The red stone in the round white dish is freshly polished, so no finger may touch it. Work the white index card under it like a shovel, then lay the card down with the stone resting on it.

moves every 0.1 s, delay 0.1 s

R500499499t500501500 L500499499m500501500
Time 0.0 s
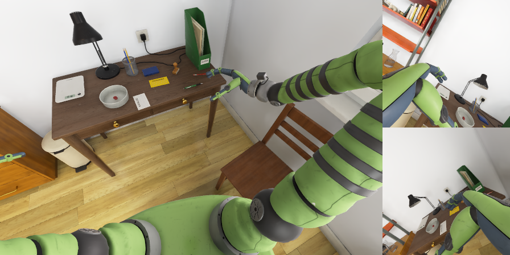C555 R518610378405533499498496600118t515472641i523610644m506610644e586525292 L351610313537535586584528453118t515527641i523390644m506390644e397521234

R498501501501500499500t500506502i500494500m500494500 L500501501500499499500t500495502i500506500m500506500
R493503504502499499500t500511502i500488500m500488500 L498503504500498497500t500489502i500512500m500512500
R485507510505499497500t500511504i500488500m500488500 L496507512499497494500t500489501i500512500m500512500
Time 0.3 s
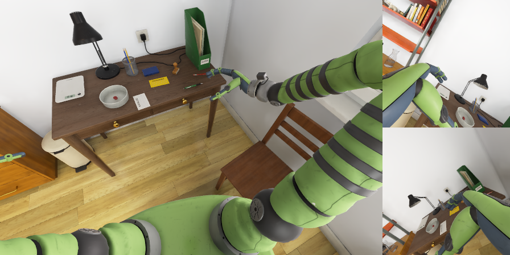C555 R518610378406533499498495600118t515475642i523608644m506609644e586525292 L351610313537535586584528453118t515527641i523391644m506392644e397521234

R475511516507498495500t500512501i500488500m500488500 L493511520498495490500t500492503i500512500m500512500
R465516522510498492500t500509499i500488500m500488500 L493517530497493487500t500489500i500512500m500512500
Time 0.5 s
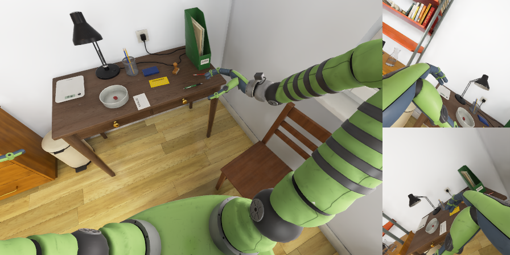C555 R516612379406534499497493600102t515482644i523599644m506599644e586526295 L350611314536534587585525454101t515517643i523401644m506401644e396522234

R457520527512497491500t500505498i500488500m500488500 L493522538497490483500t500486501i500512500m500512500
R452522530514496490500t500505500i500488500m500488500 L496526545497489482500i500512500m500512500
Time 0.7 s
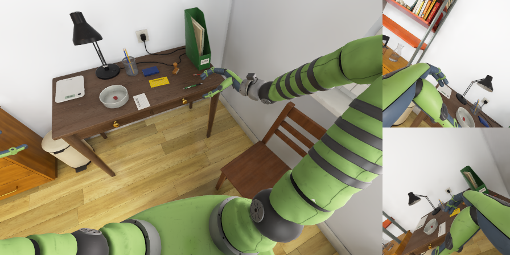C555 R510614383408538500495488599086t515490644i523591644m506592644e584528300 L349613319536533588589518457090t515513645i523409644m506408644e394523236

R450523532515496490500t500506501i500488500m500488500 L500528550497489481500t500496500i500512500m500512500
R449523532515496490500i500488500m500488500 L506529554497489481500i500512500m500512500
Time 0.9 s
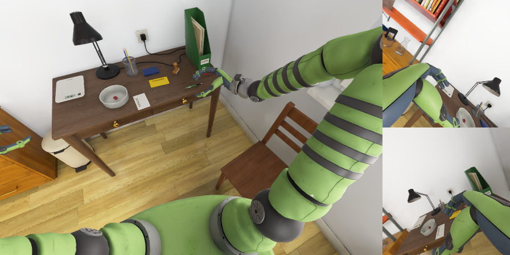C555 R502619388410543501492481598079t515490646i523584644m506584644e582530308 L347618327534530589592507463074t515505647i523416644m506416644e390525238

R449523531515497490500t500507499i500489500m500488500 L511531556496489481500t500496498i500512500m500512500
R455521527514497491500t500507501i500495500m500495500 L516528551496490482500t500495500i500505500m500505500
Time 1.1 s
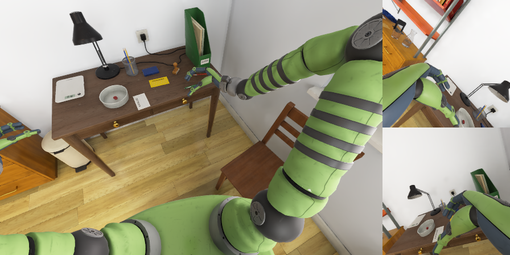C555 R494623394413549503488473595066t515495644i523576644m506576644e578534316 L348623336531528591595496468065t515504645i523424644m506424644e385527241

R464517522511498492500t500510502i500496500m500496500 L518524541497492486500t500490501i500505500m500505500
R472513518509498494500t500512502 L518518532498493489500t500488502
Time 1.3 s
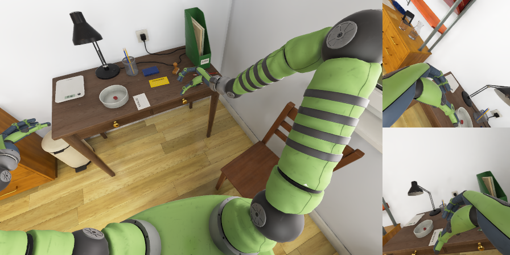C555 R485628399416554505484466593056t515499645i523570644m506570644e573538323 L350628346529527592595484475056t515501645i523431644m506430644e381530246

R475511516508499494500t500511501 L517516528498494490500t500488501i500502500
R479509513507499496500t500501500i500498500m500498500 L515513524498495492500t500498500i500502499
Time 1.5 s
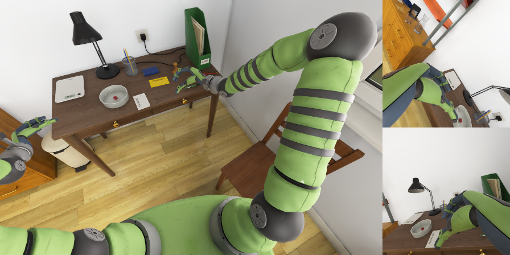C555 R480630403418557507481461590047t515506646i523568644m506569644e569540327 L353632352527526593595477479046t515494646i523433644m506432644e378532250

R485506509505499497500t500503500i500496499m500498499 L512510517499496494500t500496501i500504499m500502499
R491504506503499498500t500503500i500501500m500501500 L509506510500497496500t499500500i500499500m501500500
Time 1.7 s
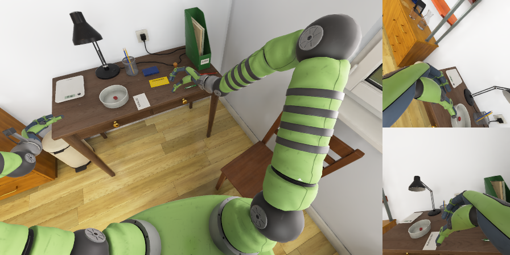C555 R476633406420559509479458588042t515511646i523568644m506568644e565542330 L356635357526526593594471482040t515488646i523433644m506433644e377534254

R493503504502500498500i500499500m500500499 L508505507500498497500t500495501i500501500m500501500e503501515
R493503504502500498500i500502501m500501501 L508505507499498497500t500499500i500498501m500499501e510498521
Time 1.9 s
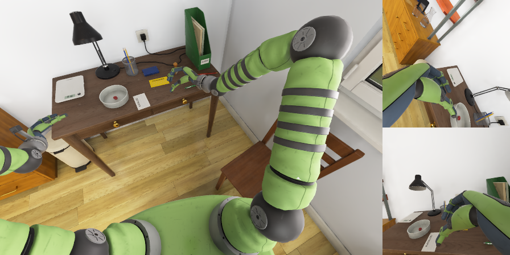C555 R474633407421560510478456587040t515512646i523566643m506567643e564543331 L358636359524525594593468484038t515488647i523435643m506434643e376535256

R492503504503500499500i500501500 L508505508499499497500t500499500i500501500m499500500e517495528
R493503504503499499500 L508504508499498497500i500498500m500499500e521494530
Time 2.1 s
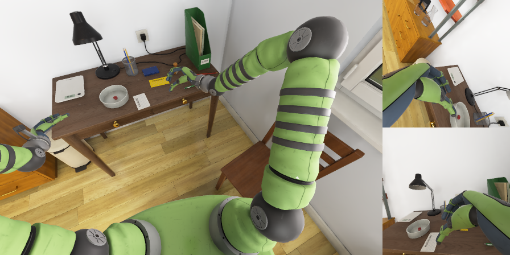C555 R472634408421561510477456587039t515513647i523567644m506568643e563544332 L359637361524525594593466485037t515486647i523434644m506434644e377535259

R493503504503499499500 L508504508499498497500t500499500i500499500e524494533
R492503505502499498500 L508504508500498497500e526495534
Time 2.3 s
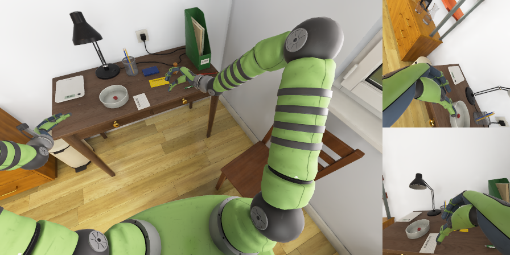C555 R471635409422561511476454586039t515514647i523568644m506568644e561544333 L360638362524525594592464486038t515486647i523434644m506434644e381534264

R492503505502500498500 L508504508500498497500e528496535
R491503505503500498500 L508505508500498497500e529498535
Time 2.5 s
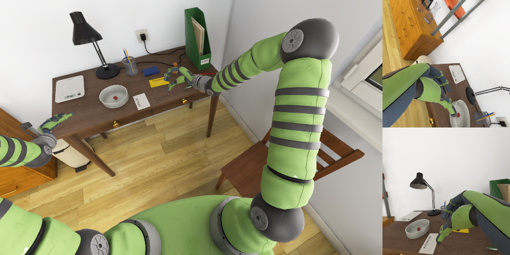C555 R470636410422562511475453585039t515514647i523568644m506568644e560545334 L361639364523525594592462488038t515486647i523433644m506433644e385533270

R491503504503500498500 L508505509499498497500e531499533
R490504505503499498500 L511506510499498496500e536501537
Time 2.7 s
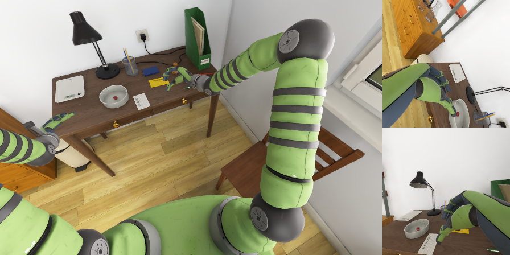C555 R468637411423563512475453584039t515514647i523568644m506568644e559546335 L362640365522525594591461489038t515486647i523433644m506433644e390532275

R488506507504499497500 L514507511499497495500e546503544
R485507509505499497500 L517509512499496494500e555506549
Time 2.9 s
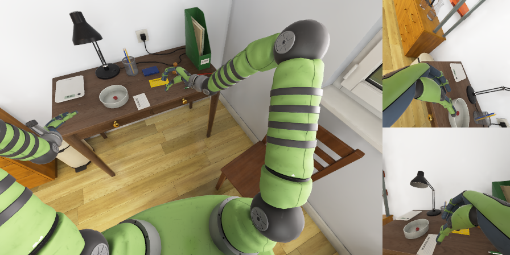C555 R466637412424563513474451583039t515514647i523568644m506568644e557547336 L364641367522525594590458490038t515486647i523433644m506433644e396532281

R481508511506499496500 L520511515499495493500e566512553
R479509513506498496500 L523513517498495492500e573518553
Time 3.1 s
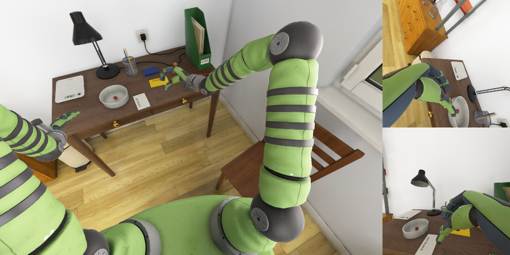C555 R464639414425565514472450582039t515514647i523568644m506568644e555548337 L367643369521525595589455492038t515486647i523433644m506433644e405533289

R473512517508498494500 L529516520498494490500e585526554
R467515520510497493500 L535519522498493488500e591532548
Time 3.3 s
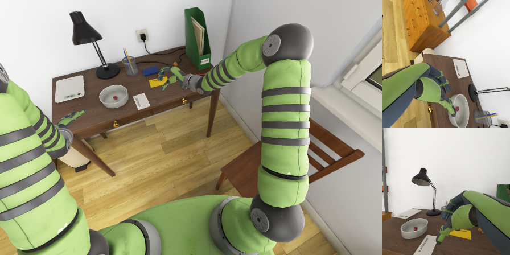C555 R460640416427566516470448580039t515514647i523568644m506568644e552550339 L370645372520525595587451495038t515486647i523433644m506433644e417535298

R461519523512497492500 L541523523498491485500e590536539
R456521526513497491500 L545525523498490483500e581534525
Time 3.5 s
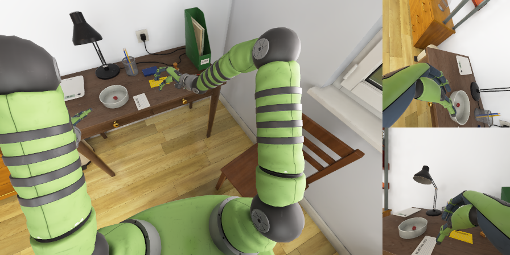C555 R455643420429568518467445576039t515514647i523568644m506568644e547553341 L376649376518525595584445499038t515486647i523433644m506433644e432540307

R452522529514497490500 L547527521497489481500e566527514
R449524530515497490500 L548528518497489481500e550519505
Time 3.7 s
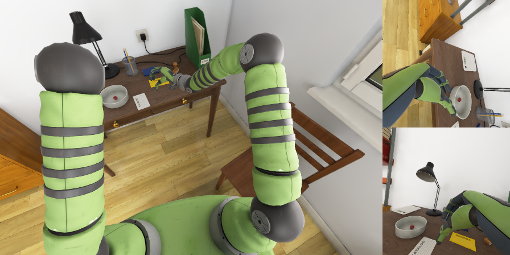C555 R448647425432570522462441571039t515514647i523568644m506568644e540558344 L383653380515525596578437504038t515486647i523433644m506433644e447546312

R448524530515496490500 L547527516496489480500e534511500
R449525530515497490500 L545526513496489480500e520505498
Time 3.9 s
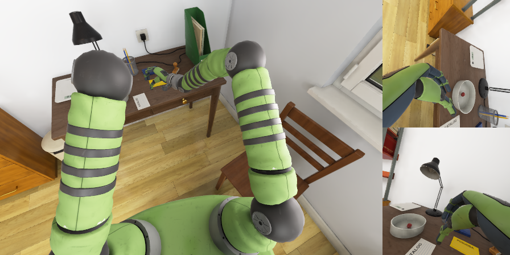C555 R439651430436572526457438565039t515514647i523568644m506568644e532564346 L391658383512525596569429510038t515486647i523433644m506433644e457550313

R451524530515497490500 L543525512496489480500e513503499
R454526528514497491500 L541525510496489480500e510504500
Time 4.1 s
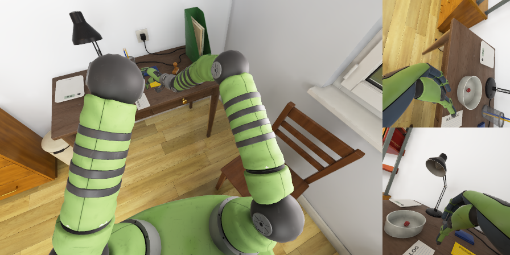C555 R431656436440574531451436559039t515514647i523568644m506568644e523572348 L399663386508526596559421516038t515486647i523433644m506433644e461551313

R461528526512497492500 L539524507496489480500e508505501
R470531523508498494500 L538522502497489481500e505503500
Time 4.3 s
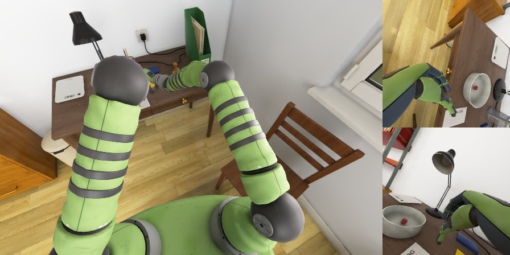C555 R422661442444574536446434552039t515514647i523568644m506568644e516581349 L406668388505527596548415522038t515486647i523433644m506433644e464552313

R479531519506499497500 L537521497497489481500e502501500
R487530515 L535521498497489481500e498501502
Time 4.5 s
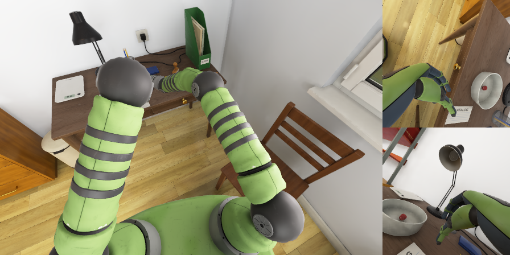C555 R416666446446575539442434547039t515514647i523568644m506568644e511591350 L413672389502529596536411527038t515486647i523433644m506433644e465553312

R493527511 L532521504496490480500e494504506
R497520507 L527521515497491482500e489508511
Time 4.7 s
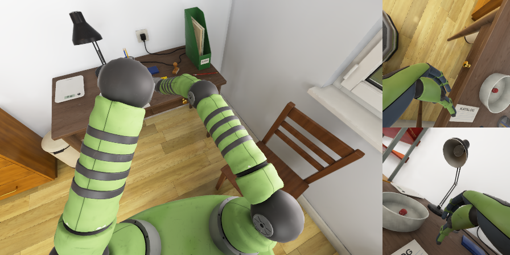C555 R414672449447574541441433546039t515514647i523568644m506568644e508600351 L419676388498531595524408530038t515486647i523433644m506433644e466553312

R499513504 L520521524497492484500e480511516
R500506502 L511520529498494488500e471513519
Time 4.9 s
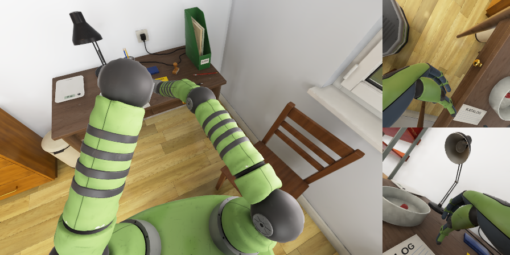C555 R413676451447574541441433545039t515514647i523568644m506568644e507606351 L424680390497533594511406533038t515486647i523433644m506433644e465554314

L502517531498496492500
L495513528499498496500
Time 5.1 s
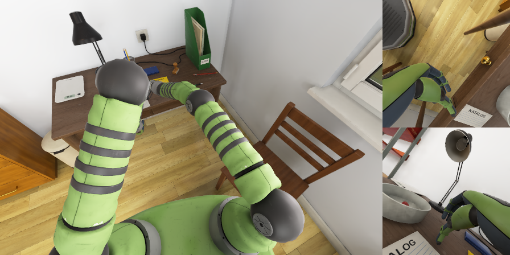C555 R413678452447574541441433545039t515514647i523568644m506568644e506609351 L426684395495535594502406535038t515486647i523433644m506433644e461556317

L492508524
R500498498 L493505517
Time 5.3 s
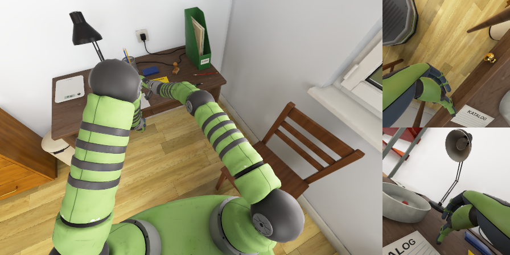C555 R413678452447574541442433545039t515514647i523568644m506568644e506609351 L426686400494536593498407536038t515486647i523433644m506433644e456558320

L495503512
hold
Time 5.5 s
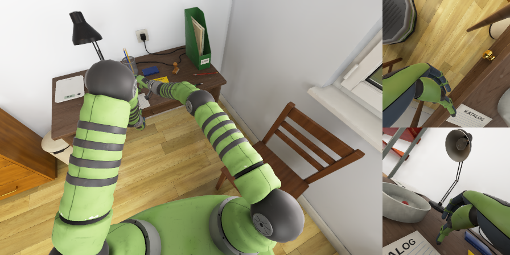C555 R413678452447574541442433545039t515514647i523568644m506568644e506609351 L424688404494536593498407536038t515486647i523433644m506433644e453560321

hold
hold
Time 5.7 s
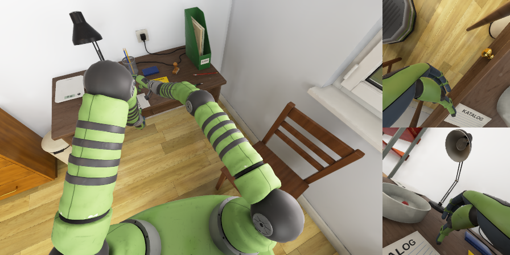C555 R413678452447574541442433545039t515514647i523568644m506568644e506609351 L424688406495536593498407536038t515486647i523433644m506433644e451561322

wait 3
R501498498 L500498499
hold
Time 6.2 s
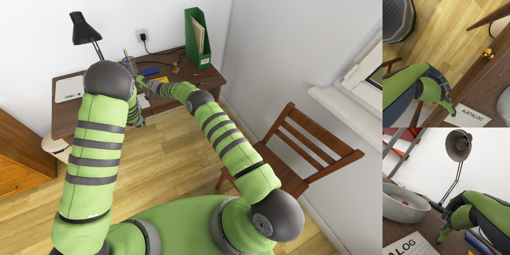C555 R413678452447574541442433545039t515514647i523568644m506568644e506609351 L424688406495536593498407536038t515486647i523433644m506433644e451561322

L500498498
hold
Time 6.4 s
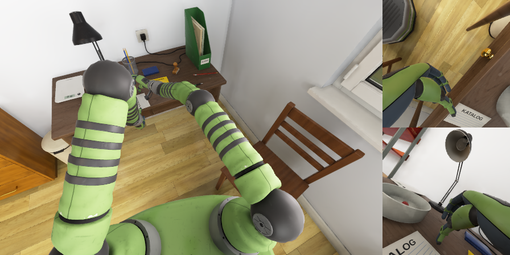C555 R413678452447574541442433545039t515514647i523568644m506568644e506609351 L424688406495536593498407536038t515486647i523433644m506433644e451561322

hold
hold
hold
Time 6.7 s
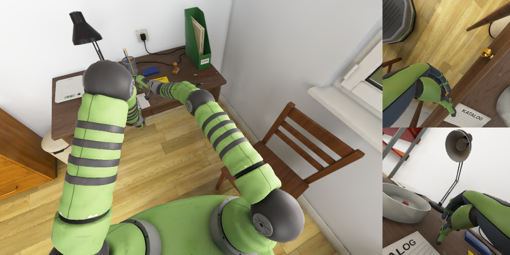C555 R413678452447574541442433545039t515514647i523568644m506568644e506609351 L424688405495536593498407536038t515486647i523433644m506433644e451561322

R501500500500501499500
R502501501
R502503501
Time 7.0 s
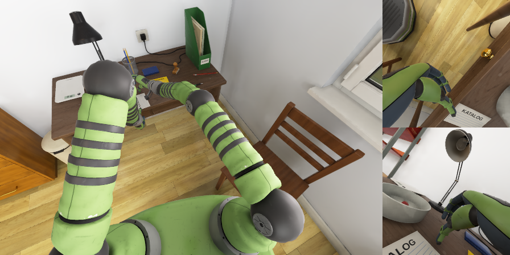C555 R413678452447574541441433546039t515514647i523568644m506568644e506609351 L424688405495536593498407536038t515486647i523433644m506433644e451561322

R502504500
R501505499
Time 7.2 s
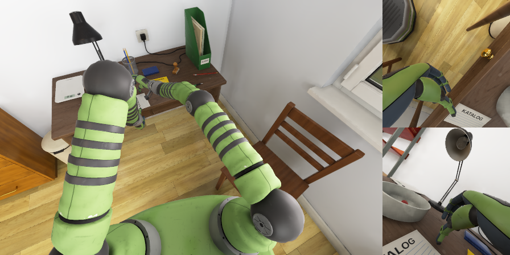C555 R413679452448575541441433546039t515514647i523568644m506568644e506609351 L424688405495536593498407536038t515486647i523433644m506433644e451561322

R500505499
R500505499
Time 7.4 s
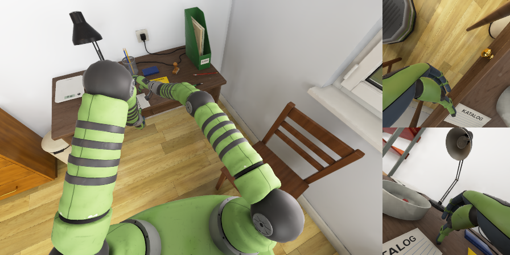C555 R413680452448575541441433546039t515514646i523568644m506568644e506610351 L424688405495536593498407536038t515486647i523433644m506433644e451561322

R501506499t499499500
R501499499
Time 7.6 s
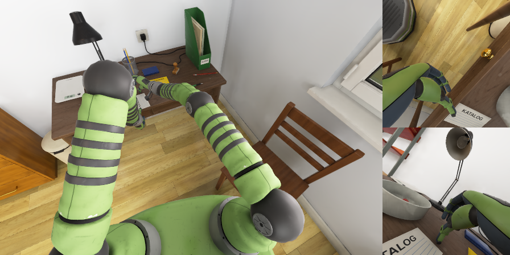C555 R413680453448574541441433546038t515515647i523568644m506568644e506611351 L424688406495536593498407536038t515486647i523433644m506433644e451561322

hold
R500498499
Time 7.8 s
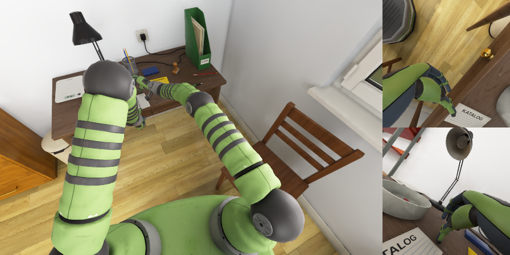C555 R413680453448575541441434546037t515515647i523568644m506568644e506611351 L424688406495536593498407536038t515486647i523433644m506433644e451561322

Rt499497499
hold
hold
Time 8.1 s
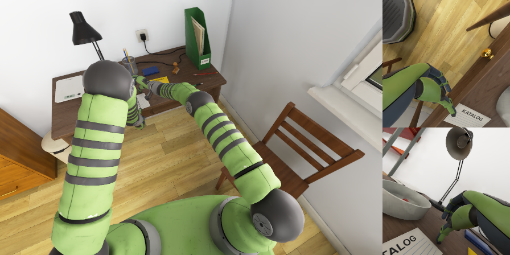C555 R413680453448575541441433546039t515514646i523568644m506568644e506610351 L424688405495536593498407536038t515486647i523433644m506433644e451561322

R502499496
R504498493
R507498489t500497499
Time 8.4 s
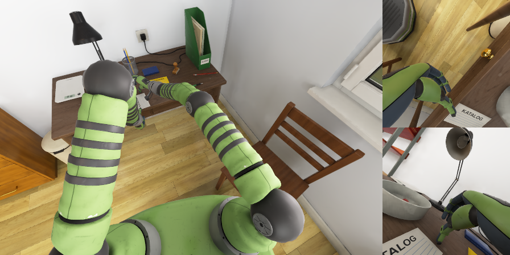C555 R413680452448575541441433546039t515514646i523568644m506568644e506610351 L424688405495536593498407536038t515486647i523433644m506433644e451561322

R510498486
R513498486t500498500
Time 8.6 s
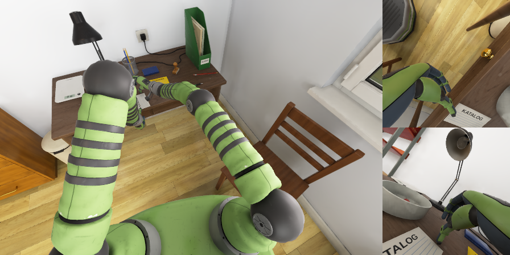C555 R414680451448575541441433546039t515514646i523568644m506568644e507607351 L424688405495536593498407536038t515486647i523433644m506433644e451561322

R515499486t500499500
R515499487
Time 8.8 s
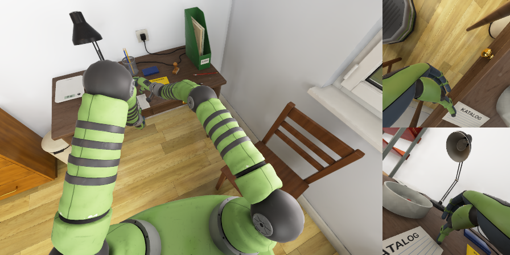C555 R416679448448574542441433546039t515514646i523568644m506568644e508603351 L424688405495536593498407536038t515486647i523433644m506433644e451561322

R515499486
R514499486
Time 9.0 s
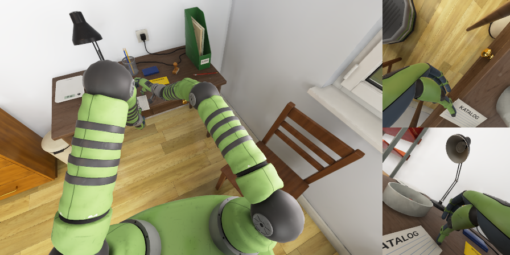C555 R419679446448574542442433546040t515513646i523568644m506568644e510600352 L424688405495536593498407536038t515486647i523433644m506433644e451561322

R513499486
R511499487
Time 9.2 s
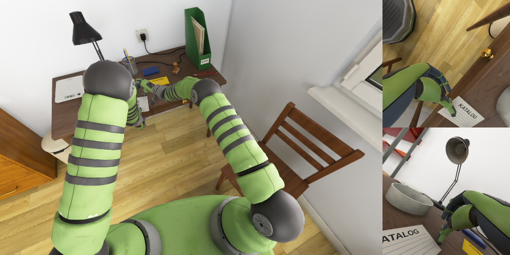C555 R421679444448574542442433546039t515513646i523568644m506568644e511596352 L424688405495536593498407536038t515486647i523433644m506433644e451561322

R508499490
R504499493
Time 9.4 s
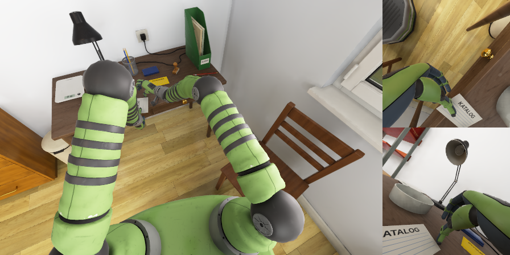C555 R423679442448574542442433546039t515513646i523568644m506568644e512594352 L424688405495536593498407536038t515486647i523433644m506433644e451561322

R502499497
hold
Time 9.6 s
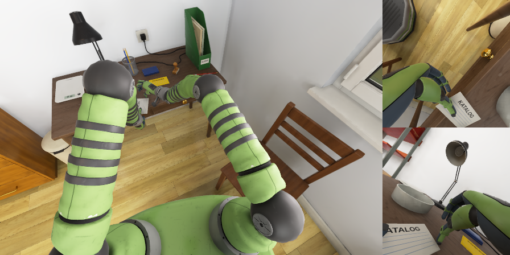C555 R424679441448574542441433546039t515513646i523568644m506568644e513592351 L424688405495536593498407536038t515486647i523433644m506433644e451561322

hold
R500497500 L500498502t500499500i500503500m500503500
R500495500 L500497505500499500500t500496500i500505500m500505500
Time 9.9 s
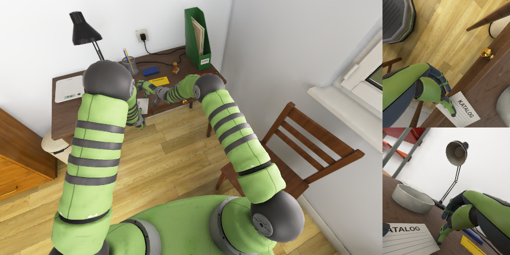C555 R424679440448575541441433546039t515513646i523568644m506568644e513592351 L424688405495536593498407536038t515485647i523433644m506433644e451561322

R501491501 L500496507i500505500m500505500
R502487502 L500497507t500496500i500505500m500505500
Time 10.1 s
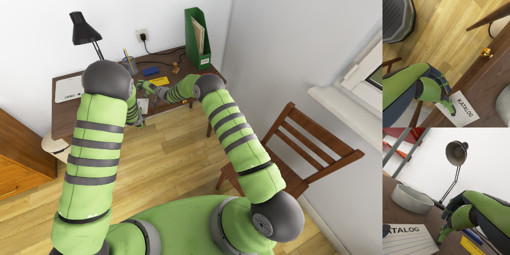C555 R424679441448575541441433546039t515513646i523568644m506568644e513592351 L424688407494536593498407536032t515483647i523437644m506437644e451561322

R503480504 L500498504t500496500i500505500m500505500
R505475505 Lt500496500i500505500m500505500
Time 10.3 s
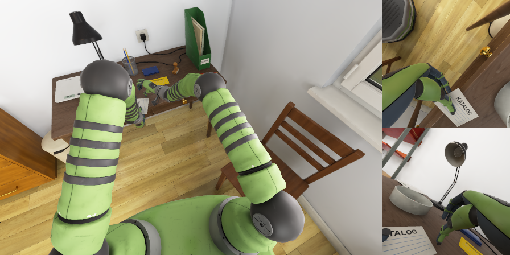C555 R425677441448575541441433546039t515513646i523568644m506568644e513591351 L424687408494536593498407536027t515481647i523440644m506440644e450560322

R507471506 Lt500496500i500505500m500505500
R508470505 Lt500496500i500505500m500505500
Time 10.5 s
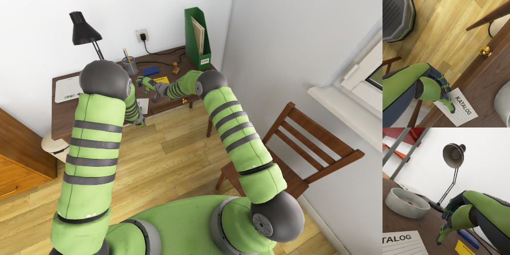C555 R425672442448574542441433546039t515513646i523568644m506568644e514588351 L424687408494536593498407536021t515479647i523443644m506443644e449561322

R508471505 Lt500496500i500505500m500505500
R507475504 Lt500496500i500505500m500505500
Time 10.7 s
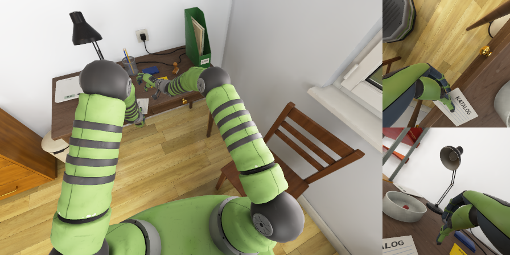C555 R427667443448575541441433546039t515513646i523568644m506568644e516585351 L424687408494536593498407536015t515476647i523446644m506446644e449561322

R505481503 Lt500496500i500505500m500505500
R504487502 Li500505500m500505500
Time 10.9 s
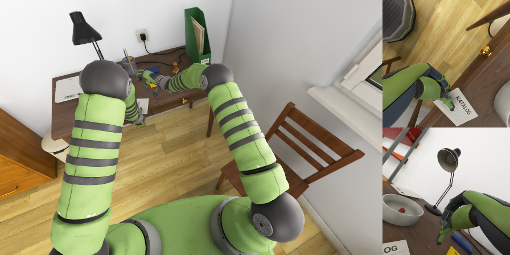C555 R428663444448575541441433546039t515513646i523568644m506568644e518582350 L424687408494536593498407536010t515474647i523449644m506449644e449561322

Lt500497499i500505500m500505500
Lt500497499
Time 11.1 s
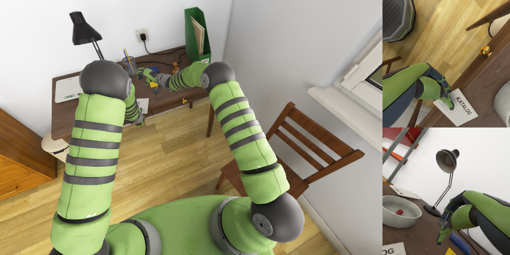C555 R429661445448575541441433546039t515513646i523568644m506568644e518580350 L424687408494536593498407536005t515472647i523453644m506453644e449561322

Lt499500500i500501500m500501500
Lt500497500i499503498m500501498
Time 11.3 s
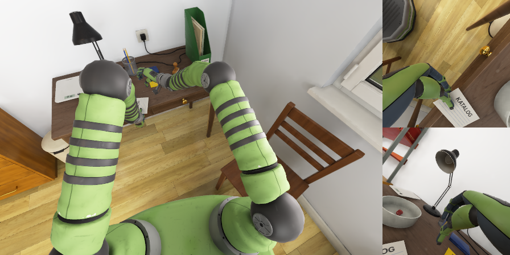C555 R429661445448575541441433546039t515513646i523568644m506568644e519580350 L424687408494536593498407536003t515471646i524454644m506454644e449561322

Lt500492500i498506497m500503498
Lt501489500i498506497m500503498
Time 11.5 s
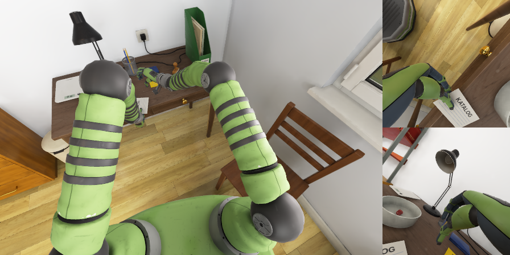C555 R429661445448575541441433546039t515513646i523568644m506568644e519580350 L424687408494536593498407536002t515472646i523455644m506454644e449561322

hold
L500498499t501490499i499507497m499505498
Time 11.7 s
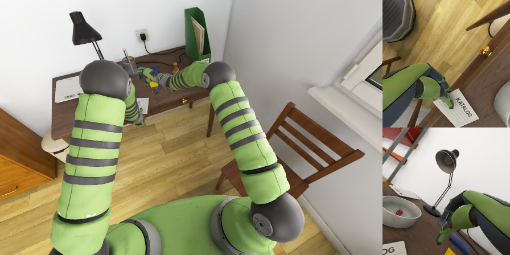C555 R429661445448575541441433546039t515513646i523568644m506568644e519580350 L424687408494536593498407536001t515470647i523455644m506454644e449561322

L500493498
L498487497499501500500
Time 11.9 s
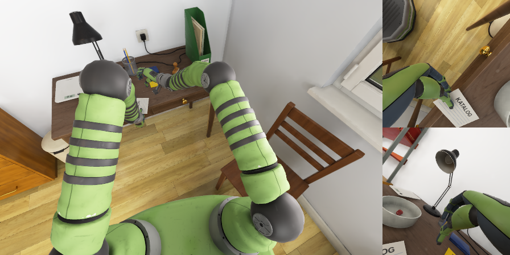C555 R429661445448575541441433546039t515513646i523568644m506568644e519580350 L424687408494536593498407536001t515470646i523455644m506454644e449560322

R500498499 L494476495497503501500
L488468494494505501500
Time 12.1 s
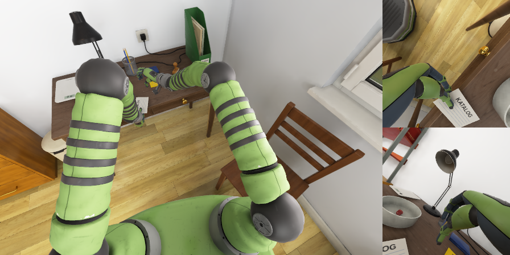C555 R429661445448575541441433546039t515513646i523568644m506568644e519580350 L423685408494537593498407537000t515470646i524455644m506454644e448559322

R497498497499499500500 L483464494492507501500
R495498494 L478465495491508502500
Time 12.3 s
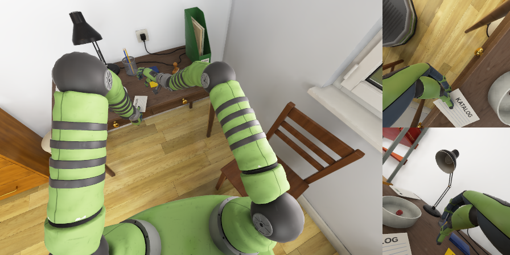C555 R428661445448575541441433546039t515513646i523568644m506568644e519580350 L421680407497540591500409540000t515470646i524455644m506454644e441554319

R492499492498499500500 L476466496492509502500e403488471
R488498488497499500500 L473468497491510503500e413498471
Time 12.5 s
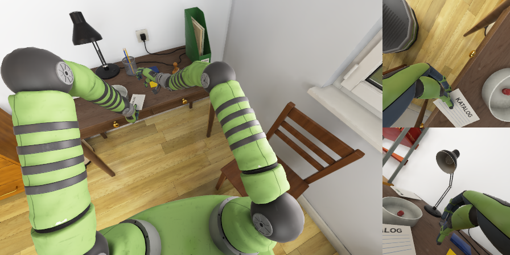C555 R428661444447575540441434546039t515513646i523568644m506568644e519580350 L418674406501545589503411545000t515470646i524455644m506454644e424549314

R482497483494498499500 L469471498490510502500e426505473
R476497478492498499500 L464474499489511502500
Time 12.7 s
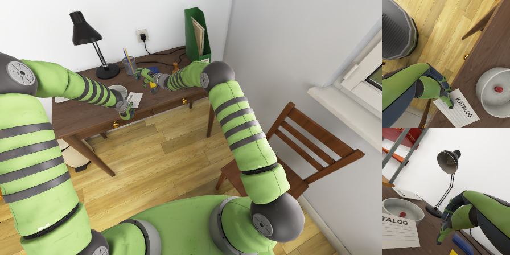C555 R425661442447576538441435547039t515513646i523568644m506568644e518580350 L413669405505550586508413550000t515470646i524455644m506454644e409547309

R467497471490497499500 L455477500488512502500
R459497464488496499500e484499493 L447479501487513503500
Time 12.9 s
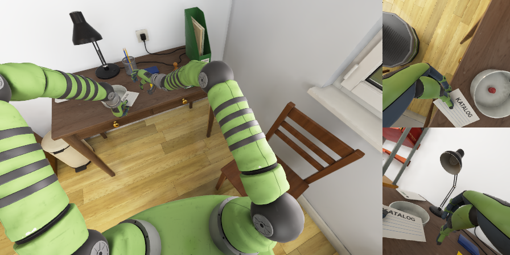C555 R421660438447578534439438550039t515513646i523568644m506568644e517579349 L407665405509556582512417555000t515470646i524455644m506454644e397549305

R454498462487495499500e483503494 L440481502486514503500
R456502466487496499500 L438483503485515503500
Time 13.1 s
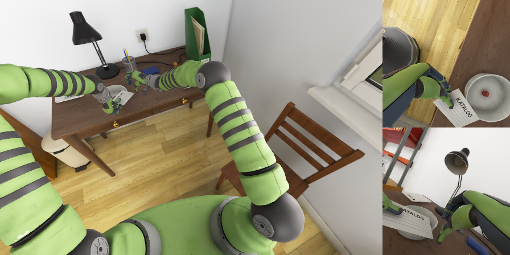C555 R413660431447581526438442552039t515513646i523568644m506568644e515578348 L397662405514563577518422560000t515470646i524455644m506454644e388551301

R463509476490497499500 L437484504485515503500
R470517485493498499500 L439484504485514503500
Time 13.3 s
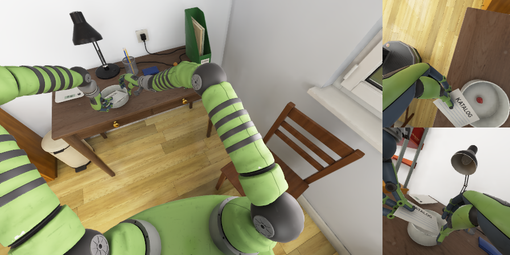C555 R405661425447583519436447555039t515513646i523568644m506568644e512579347 L387659406520570569525428565000t515470646i524455644m506454644e383555300

R479520495 L444485503487513503500
R485521501 L451486502488511503500
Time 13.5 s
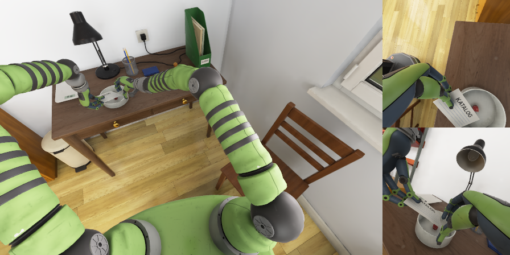C555 R400664423448584515435449557039t515513646i523568644m506568644e509583347 L376657406524576560532435569000t515470646i524455644m506454644e379560302

R491517503 L463490502491509503500
R495512503 L475492502494506502500
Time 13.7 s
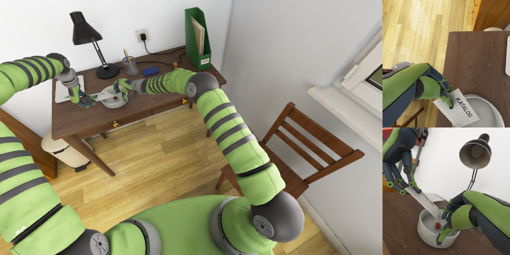C555 R398668423448584514435450557039t515513646i523568644m506568644e508588348 L368655406527580553537440571000t515470646i524455644m506454644e378564304

R498506501 L487496501
R500501500500500501500 L495497499499501501500
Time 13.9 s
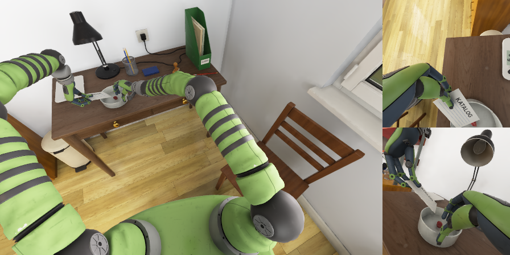C555 R397670424448584514435450557039t515513646i523568644m506568644e506591348 L363654406528582549540443572000t515470646i524455644m506454644e378567306

hold
R502499499
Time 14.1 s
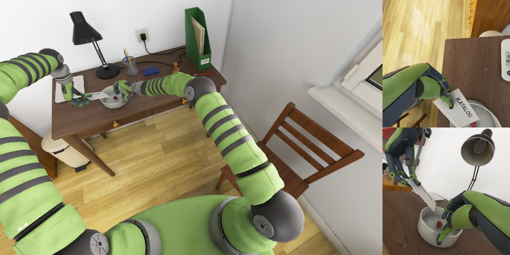C555 R396671424447584514435449557039t515513646i523568644m506568644e506592348 L362654406528583549541444572000t515470646i524455644m506454644e377568307

hold
hold
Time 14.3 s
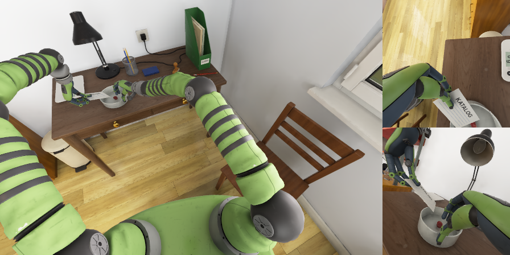C555 R396671424447584514435449557039t515513646i523568644m506568644e506592348 L362654406528583549541444572000t515470646i524455644m506454644e377568307

Lt502490500i497507497m500505497
L502499500
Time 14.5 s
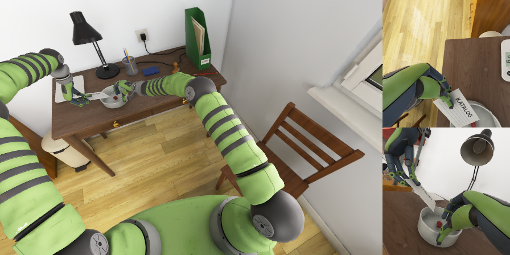C555 R396671424447584514435449557039t515513646i523568644m506568644e506592348 L362654406528583549541444572000t515470646i524455644m506454644e377568306

hold
hold
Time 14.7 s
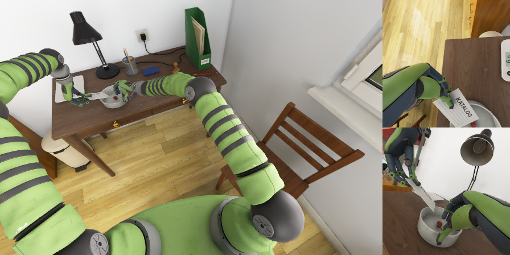C555 R396671424447584514435449557039t515513646i523568644m506568644e506592348 L362654406528583549541444572000t515470646i523455644m506455644e377568307

L502498499
hold
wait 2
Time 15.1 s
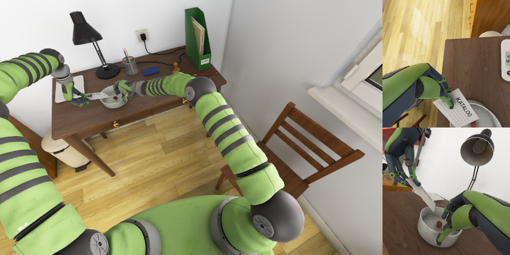C555 R396671424447584514435449557039t515513646i523568644m506568644e506592348 L363654406528583549541444572000t515470646i523455644m506455644e378568307

R503501498t500505500i500495500m500494499 L502501501499500501500
R503504498 L504503503498500502500
R504510498t500505500i500495500m500494500 L507508508495500503500
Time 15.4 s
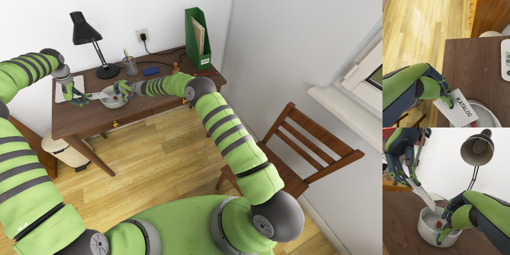C555 R396671424447584514435449557037t515514646i523567644m506567644e506592348 L363654406528583548541444572000t515470646i523455644m506455643e378568307

R504514498t500505500i500495500m500495500 L510511511493499505500
R504517499t500505500i500495500m500495500 L511516513491499506500
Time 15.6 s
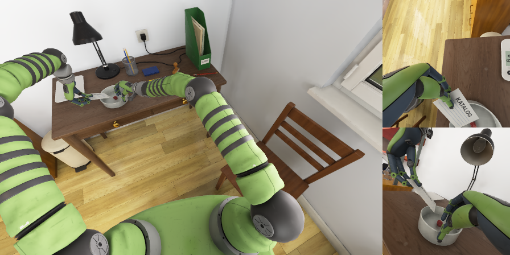C555 R397672424447584514435449557029t515519647i523563644m506562644e506593349 L363655407526584547542446573000t515470646i523455644m506455643e379570309

R503516499t500505500i500495500m500495500 L511518513491499506500
R501513499t500505500i500495500m500495500 L509519510493499505500
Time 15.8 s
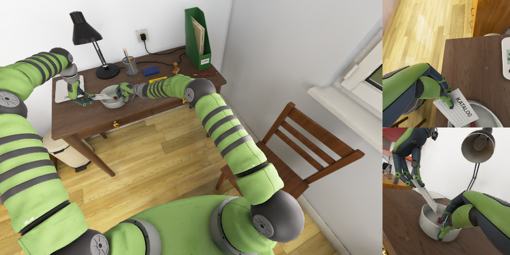C555 R397676424447584514435449557022t515522647i523559644m506559644e506595349 L365658409523588542543452576000t515470646i523455644m506455643e383574314

R501509498t500505500i500495500m500495500 L506519507495499504500
R501504499t500505500i500495500m500495500 L504516504497500503500
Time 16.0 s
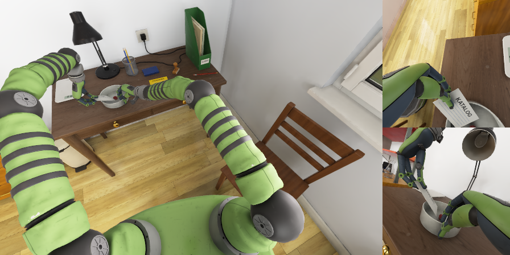C555 R397679424447584514435449557016t515525647i523556644m506556644e506597349 L366662411520590538544457579000t515470646i523455644m506455643e386579319

Rt500504500i500495500m500495500 L503514502498500502500
R501500499t500504500i500495500m500495500 L503510501
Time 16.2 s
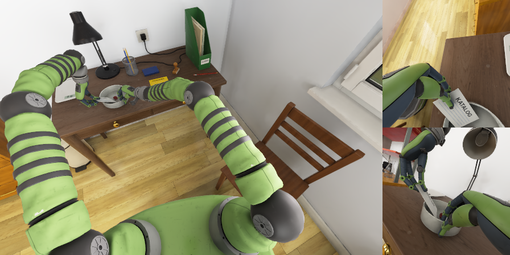C555 R397680424447584514435449557010t515528647i523553644m506553644e505598349 L367666412518592536545460580000t515470646i523455644m506455643e388583321

R501499498t500504500i500494500m500495500 L502506500499500501500
Rt500499500i500499500m500499500
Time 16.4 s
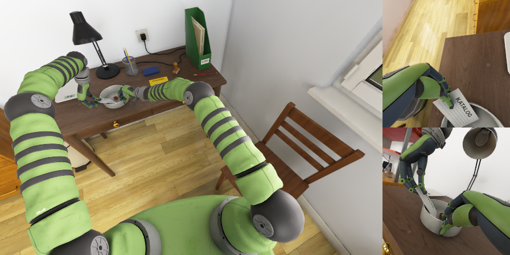C555 R397680424447584514435449557006t515529647i523551644m506550644e505598349 L367668413518592535545461580000t515470646i523455644m506455643e388584322

Rt501515499i498492495m500496497
Rt502531496i496484491m500492495
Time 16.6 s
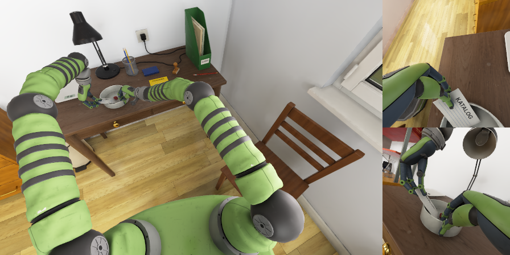C555 R397680424447584514435449557004t515529647i524549645m506549645e505598349 L367669413517592534545462580000t515470646i523455644m506455643e389585323

Rt503542492i495478488m499488493
R501498499500499500500i495478488
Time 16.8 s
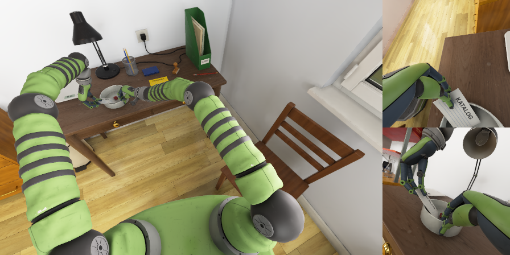C555 R397680424447584514435449557001t515532646i523549643m506548643e505598349 L367669413517592534546462580000t515470646i523455644m506455643e389585323

R501498499t504541491i495476487m499486493
Rt506540491 L501499499
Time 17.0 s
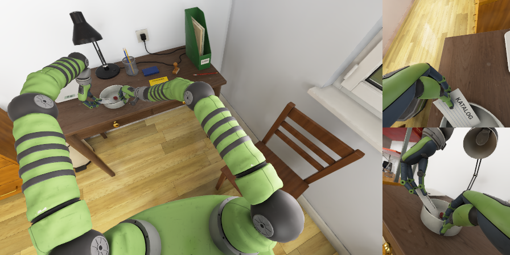C555 R397680424448584514435450557000t513533646i520549643m505548644e505598349 L367669413517592534546462580000t515470646i523455644m506455643e389585323

hold
hold
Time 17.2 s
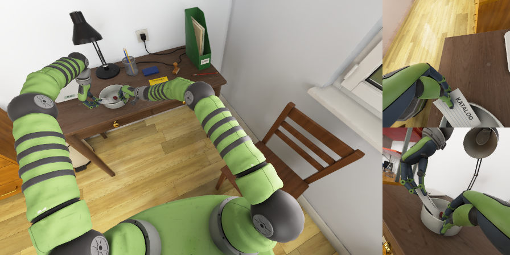C555 R398680424448584513434450557000t513533646i523548643m506548644e506598349 L367669413517592534545462580000t515470646i523455644m506455643e389585323

Ri494480489m499486492
hold
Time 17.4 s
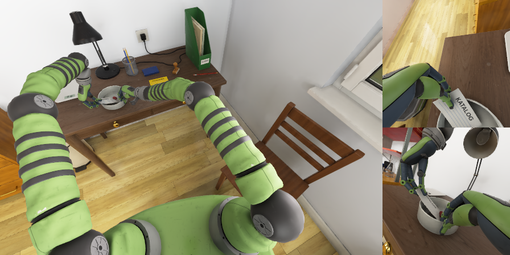C555 R397680424448584513434450557000t513533646i524546643m506548644e506598349 L367669413517592534545462580000t515470646i523455644m506455643e389585323

hold
R501498499
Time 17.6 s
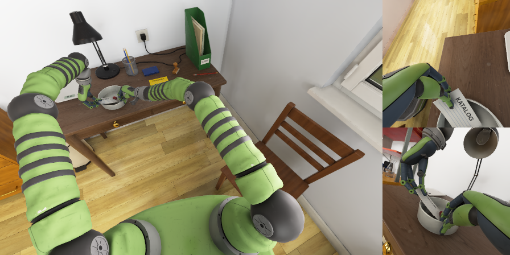C555 R397680424448584513434450557000t513533646i525546643m506548644e506598349 L367669413517592534545462580000t515470646i523455644m506455643e389585323

hold
hold
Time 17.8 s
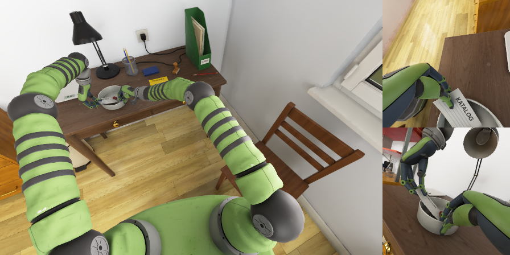C555 R397680424448584513434450557000t513533646i525546643m506548644e506598349 L367669413517592534545462580000t515470646i523455644m506455643e389585323

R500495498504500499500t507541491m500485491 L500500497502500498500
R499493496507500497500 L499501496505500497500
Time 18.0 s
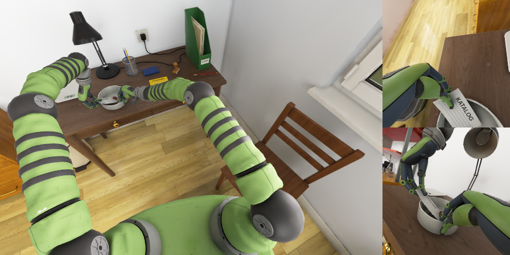C555 R397680424448584513434450557000t513533646i525546643m506549644e506598349 L367669413517592534545462580000t515470646i523455644m506455643e389585323

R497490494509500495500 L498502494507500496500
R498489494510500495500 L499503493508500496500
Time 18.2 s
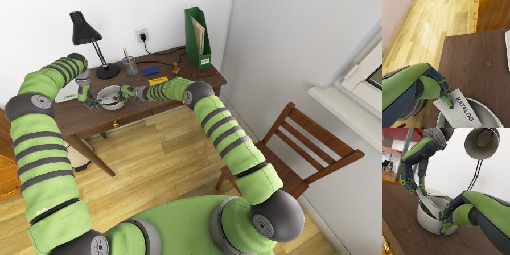C555 R397680424449585516433450555000t514534646i526546643m509549645e504597348 L367669412519591536545459580000t515470646i523455644m506455643e387584321

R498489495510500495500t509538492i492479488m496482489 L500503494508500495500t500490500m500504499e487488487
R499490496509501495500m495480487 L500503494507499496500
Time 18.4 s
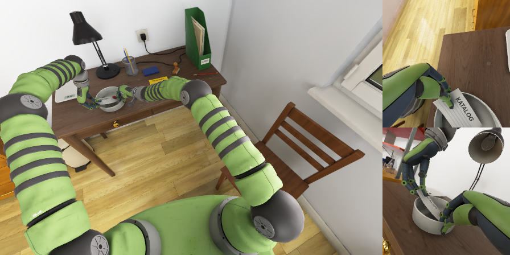C555 R397678423452585520432449552000t511536645i526546643m510551646e502593346 L367670412521589540544455578000t515470646i523455644m506455643e384582319

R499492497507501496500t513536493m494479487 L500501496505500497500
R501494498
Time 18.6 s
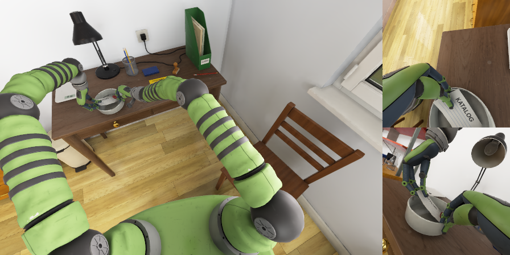C555 R397677423455586525430449550000t509537645i523544643m511551646e499590343 L367671411524586544542450575000t515470647i523455644m506454644e382579316

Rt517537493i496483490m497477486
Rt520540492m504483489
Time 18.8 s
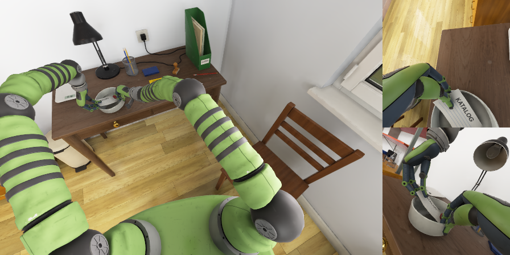C555 R397676423457586528429449548000t506535645i522545643m501550645e497589342 L367671411525585546542448574000t515470647i523455644m506455644e381578315

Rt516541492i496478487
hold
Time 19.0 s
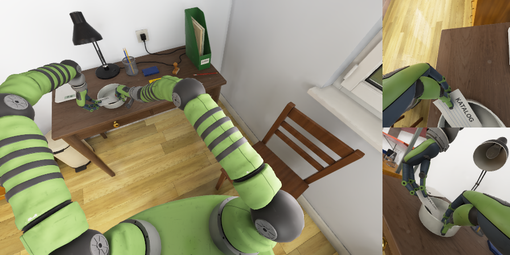C555 R397676423458586528429449548000t512534646i519547644m507548645e497588341 L367671411525585546542448574000t514470647i523456644m506455644e381578315

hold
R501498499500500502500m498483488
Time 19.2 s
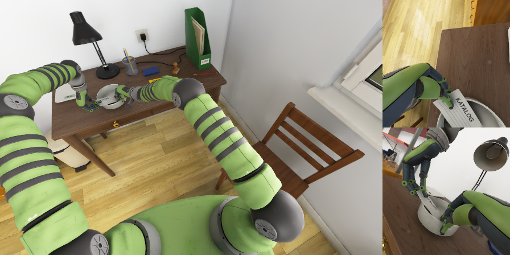C555 R397676423458586528429449548000t514534646i523547644m507548645e497588341 L367671411525585546542448574000t514470647i523456644m506455644e381578315

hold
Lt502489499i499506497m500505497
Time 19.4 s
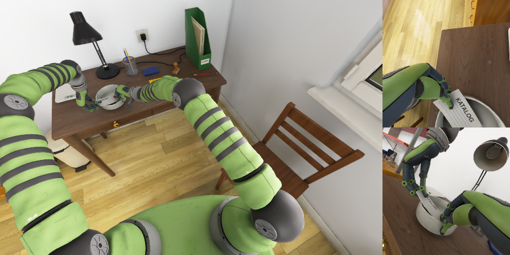C555 R397676423457586528429449548000t514534646i524547644m508549645e497588341 L367671411525585546542448574000t514470647i523456644m506455644e381578315

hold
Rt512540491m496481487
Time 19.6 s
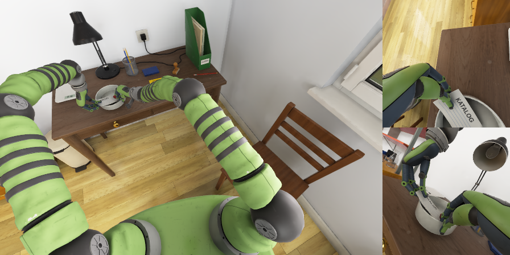C555 R396676423457586528429449549000t514534646i524547644m509549645e497589342 L366671411525585546542448574000t515470647i523456644m506455644e381578315

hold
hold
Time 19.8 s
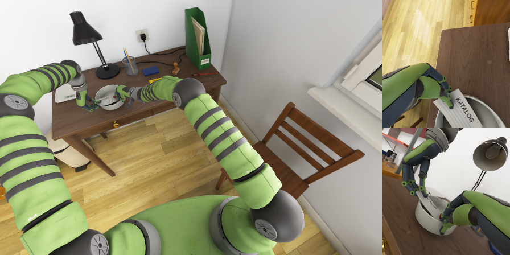C555 R396676423457586528429449549000t514534646i524547644m508549645e497589342 L367671411525585546542448574000t515470646i523455644m507455644e381578315

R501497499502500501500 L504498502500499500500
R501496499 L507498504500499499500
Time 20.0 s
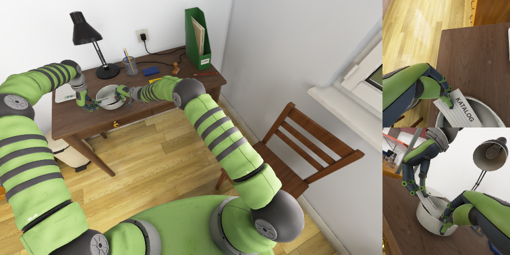C555 R396676423457586528429449549000t514534646i524547644m507549645e497589342 L367671411525585546542448574000t515470646i523455644m507455644e381578315

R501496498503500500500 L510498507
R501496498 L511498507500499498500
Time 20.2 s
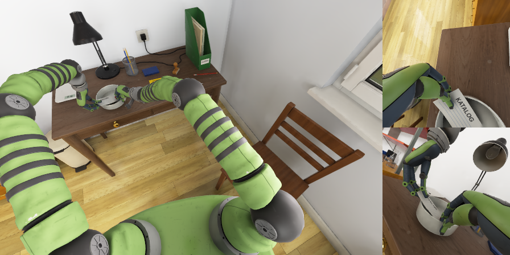C555 R396676423457585529429448548000t514534646i524547644m507549645e496588341 L367671412525585546541448575000t515470646i523455644m507455644e382579315

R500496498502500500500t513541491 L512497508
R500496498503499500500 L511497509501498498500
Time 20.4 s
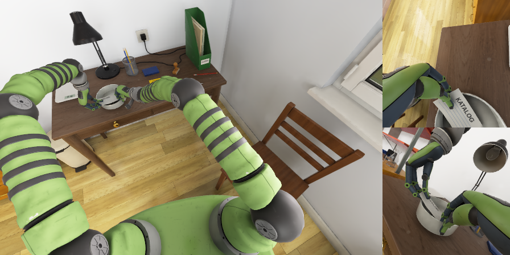C555 R397676422457585530429448547000t514534646i524547644m507549645e496588340 L369671413525585546540447575000t515470646i523455644m507455644e382580316

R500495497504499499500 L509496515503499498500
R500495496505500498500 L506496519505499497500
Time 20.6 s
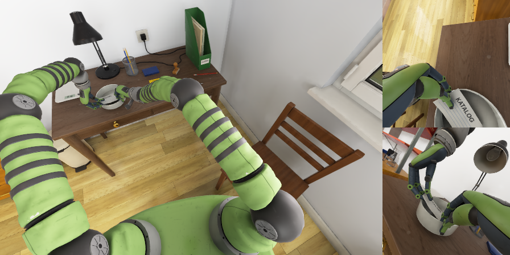C555 R396675422458585531429448547000t514534646i524547644m507549645e495587340 L371670415526585547539447575000t515470646i523455644m507455644e383581318

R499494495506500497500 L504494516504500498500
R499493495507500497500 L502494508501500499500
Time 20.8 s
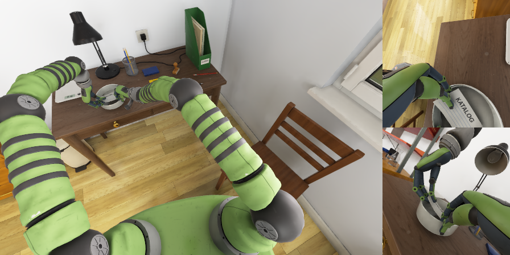C555 R396675422459585533428448545000t515534646i524547644m507549645e494586339 L372670418527583549538444574000t515470646i523455644m507455644e384583319

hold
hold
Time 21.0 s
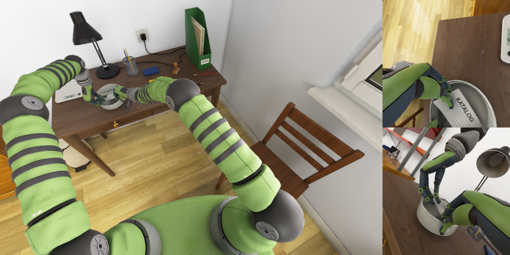C555 R396674421461585536426448543000t515534646i524547644m507549645e492585337 L372669420528582550537443573000t515470646i523455644m507455644e385584320

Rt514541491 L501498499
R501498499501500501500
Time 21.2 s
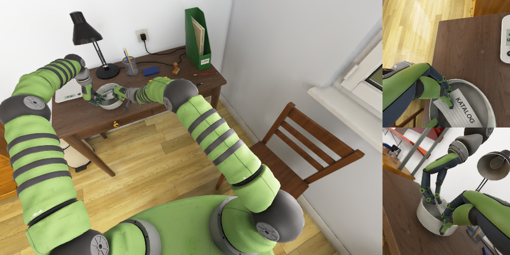C555 R396673421462584537426448542000t515534646i524547644m507549645e491584335 L372669420528582549537443574000t515470646i523455644m507455644e385585320

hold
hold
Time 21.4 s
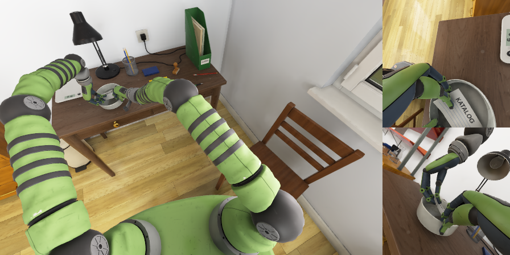C555 R396674421462584537426448542000t515534646i524547644m507549645e491584335 L372669420528582549537443574000t515470646i523455644m507455644e385585320

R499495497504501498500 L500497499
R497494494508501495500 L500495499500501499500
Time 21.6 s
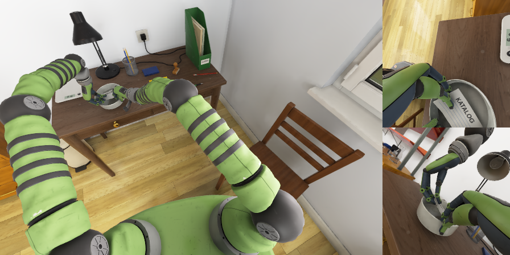C555 R396673421462584538426448542000t515534646i524547644m507549645e491584335 L372669420528582549537443574000t515470646i523455644m507455644e385584320

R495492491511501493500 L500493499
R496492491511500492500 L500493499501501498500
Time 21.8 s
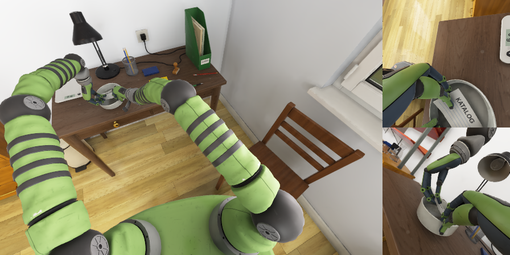C555 R395673421464584541425448541000t516534646i524547644m507548645e488583333 L372668420528582549537443574000t515470646i523455644m507455644e385585320

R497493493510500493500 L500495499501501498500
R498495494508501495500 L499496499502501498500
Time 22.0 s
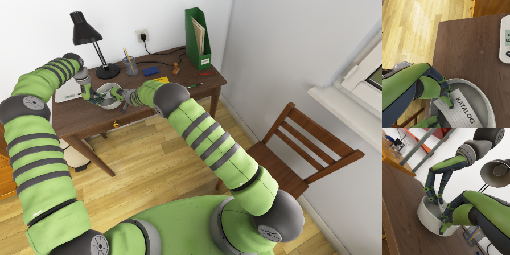C555 R395672420469583546422450537000t516534646i524547644m507548645e484582328 L372667420529582549537443573000t515470646i523455644m507455644e385584320

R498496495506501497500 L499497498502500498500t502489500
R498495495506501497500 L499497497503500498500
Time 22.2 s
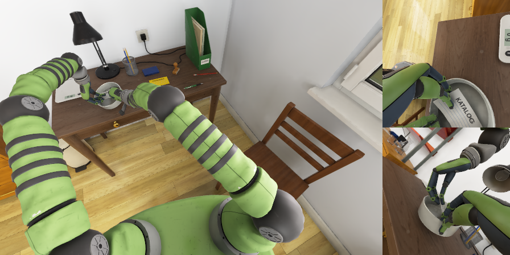C555 R394671419472582550420451535000t516534646i524548644m507548645e481581324 L372667420531581550537442573000t515470646i523455644m507455644e384585320

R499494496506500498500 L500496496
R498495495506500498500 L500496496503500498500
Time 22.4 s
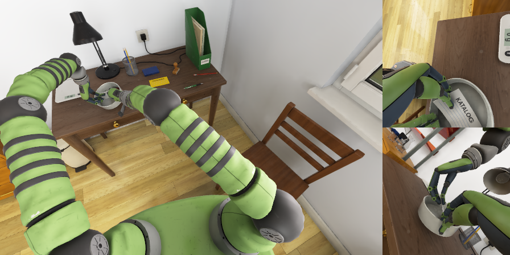C555 R394671419474581553419452534000t517534646i524548644m507548645e478581322 L371666420532580551536440572000t515470646i523455644m507455644e383584319

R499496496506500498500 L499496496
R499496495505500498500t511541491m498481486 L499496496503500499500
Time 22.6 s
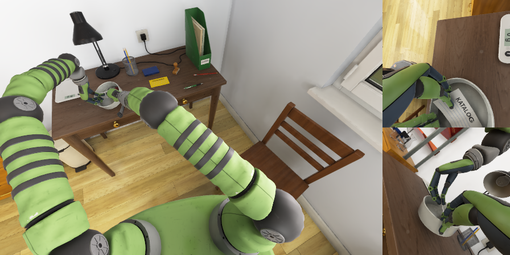C555 R394670418476579556419452533000t517534646i524548644m507548645e477581320 L371666420532579552535439571000t515470646i523455644m507455644e382583318

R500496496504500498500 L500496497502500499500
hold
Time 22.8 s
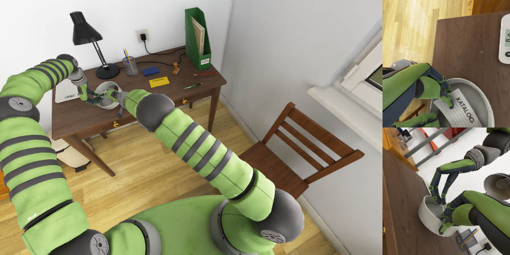C555 R393670418477578558418453531000t517534646i524548644m507548645e475582317 L371665419533578553535438570000t515470646i523455644m507455644e381582316

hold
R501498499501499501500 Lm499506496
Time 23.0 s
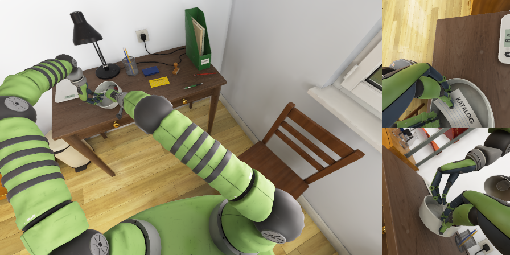C555 R393669418478578559417453531000t516533646i524548644m506548644e474582316 L371665419534577554534437569000t515470646i523455644m507455644e380581316

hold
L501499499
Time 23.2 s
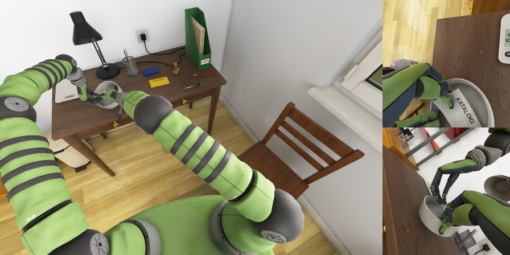C555 R393669417478578559417453531000t516533646i524548644m506548644e474582316 L371665419534577554534436569000t515470646i523455644m506455644e380581315

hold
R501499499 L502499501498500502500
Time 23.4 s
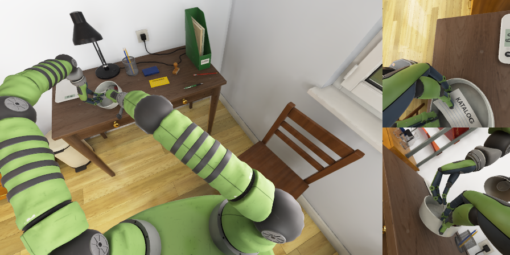C555 R393669417478578559417453530000t516533646i524548644m506548644e474582316 L371665419534577554534437569000t515470646i523455644m506455644e380581315

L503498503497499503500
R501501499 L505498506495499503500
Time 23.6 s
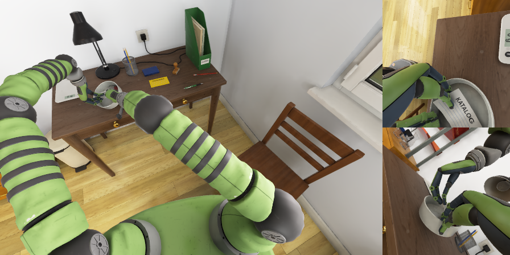C555 R393669417478578559417453530000t516533646i524548644m506548644e474582316 L371665419534577554534437570000t515470646i523455644m506455644e380581316

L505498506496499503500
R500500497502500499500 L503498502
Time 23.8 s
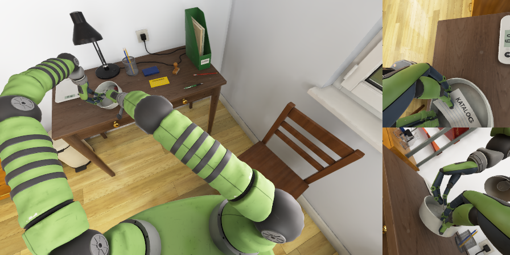C555 R393670417478578559417453530000t516533646i524548644m506548644e474582316 L371665420532579552535439571000t515470646i523455644m506455644e383583318

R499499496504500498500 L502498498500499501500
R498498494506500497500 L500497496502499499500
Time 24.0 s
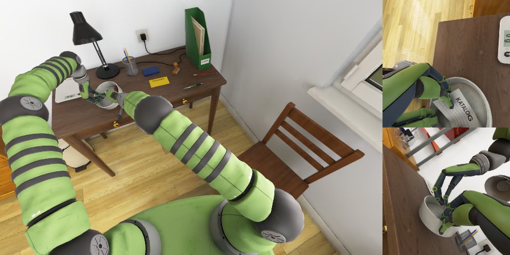C555 R393670417478577559417453530000t516533646i524548644m506548644e474582316 L372665421530581550536442573000t515470646i523455644m506455644e385584320

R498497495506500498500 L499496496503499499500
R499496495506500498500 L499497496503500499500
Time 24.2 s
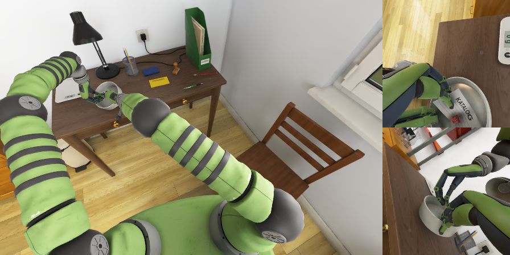C555 R393670417480576561416454529000t516533646i524548644m506548644e472583314 L371665420530581551535441573000t515470646i523455644m506455644e384583319

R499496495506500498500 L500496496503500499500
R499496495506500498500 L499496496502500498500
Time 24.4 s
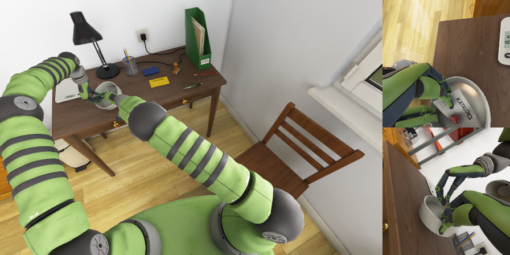C555 R392670416481575564415455527000t516533646i524548644m506548644e470584312 L371664420531580552535440572000t515470646i523455644m506455644e383582318

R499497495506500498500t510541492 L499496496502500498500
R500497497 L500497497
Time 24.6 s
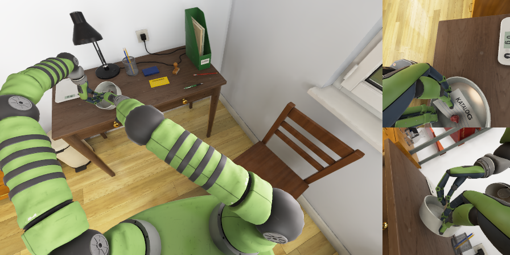C555 R392670416482573566414456526000t516533646i524548644m506548644e468584309 L371664419531578553534438571000t515470646i523455644m506455644e381581316

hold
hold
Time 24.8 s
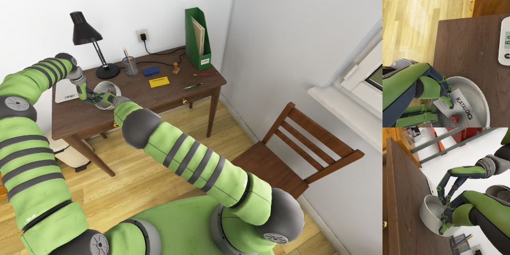C555 R392670415484571568414456525000t516533647i524548644m506548644e467585307 L371664419532578554533437570000t515470646i523455644m506455644e381580315

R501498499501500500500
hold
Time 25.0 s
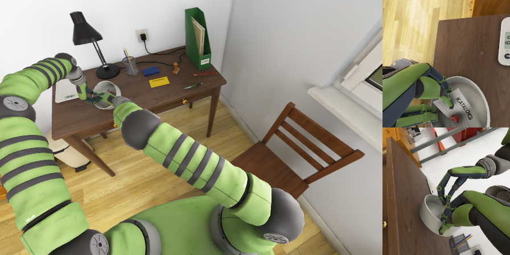C555 R392669415484571568414456525000t516533647i524548644m506548644e467585307 L371663419532578554533437570000t515470646i523455644m506455644e380580315

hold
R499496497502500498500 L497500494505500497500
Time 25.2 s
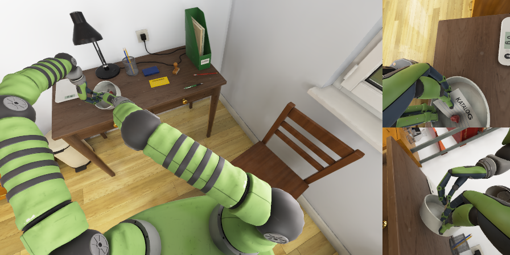C555 R392669415484571569413457525000t516533647i524548644m506548644e467585307 L371663419532578554533437570000t515470646i523455644m506455644e380580315

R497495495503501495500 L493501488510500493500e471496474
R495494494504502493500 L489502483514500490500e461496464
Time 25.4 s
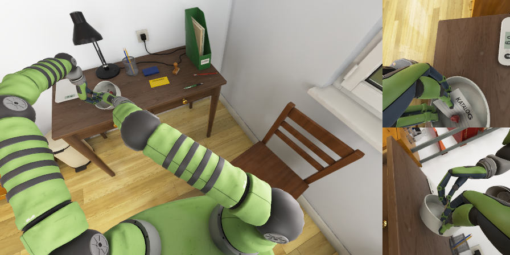C555 R392669415485571569413457525000t516533647i524548644m506548644e466585306 L371663419533577555533436570000t515470646i523455644m506455644e380580315

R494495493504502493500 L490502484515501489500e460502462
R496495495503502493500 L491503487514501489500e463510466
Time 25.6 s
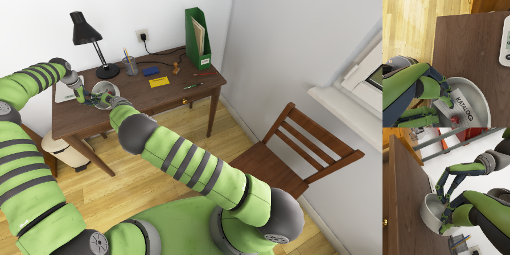C555 R391668414489570570411461525000t516534647i524547644m506548644e465586303 L369664416537570561529429564000t515470647i524455644m506455644e373578308

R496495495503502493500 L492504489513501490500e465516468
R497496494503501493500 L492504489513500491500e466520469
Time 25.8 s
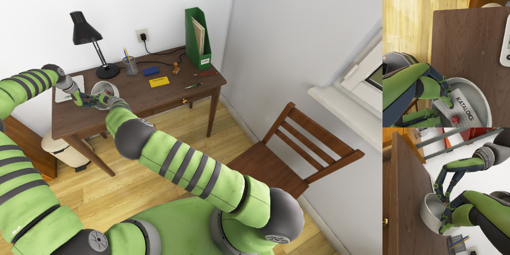C555 R390668414493570572410465526000t516534647i524547644m506548644e463587301 L367664415542562566525422557000t516470647i524455644m506455644e367578302

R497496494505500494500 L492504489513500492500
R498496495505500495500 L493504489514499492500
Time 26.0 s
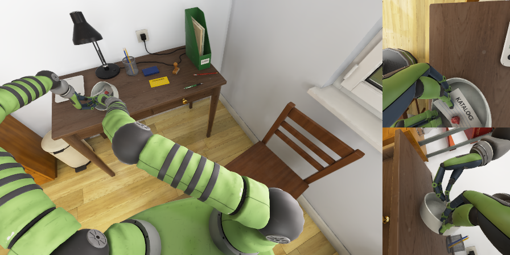C555 R390667413498569573409469526000t516534647i524547644m506548644e462589298 L366664413545555571520417551000t515470647i524455644m506455644e361581297

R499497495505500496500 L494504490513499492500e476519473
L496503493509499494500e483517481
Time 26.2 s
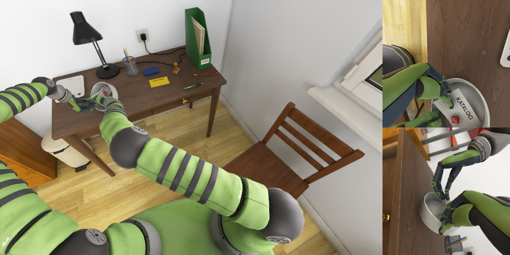C555 R389667413500567574408472526000t516534647i524547644m506548644e461590296 L364665412547546575516412545000t515470647i524455644m506455644e356584291

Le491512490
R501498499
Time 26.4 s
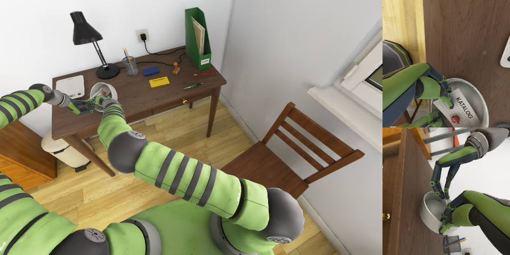C555 R389667412502565576407473525000t516534647i524547644m506548644e460591294 L363665410549539578511408539000t515470647i524455644m506455644e352587287

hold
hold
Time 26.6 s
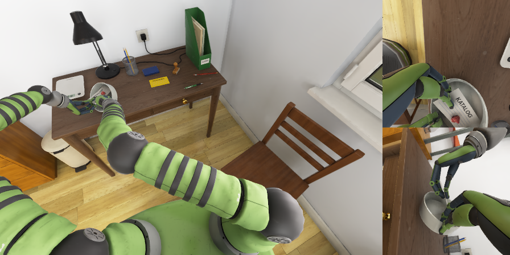C555 R389667412502565576407473525000t516534647i524547644m506548644e460591294 L363665410549538579511408538000t515470647i524455644m506455644e352588286

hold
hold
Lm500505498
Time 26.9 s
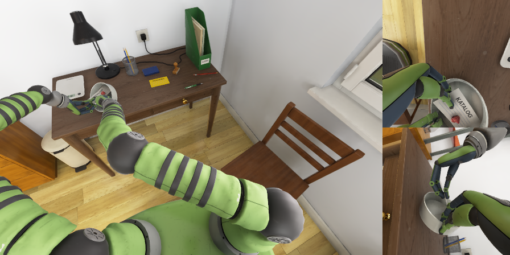C555 R389667412502565576407473525000t516534647i524547644m506548644e460591294 L363665410549538579511408538000t516470647i524455644m506455644e351588286

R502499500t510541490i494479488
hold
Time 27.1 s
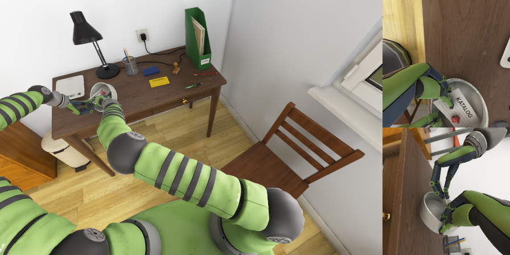C555 R389667412502565576407473525000t516534647i524547644m506548644e460591294 L363665410549538579511408538000t516470647i524455644m506455644e351588286

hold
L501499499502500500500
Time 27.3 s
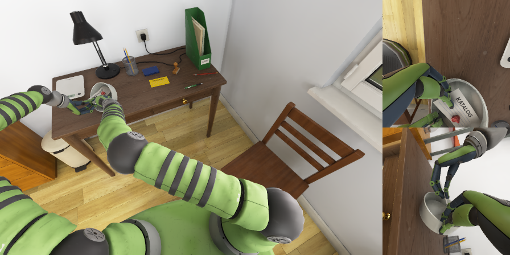C555 R389667412502565576407473525000t516534647i524547644m506548644e460592294 L363665410549538579511408538000t516470647i524455644m506455644e352588286

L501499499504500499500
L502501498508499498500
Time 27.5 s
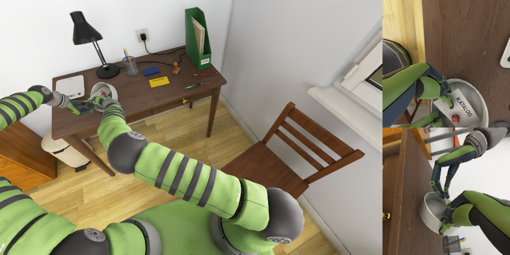C555 R389667412501565576407473525000t516534647i524547644m506548644e460592294 L363665410549538579511408537000t516470647i524455644m506455644e351588286

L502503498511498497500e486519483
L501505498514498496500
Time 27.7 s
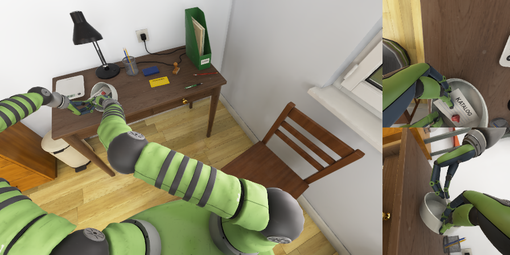C555 R389667412501565576407473525000t516534647i524547644m506548644e460592294 L364665410549534580510406534000t516470647i524455644m506455644e350589285

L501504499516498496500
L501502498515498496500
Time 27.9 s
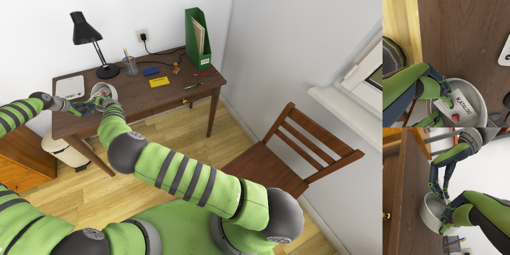C555 R389667412501565576407473525000t516533647i523547644m506548644e459592294 L364666410549527583507404527000t516470647i524455644m506455644e347593281

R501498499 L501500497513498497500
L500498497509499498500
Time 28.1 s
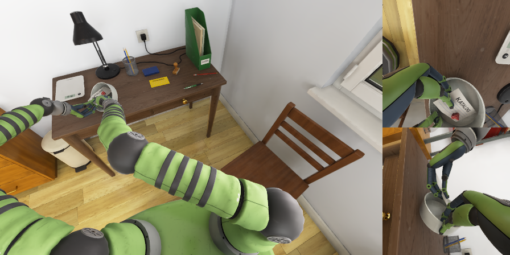C555 R389667412501565576407473525000t516534647i523547644m506548644e460592294 L364666411548518586505402518000t516470647i524455644m506455644e345597277

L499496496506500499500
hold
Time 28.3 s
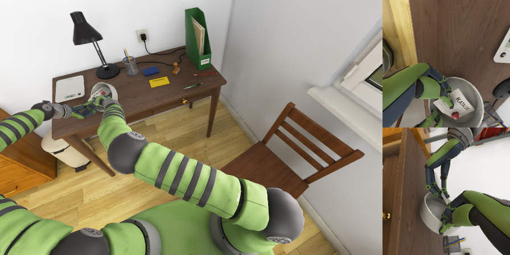C555 R389667412501565576407473525000t516534647i523547644m506548644e460592294 L363666410548511587503401511000t516470647i524455644m506455644e343600274

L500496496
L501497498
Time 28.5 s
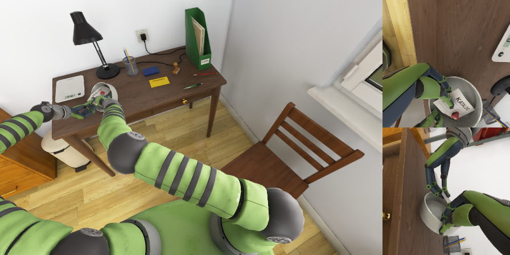C555 R389667412501565576407473525000t516534647i523547644m506548644e460592294 L363666410548509587503400509000t516470647i524455644m506455644e343601273

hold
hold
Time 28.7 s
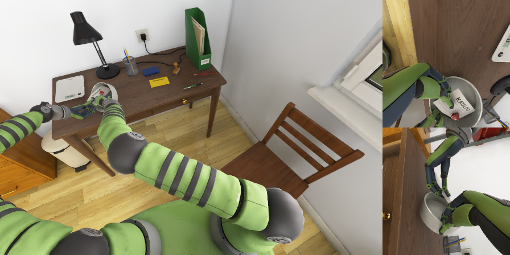C555 R389667412501565576407473525000t516534647i523547644m506548644e460592294 L363665409548509587502400509000t516470647i524455644m506455644e342601272

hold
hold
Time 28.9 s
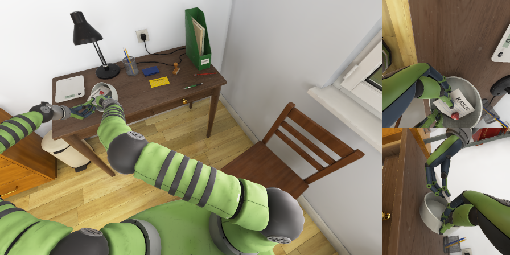C555 R389667412501565576407473525000t516534647i523547644m506548644e460592294 L363665409548509587502400509000t516470647i524455644m506455644e342601273

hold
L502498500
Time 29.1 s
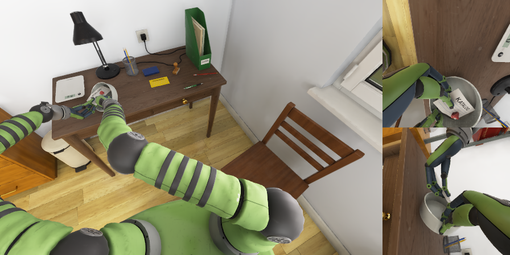C555 R389667412501565576407473525000t516534647i523547644m506548644e460592294 L363665409548509587502400509000t516470647i524455644m506455644e342601273

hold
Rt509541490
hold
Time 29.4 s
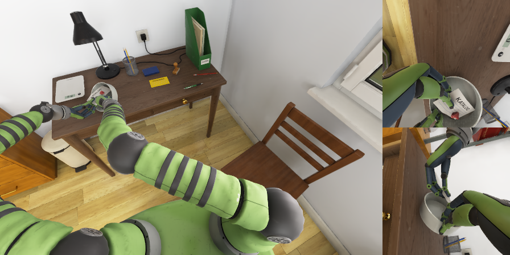C555 R389667412501565576407473525000t516534647i523547644m506548644e460592294 L363665410548509587502400509000t516470647i524455644m506455644e343601273

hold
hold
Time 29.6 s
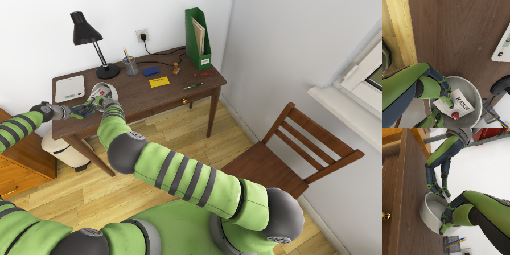C555 R389667412501565576407473525000t515534646i524547644m506548644e459592294 L363665410548509587502400509000t516470647i524455644m506455644e343601273

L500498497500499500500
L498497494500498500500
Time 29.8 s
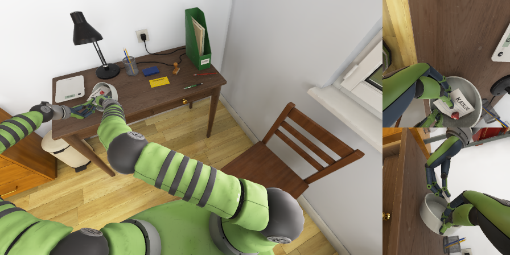C555 R389667412501565576407473525000t515534646i524547644m506548644e460592294 L363665410548509587502400509000t516470647i524455644m506455644e343601273

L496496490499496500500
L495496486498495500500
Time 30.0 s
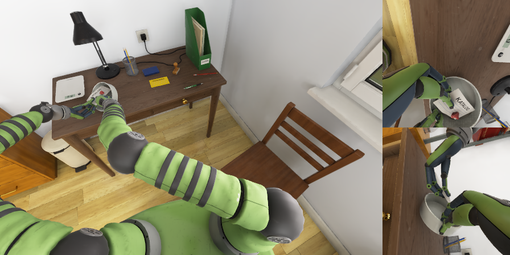C555 R389667412501565576407473525000t515534646i524547644m506548644e460592294 L363665409547509588502400509000t516470647i524455644m506455644e342600272

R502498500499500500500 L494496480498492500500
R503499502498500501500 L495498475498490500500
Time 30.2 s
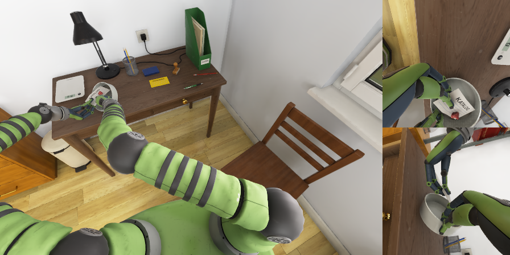C555 R389667412501565576407473525000t516534646i524547644m506548644e460592294 L362664407545510589502401510000t516470647i524455644m506455644e342598271

R505499505495500503500 L497499471498488500500
R506501507492500505500 L499502469498486499500
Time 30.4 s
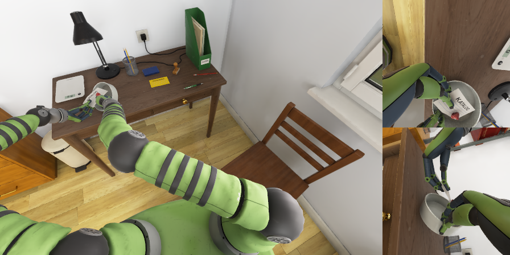C555 R389667413501566575407473525000t516534646i524547644m506548644e460591295 L360664403540511591501401511000t516470647i524455644m506455644e342593268

R508500510489500506500 L502506468499485499500
R508501510487500507500 L505511468499484500500
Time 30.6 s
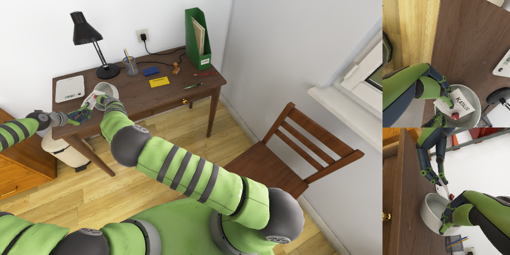C555 R390668414500569572408472527000t516534646i524547644m506548644e462588299 L359665398532512594500401513000t516470647i524455644m506455644e343586265

R509501511486500507500 L509515469499484500500
R509501511486500507500 L512518470499484500500m499506496
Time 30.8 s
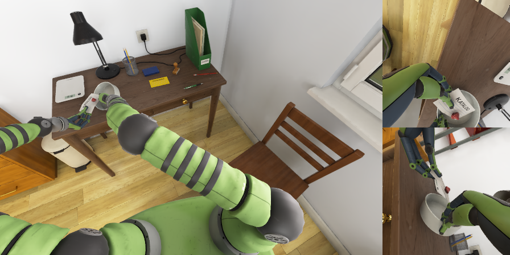C555 R391668415497574567409471529000t516534646i524548644m506548644e467585306 L359667393523512597498401513000t516470647i524455644m506455644e346579265

R509501512486499508500 L512521473500485500500e533464536
R508502511486499508500 L511523476500485500500e532474540
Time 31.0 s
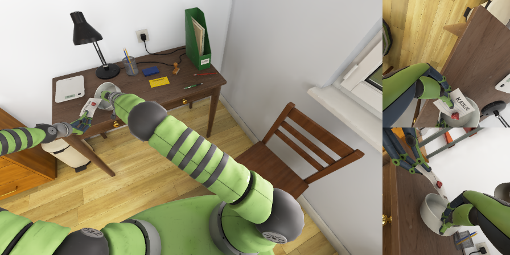C555 R392670417494580560410470532000t516534646i524547644m506548644e472582314 L360670388514513598497401513000t516470647i524455644m506455644e351570269

R508504511486500508500 L509524482500487500500e529486542
R507504510486500508500 L508525486499488500500e525495541
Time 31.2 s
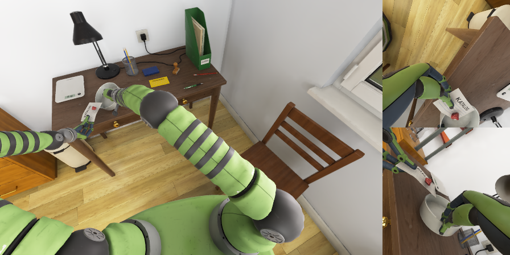C555 R393670418490584553411468534000t516534646i524547644m506548644e479581323 L362674384505512599496401513000t516470647i524455644m506455643e357564275

R508506510486500508500 L506524492499490501500e522501539
R508506510486500508500t508540492 L505522496497492501500e520504535
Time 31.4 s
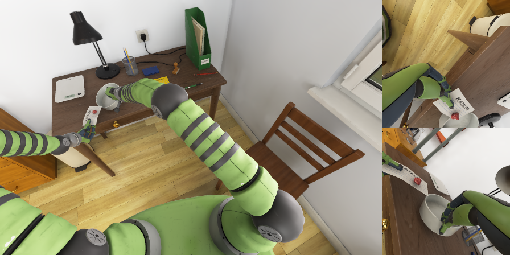C555 R394672420486588545413468537000t516534646i524548644m506548644e485582330 L362678381497512599494401512000t516470647i524455644m506455643e361563282

R508506510487500508500 L503518500495494501500e520503531
R507507508487500507500 L501514501493495501500e520499526
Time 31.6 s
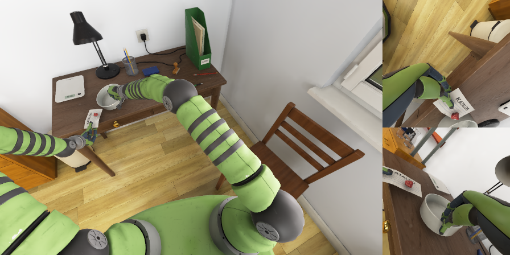C555 R395673421482591538415467540000t516534646i524547644m506548644e492585337 L363683380492513599494401513000t516470647i524455644m506455643e365563288

R506508507489500507500 L501508502491497501500e523494523
R505508506490500506500 L501504502489498500500e526489520
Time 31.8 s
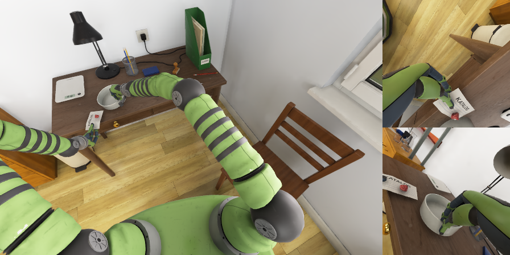C555 R396675422479593530416467543000t515534646i524548644m506548644e498590343 L363686380489517598494402517000t516470647i524455644m506455643e368563293

R504507504492500505500 L501500501487499500500e527486517
R504506502494500504500 L501497500487499500500
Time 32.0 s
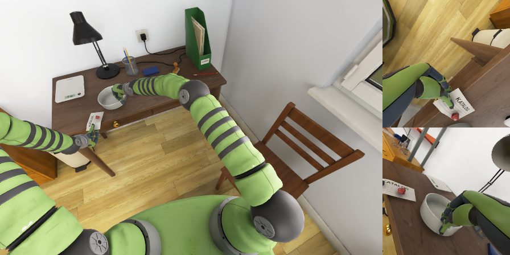C555 R396676423475594524417466545000t515534646i524548644m506548644e502595347 L363688380488523597494403522000t516470647i524455644m506455643e372562296

R503503501496500503500 L501496500488499500500
R502502500 L501496500490499499500
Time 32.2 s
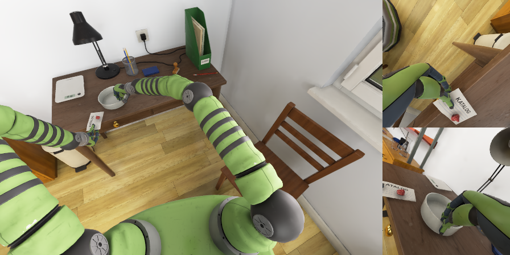C555 R397678424473594520418466547000t516534646i524548644m506548644e504598349 L363688380487531594494405530000t516470647i524455644m506455643e377559298

R501500500499501501500 L501497500492500499500e512495505
L501497500495500500500
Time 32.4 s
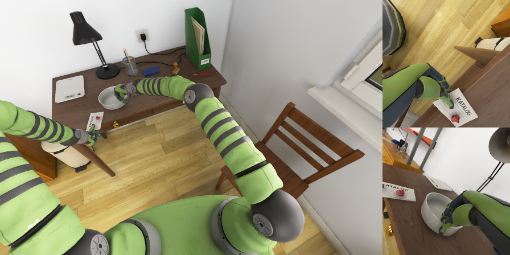C555 R397679424472594518419466547000t516534647i524548644m506548644e505600349 L363688380487537592494407536000t516470647i524455644m506455643e379557299

R501499499 L501498499497500500500
Lm500505498
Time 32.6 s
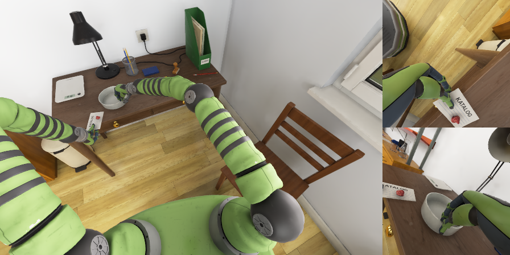C555 R397679424471594518419466548000t516534647i524548644m506548644e505600349 L363688380487540591493409540000t516470647i524455644m506455643e381556300

hold
hold
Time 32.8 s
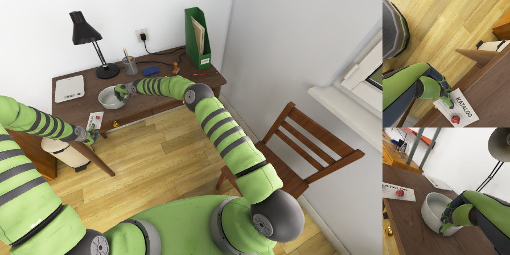C555 R397678424471594518419466548000t516534647i524548644m506548644e505600349 L362687380487541590493409541000t516470647i524455644m506455644e382555300

R501500499t505530495i496483491m499486491 L501499499t501492500i498505498m500504498
R501501499t502510499i498494497m500495497 Lt500497500i499502499m500501499
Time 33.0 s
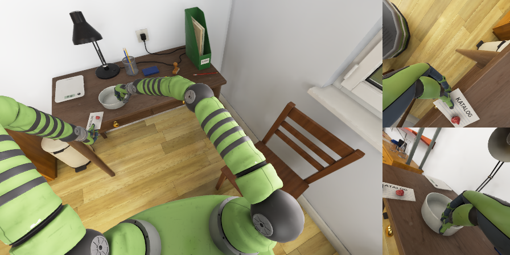C555 R397679424471594518419466548000t516534647i524548644m506548644e505600349 L363687380487541590493409541000t516470647i524455644m506455644e382555300

Rt500499500i499501500m501500500 Lt500501500i500499500m500499500
R501499499i499501500m501501500 L501499498t500501500m500499500
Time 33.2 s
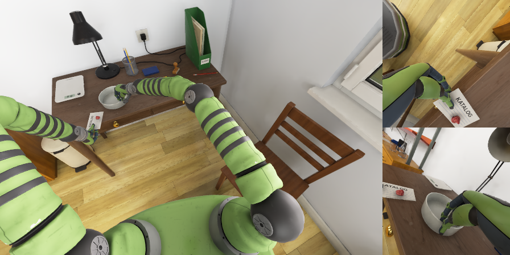C555 R397679424471594518419466548000t516533647i525548644m505548644e505600349 L362687380487541590493409541001t515471647i523455644m506455644e382555300

R501497499t500499501i500501500m500502500 L501499497t500502500i500498500m500498500
R501493499t500498500i500502499m499502499 L502499494t500502500i500498499m500498499e504499503
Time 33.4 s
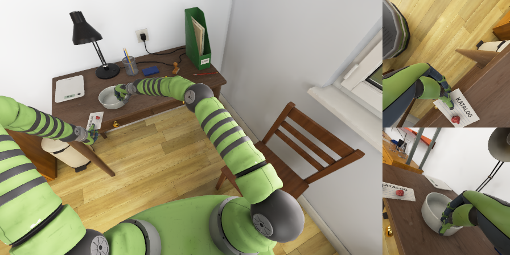C555 R397679424471594518419466548003t516531647i524550645m506549645e505600349 L362687380487541590493409541003t515472647i523454644m506453644e382555300

R501488499t500494500i500507499m499507499 L502499489t500506500i500493499m500493499e506496503
R501482499t500487500i499513499m500511499 L504498484t500511500i500486500m500486500e508494502
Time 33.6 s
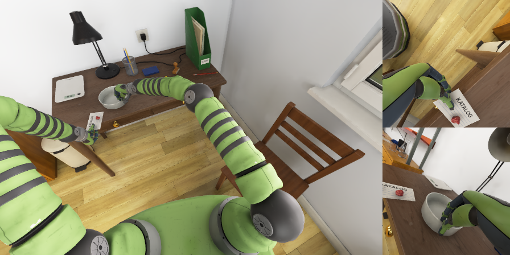C555 R397678424472594518419466548005t516530647i524551644m506551644e505600349 L362688379487541590493409541006t515473647i523452644m506452644e382555300

R503478498t500484500i499515500m501515500 L504498478t500516499i500482500m500483500e507493500
R506474496t499483499i500515500m501516500 L504498475t500518499i500481501m500482500
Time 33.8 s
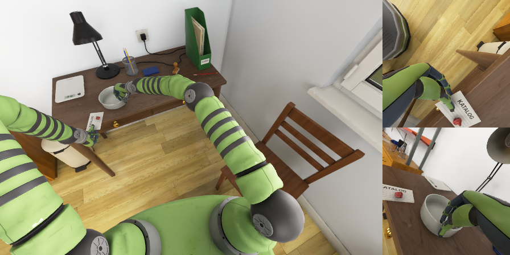C555 R397676424471594518419466548017t516525647i524557643m505557643e505598349 L363688377487541590493409541018t515478647i523446643m506445644e383554300

R511470493t499485498i500513500m500515500 L502495473t500515499i500485501m500485500
R515468490t500492499 L500491475t500508499i500491500
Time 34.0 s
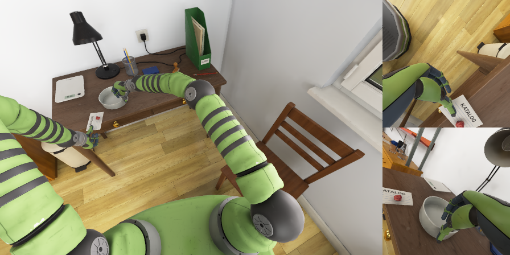C555 R397672424471594518419466548039t515514647i523568644m506567644e506595349 L364688373487541590493409541041t515488646i523433644m506433644e385553300

R519468486m500504500 L496484478t500502500
R522468484 L493480482t500499500
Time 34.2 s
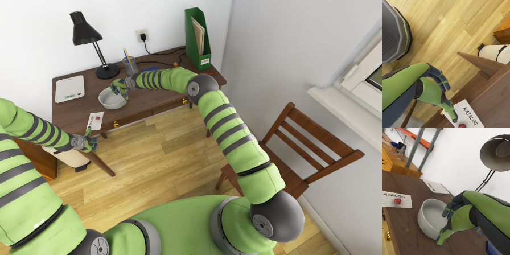C555 R400667422471594519419466548054t515507646i523575643m506576644e509588348 L363687368487541590493409541056t515496646i523425644m506425644e384551298

R523471484t500499500 L489477487
R521475486 L490477491
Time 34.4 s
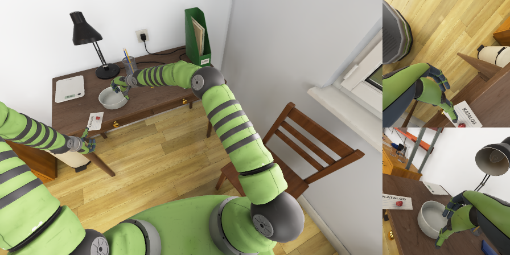C555 R403662420471594519419466548055t515506646i523576643m506576644e512581348 L362684365487541590493409541057t515496646i523424644m506424644e383548294

R516482490 L492481495
R511488493 L494486496
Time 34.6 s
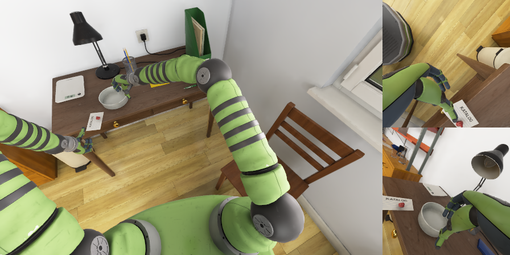C555 R407657417471594519419466548056t515505646i523576643m506576644e515574346 L360680364487541590493409541057t515495646i523424644m506424644e382546289

R506493496
L499496499
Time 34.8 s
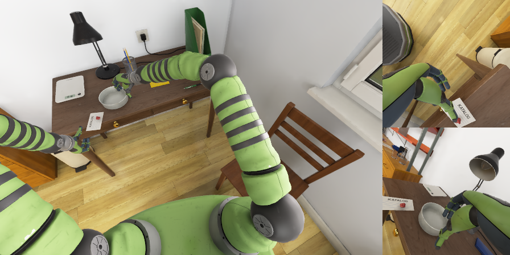C555 R409655416471594519419466548056t515505646i523576643m506576644e517571346 L359677363487541590493409541057t515495646i523424644m506424644e381544286

hold
hold
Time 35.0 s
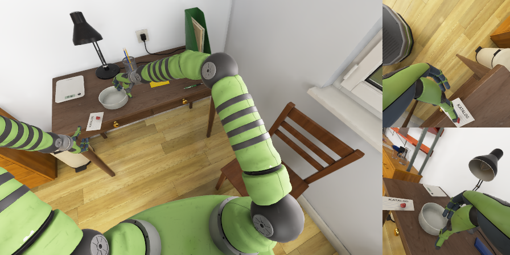C555 R409654416471594519419466548056t515505646i523576643m506576644e518570345 L358677363487541590493409541057t515495646i523424644m506424644e381544285

hold
hold
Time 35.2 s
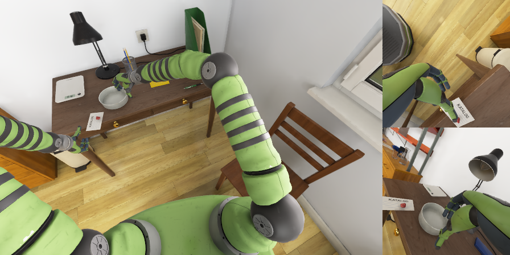C555 R409654416471594518419466548056t515505646i523576643m506576644e518570345 L358677363487541590493409541057t515495646i523424644m506424644e381544285

hold
hold
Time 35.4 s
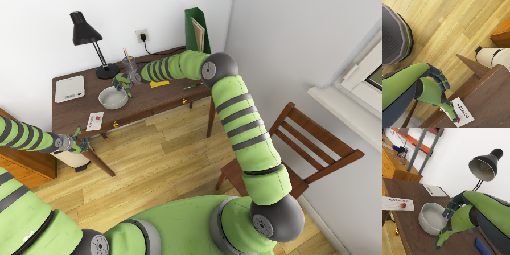C555 R409654416472594518419466548056t515505646i523576643m506576644e518570345 L358677363487541590493409541057t515495646i523424644m506424644e381544285

hold
hold
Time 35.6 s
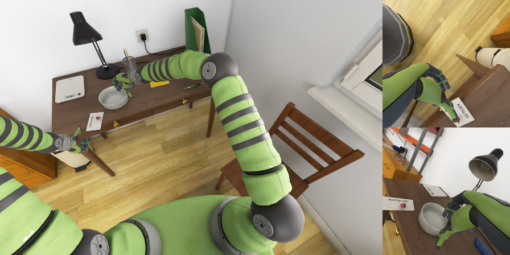C555 R409654416472594518419466548056t515505646i523576643m506576644e518570345 L358677363487541590493409541057t515495646i523424644m506424644e381544285

hold
hold
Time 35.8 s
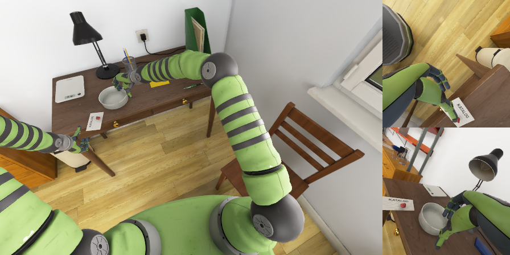C555 R409654416472594518419466548056t515505646i523576643m506576644e518570345 L358677363487541590493409541057t515495646i523424644m506424644e381544285

done
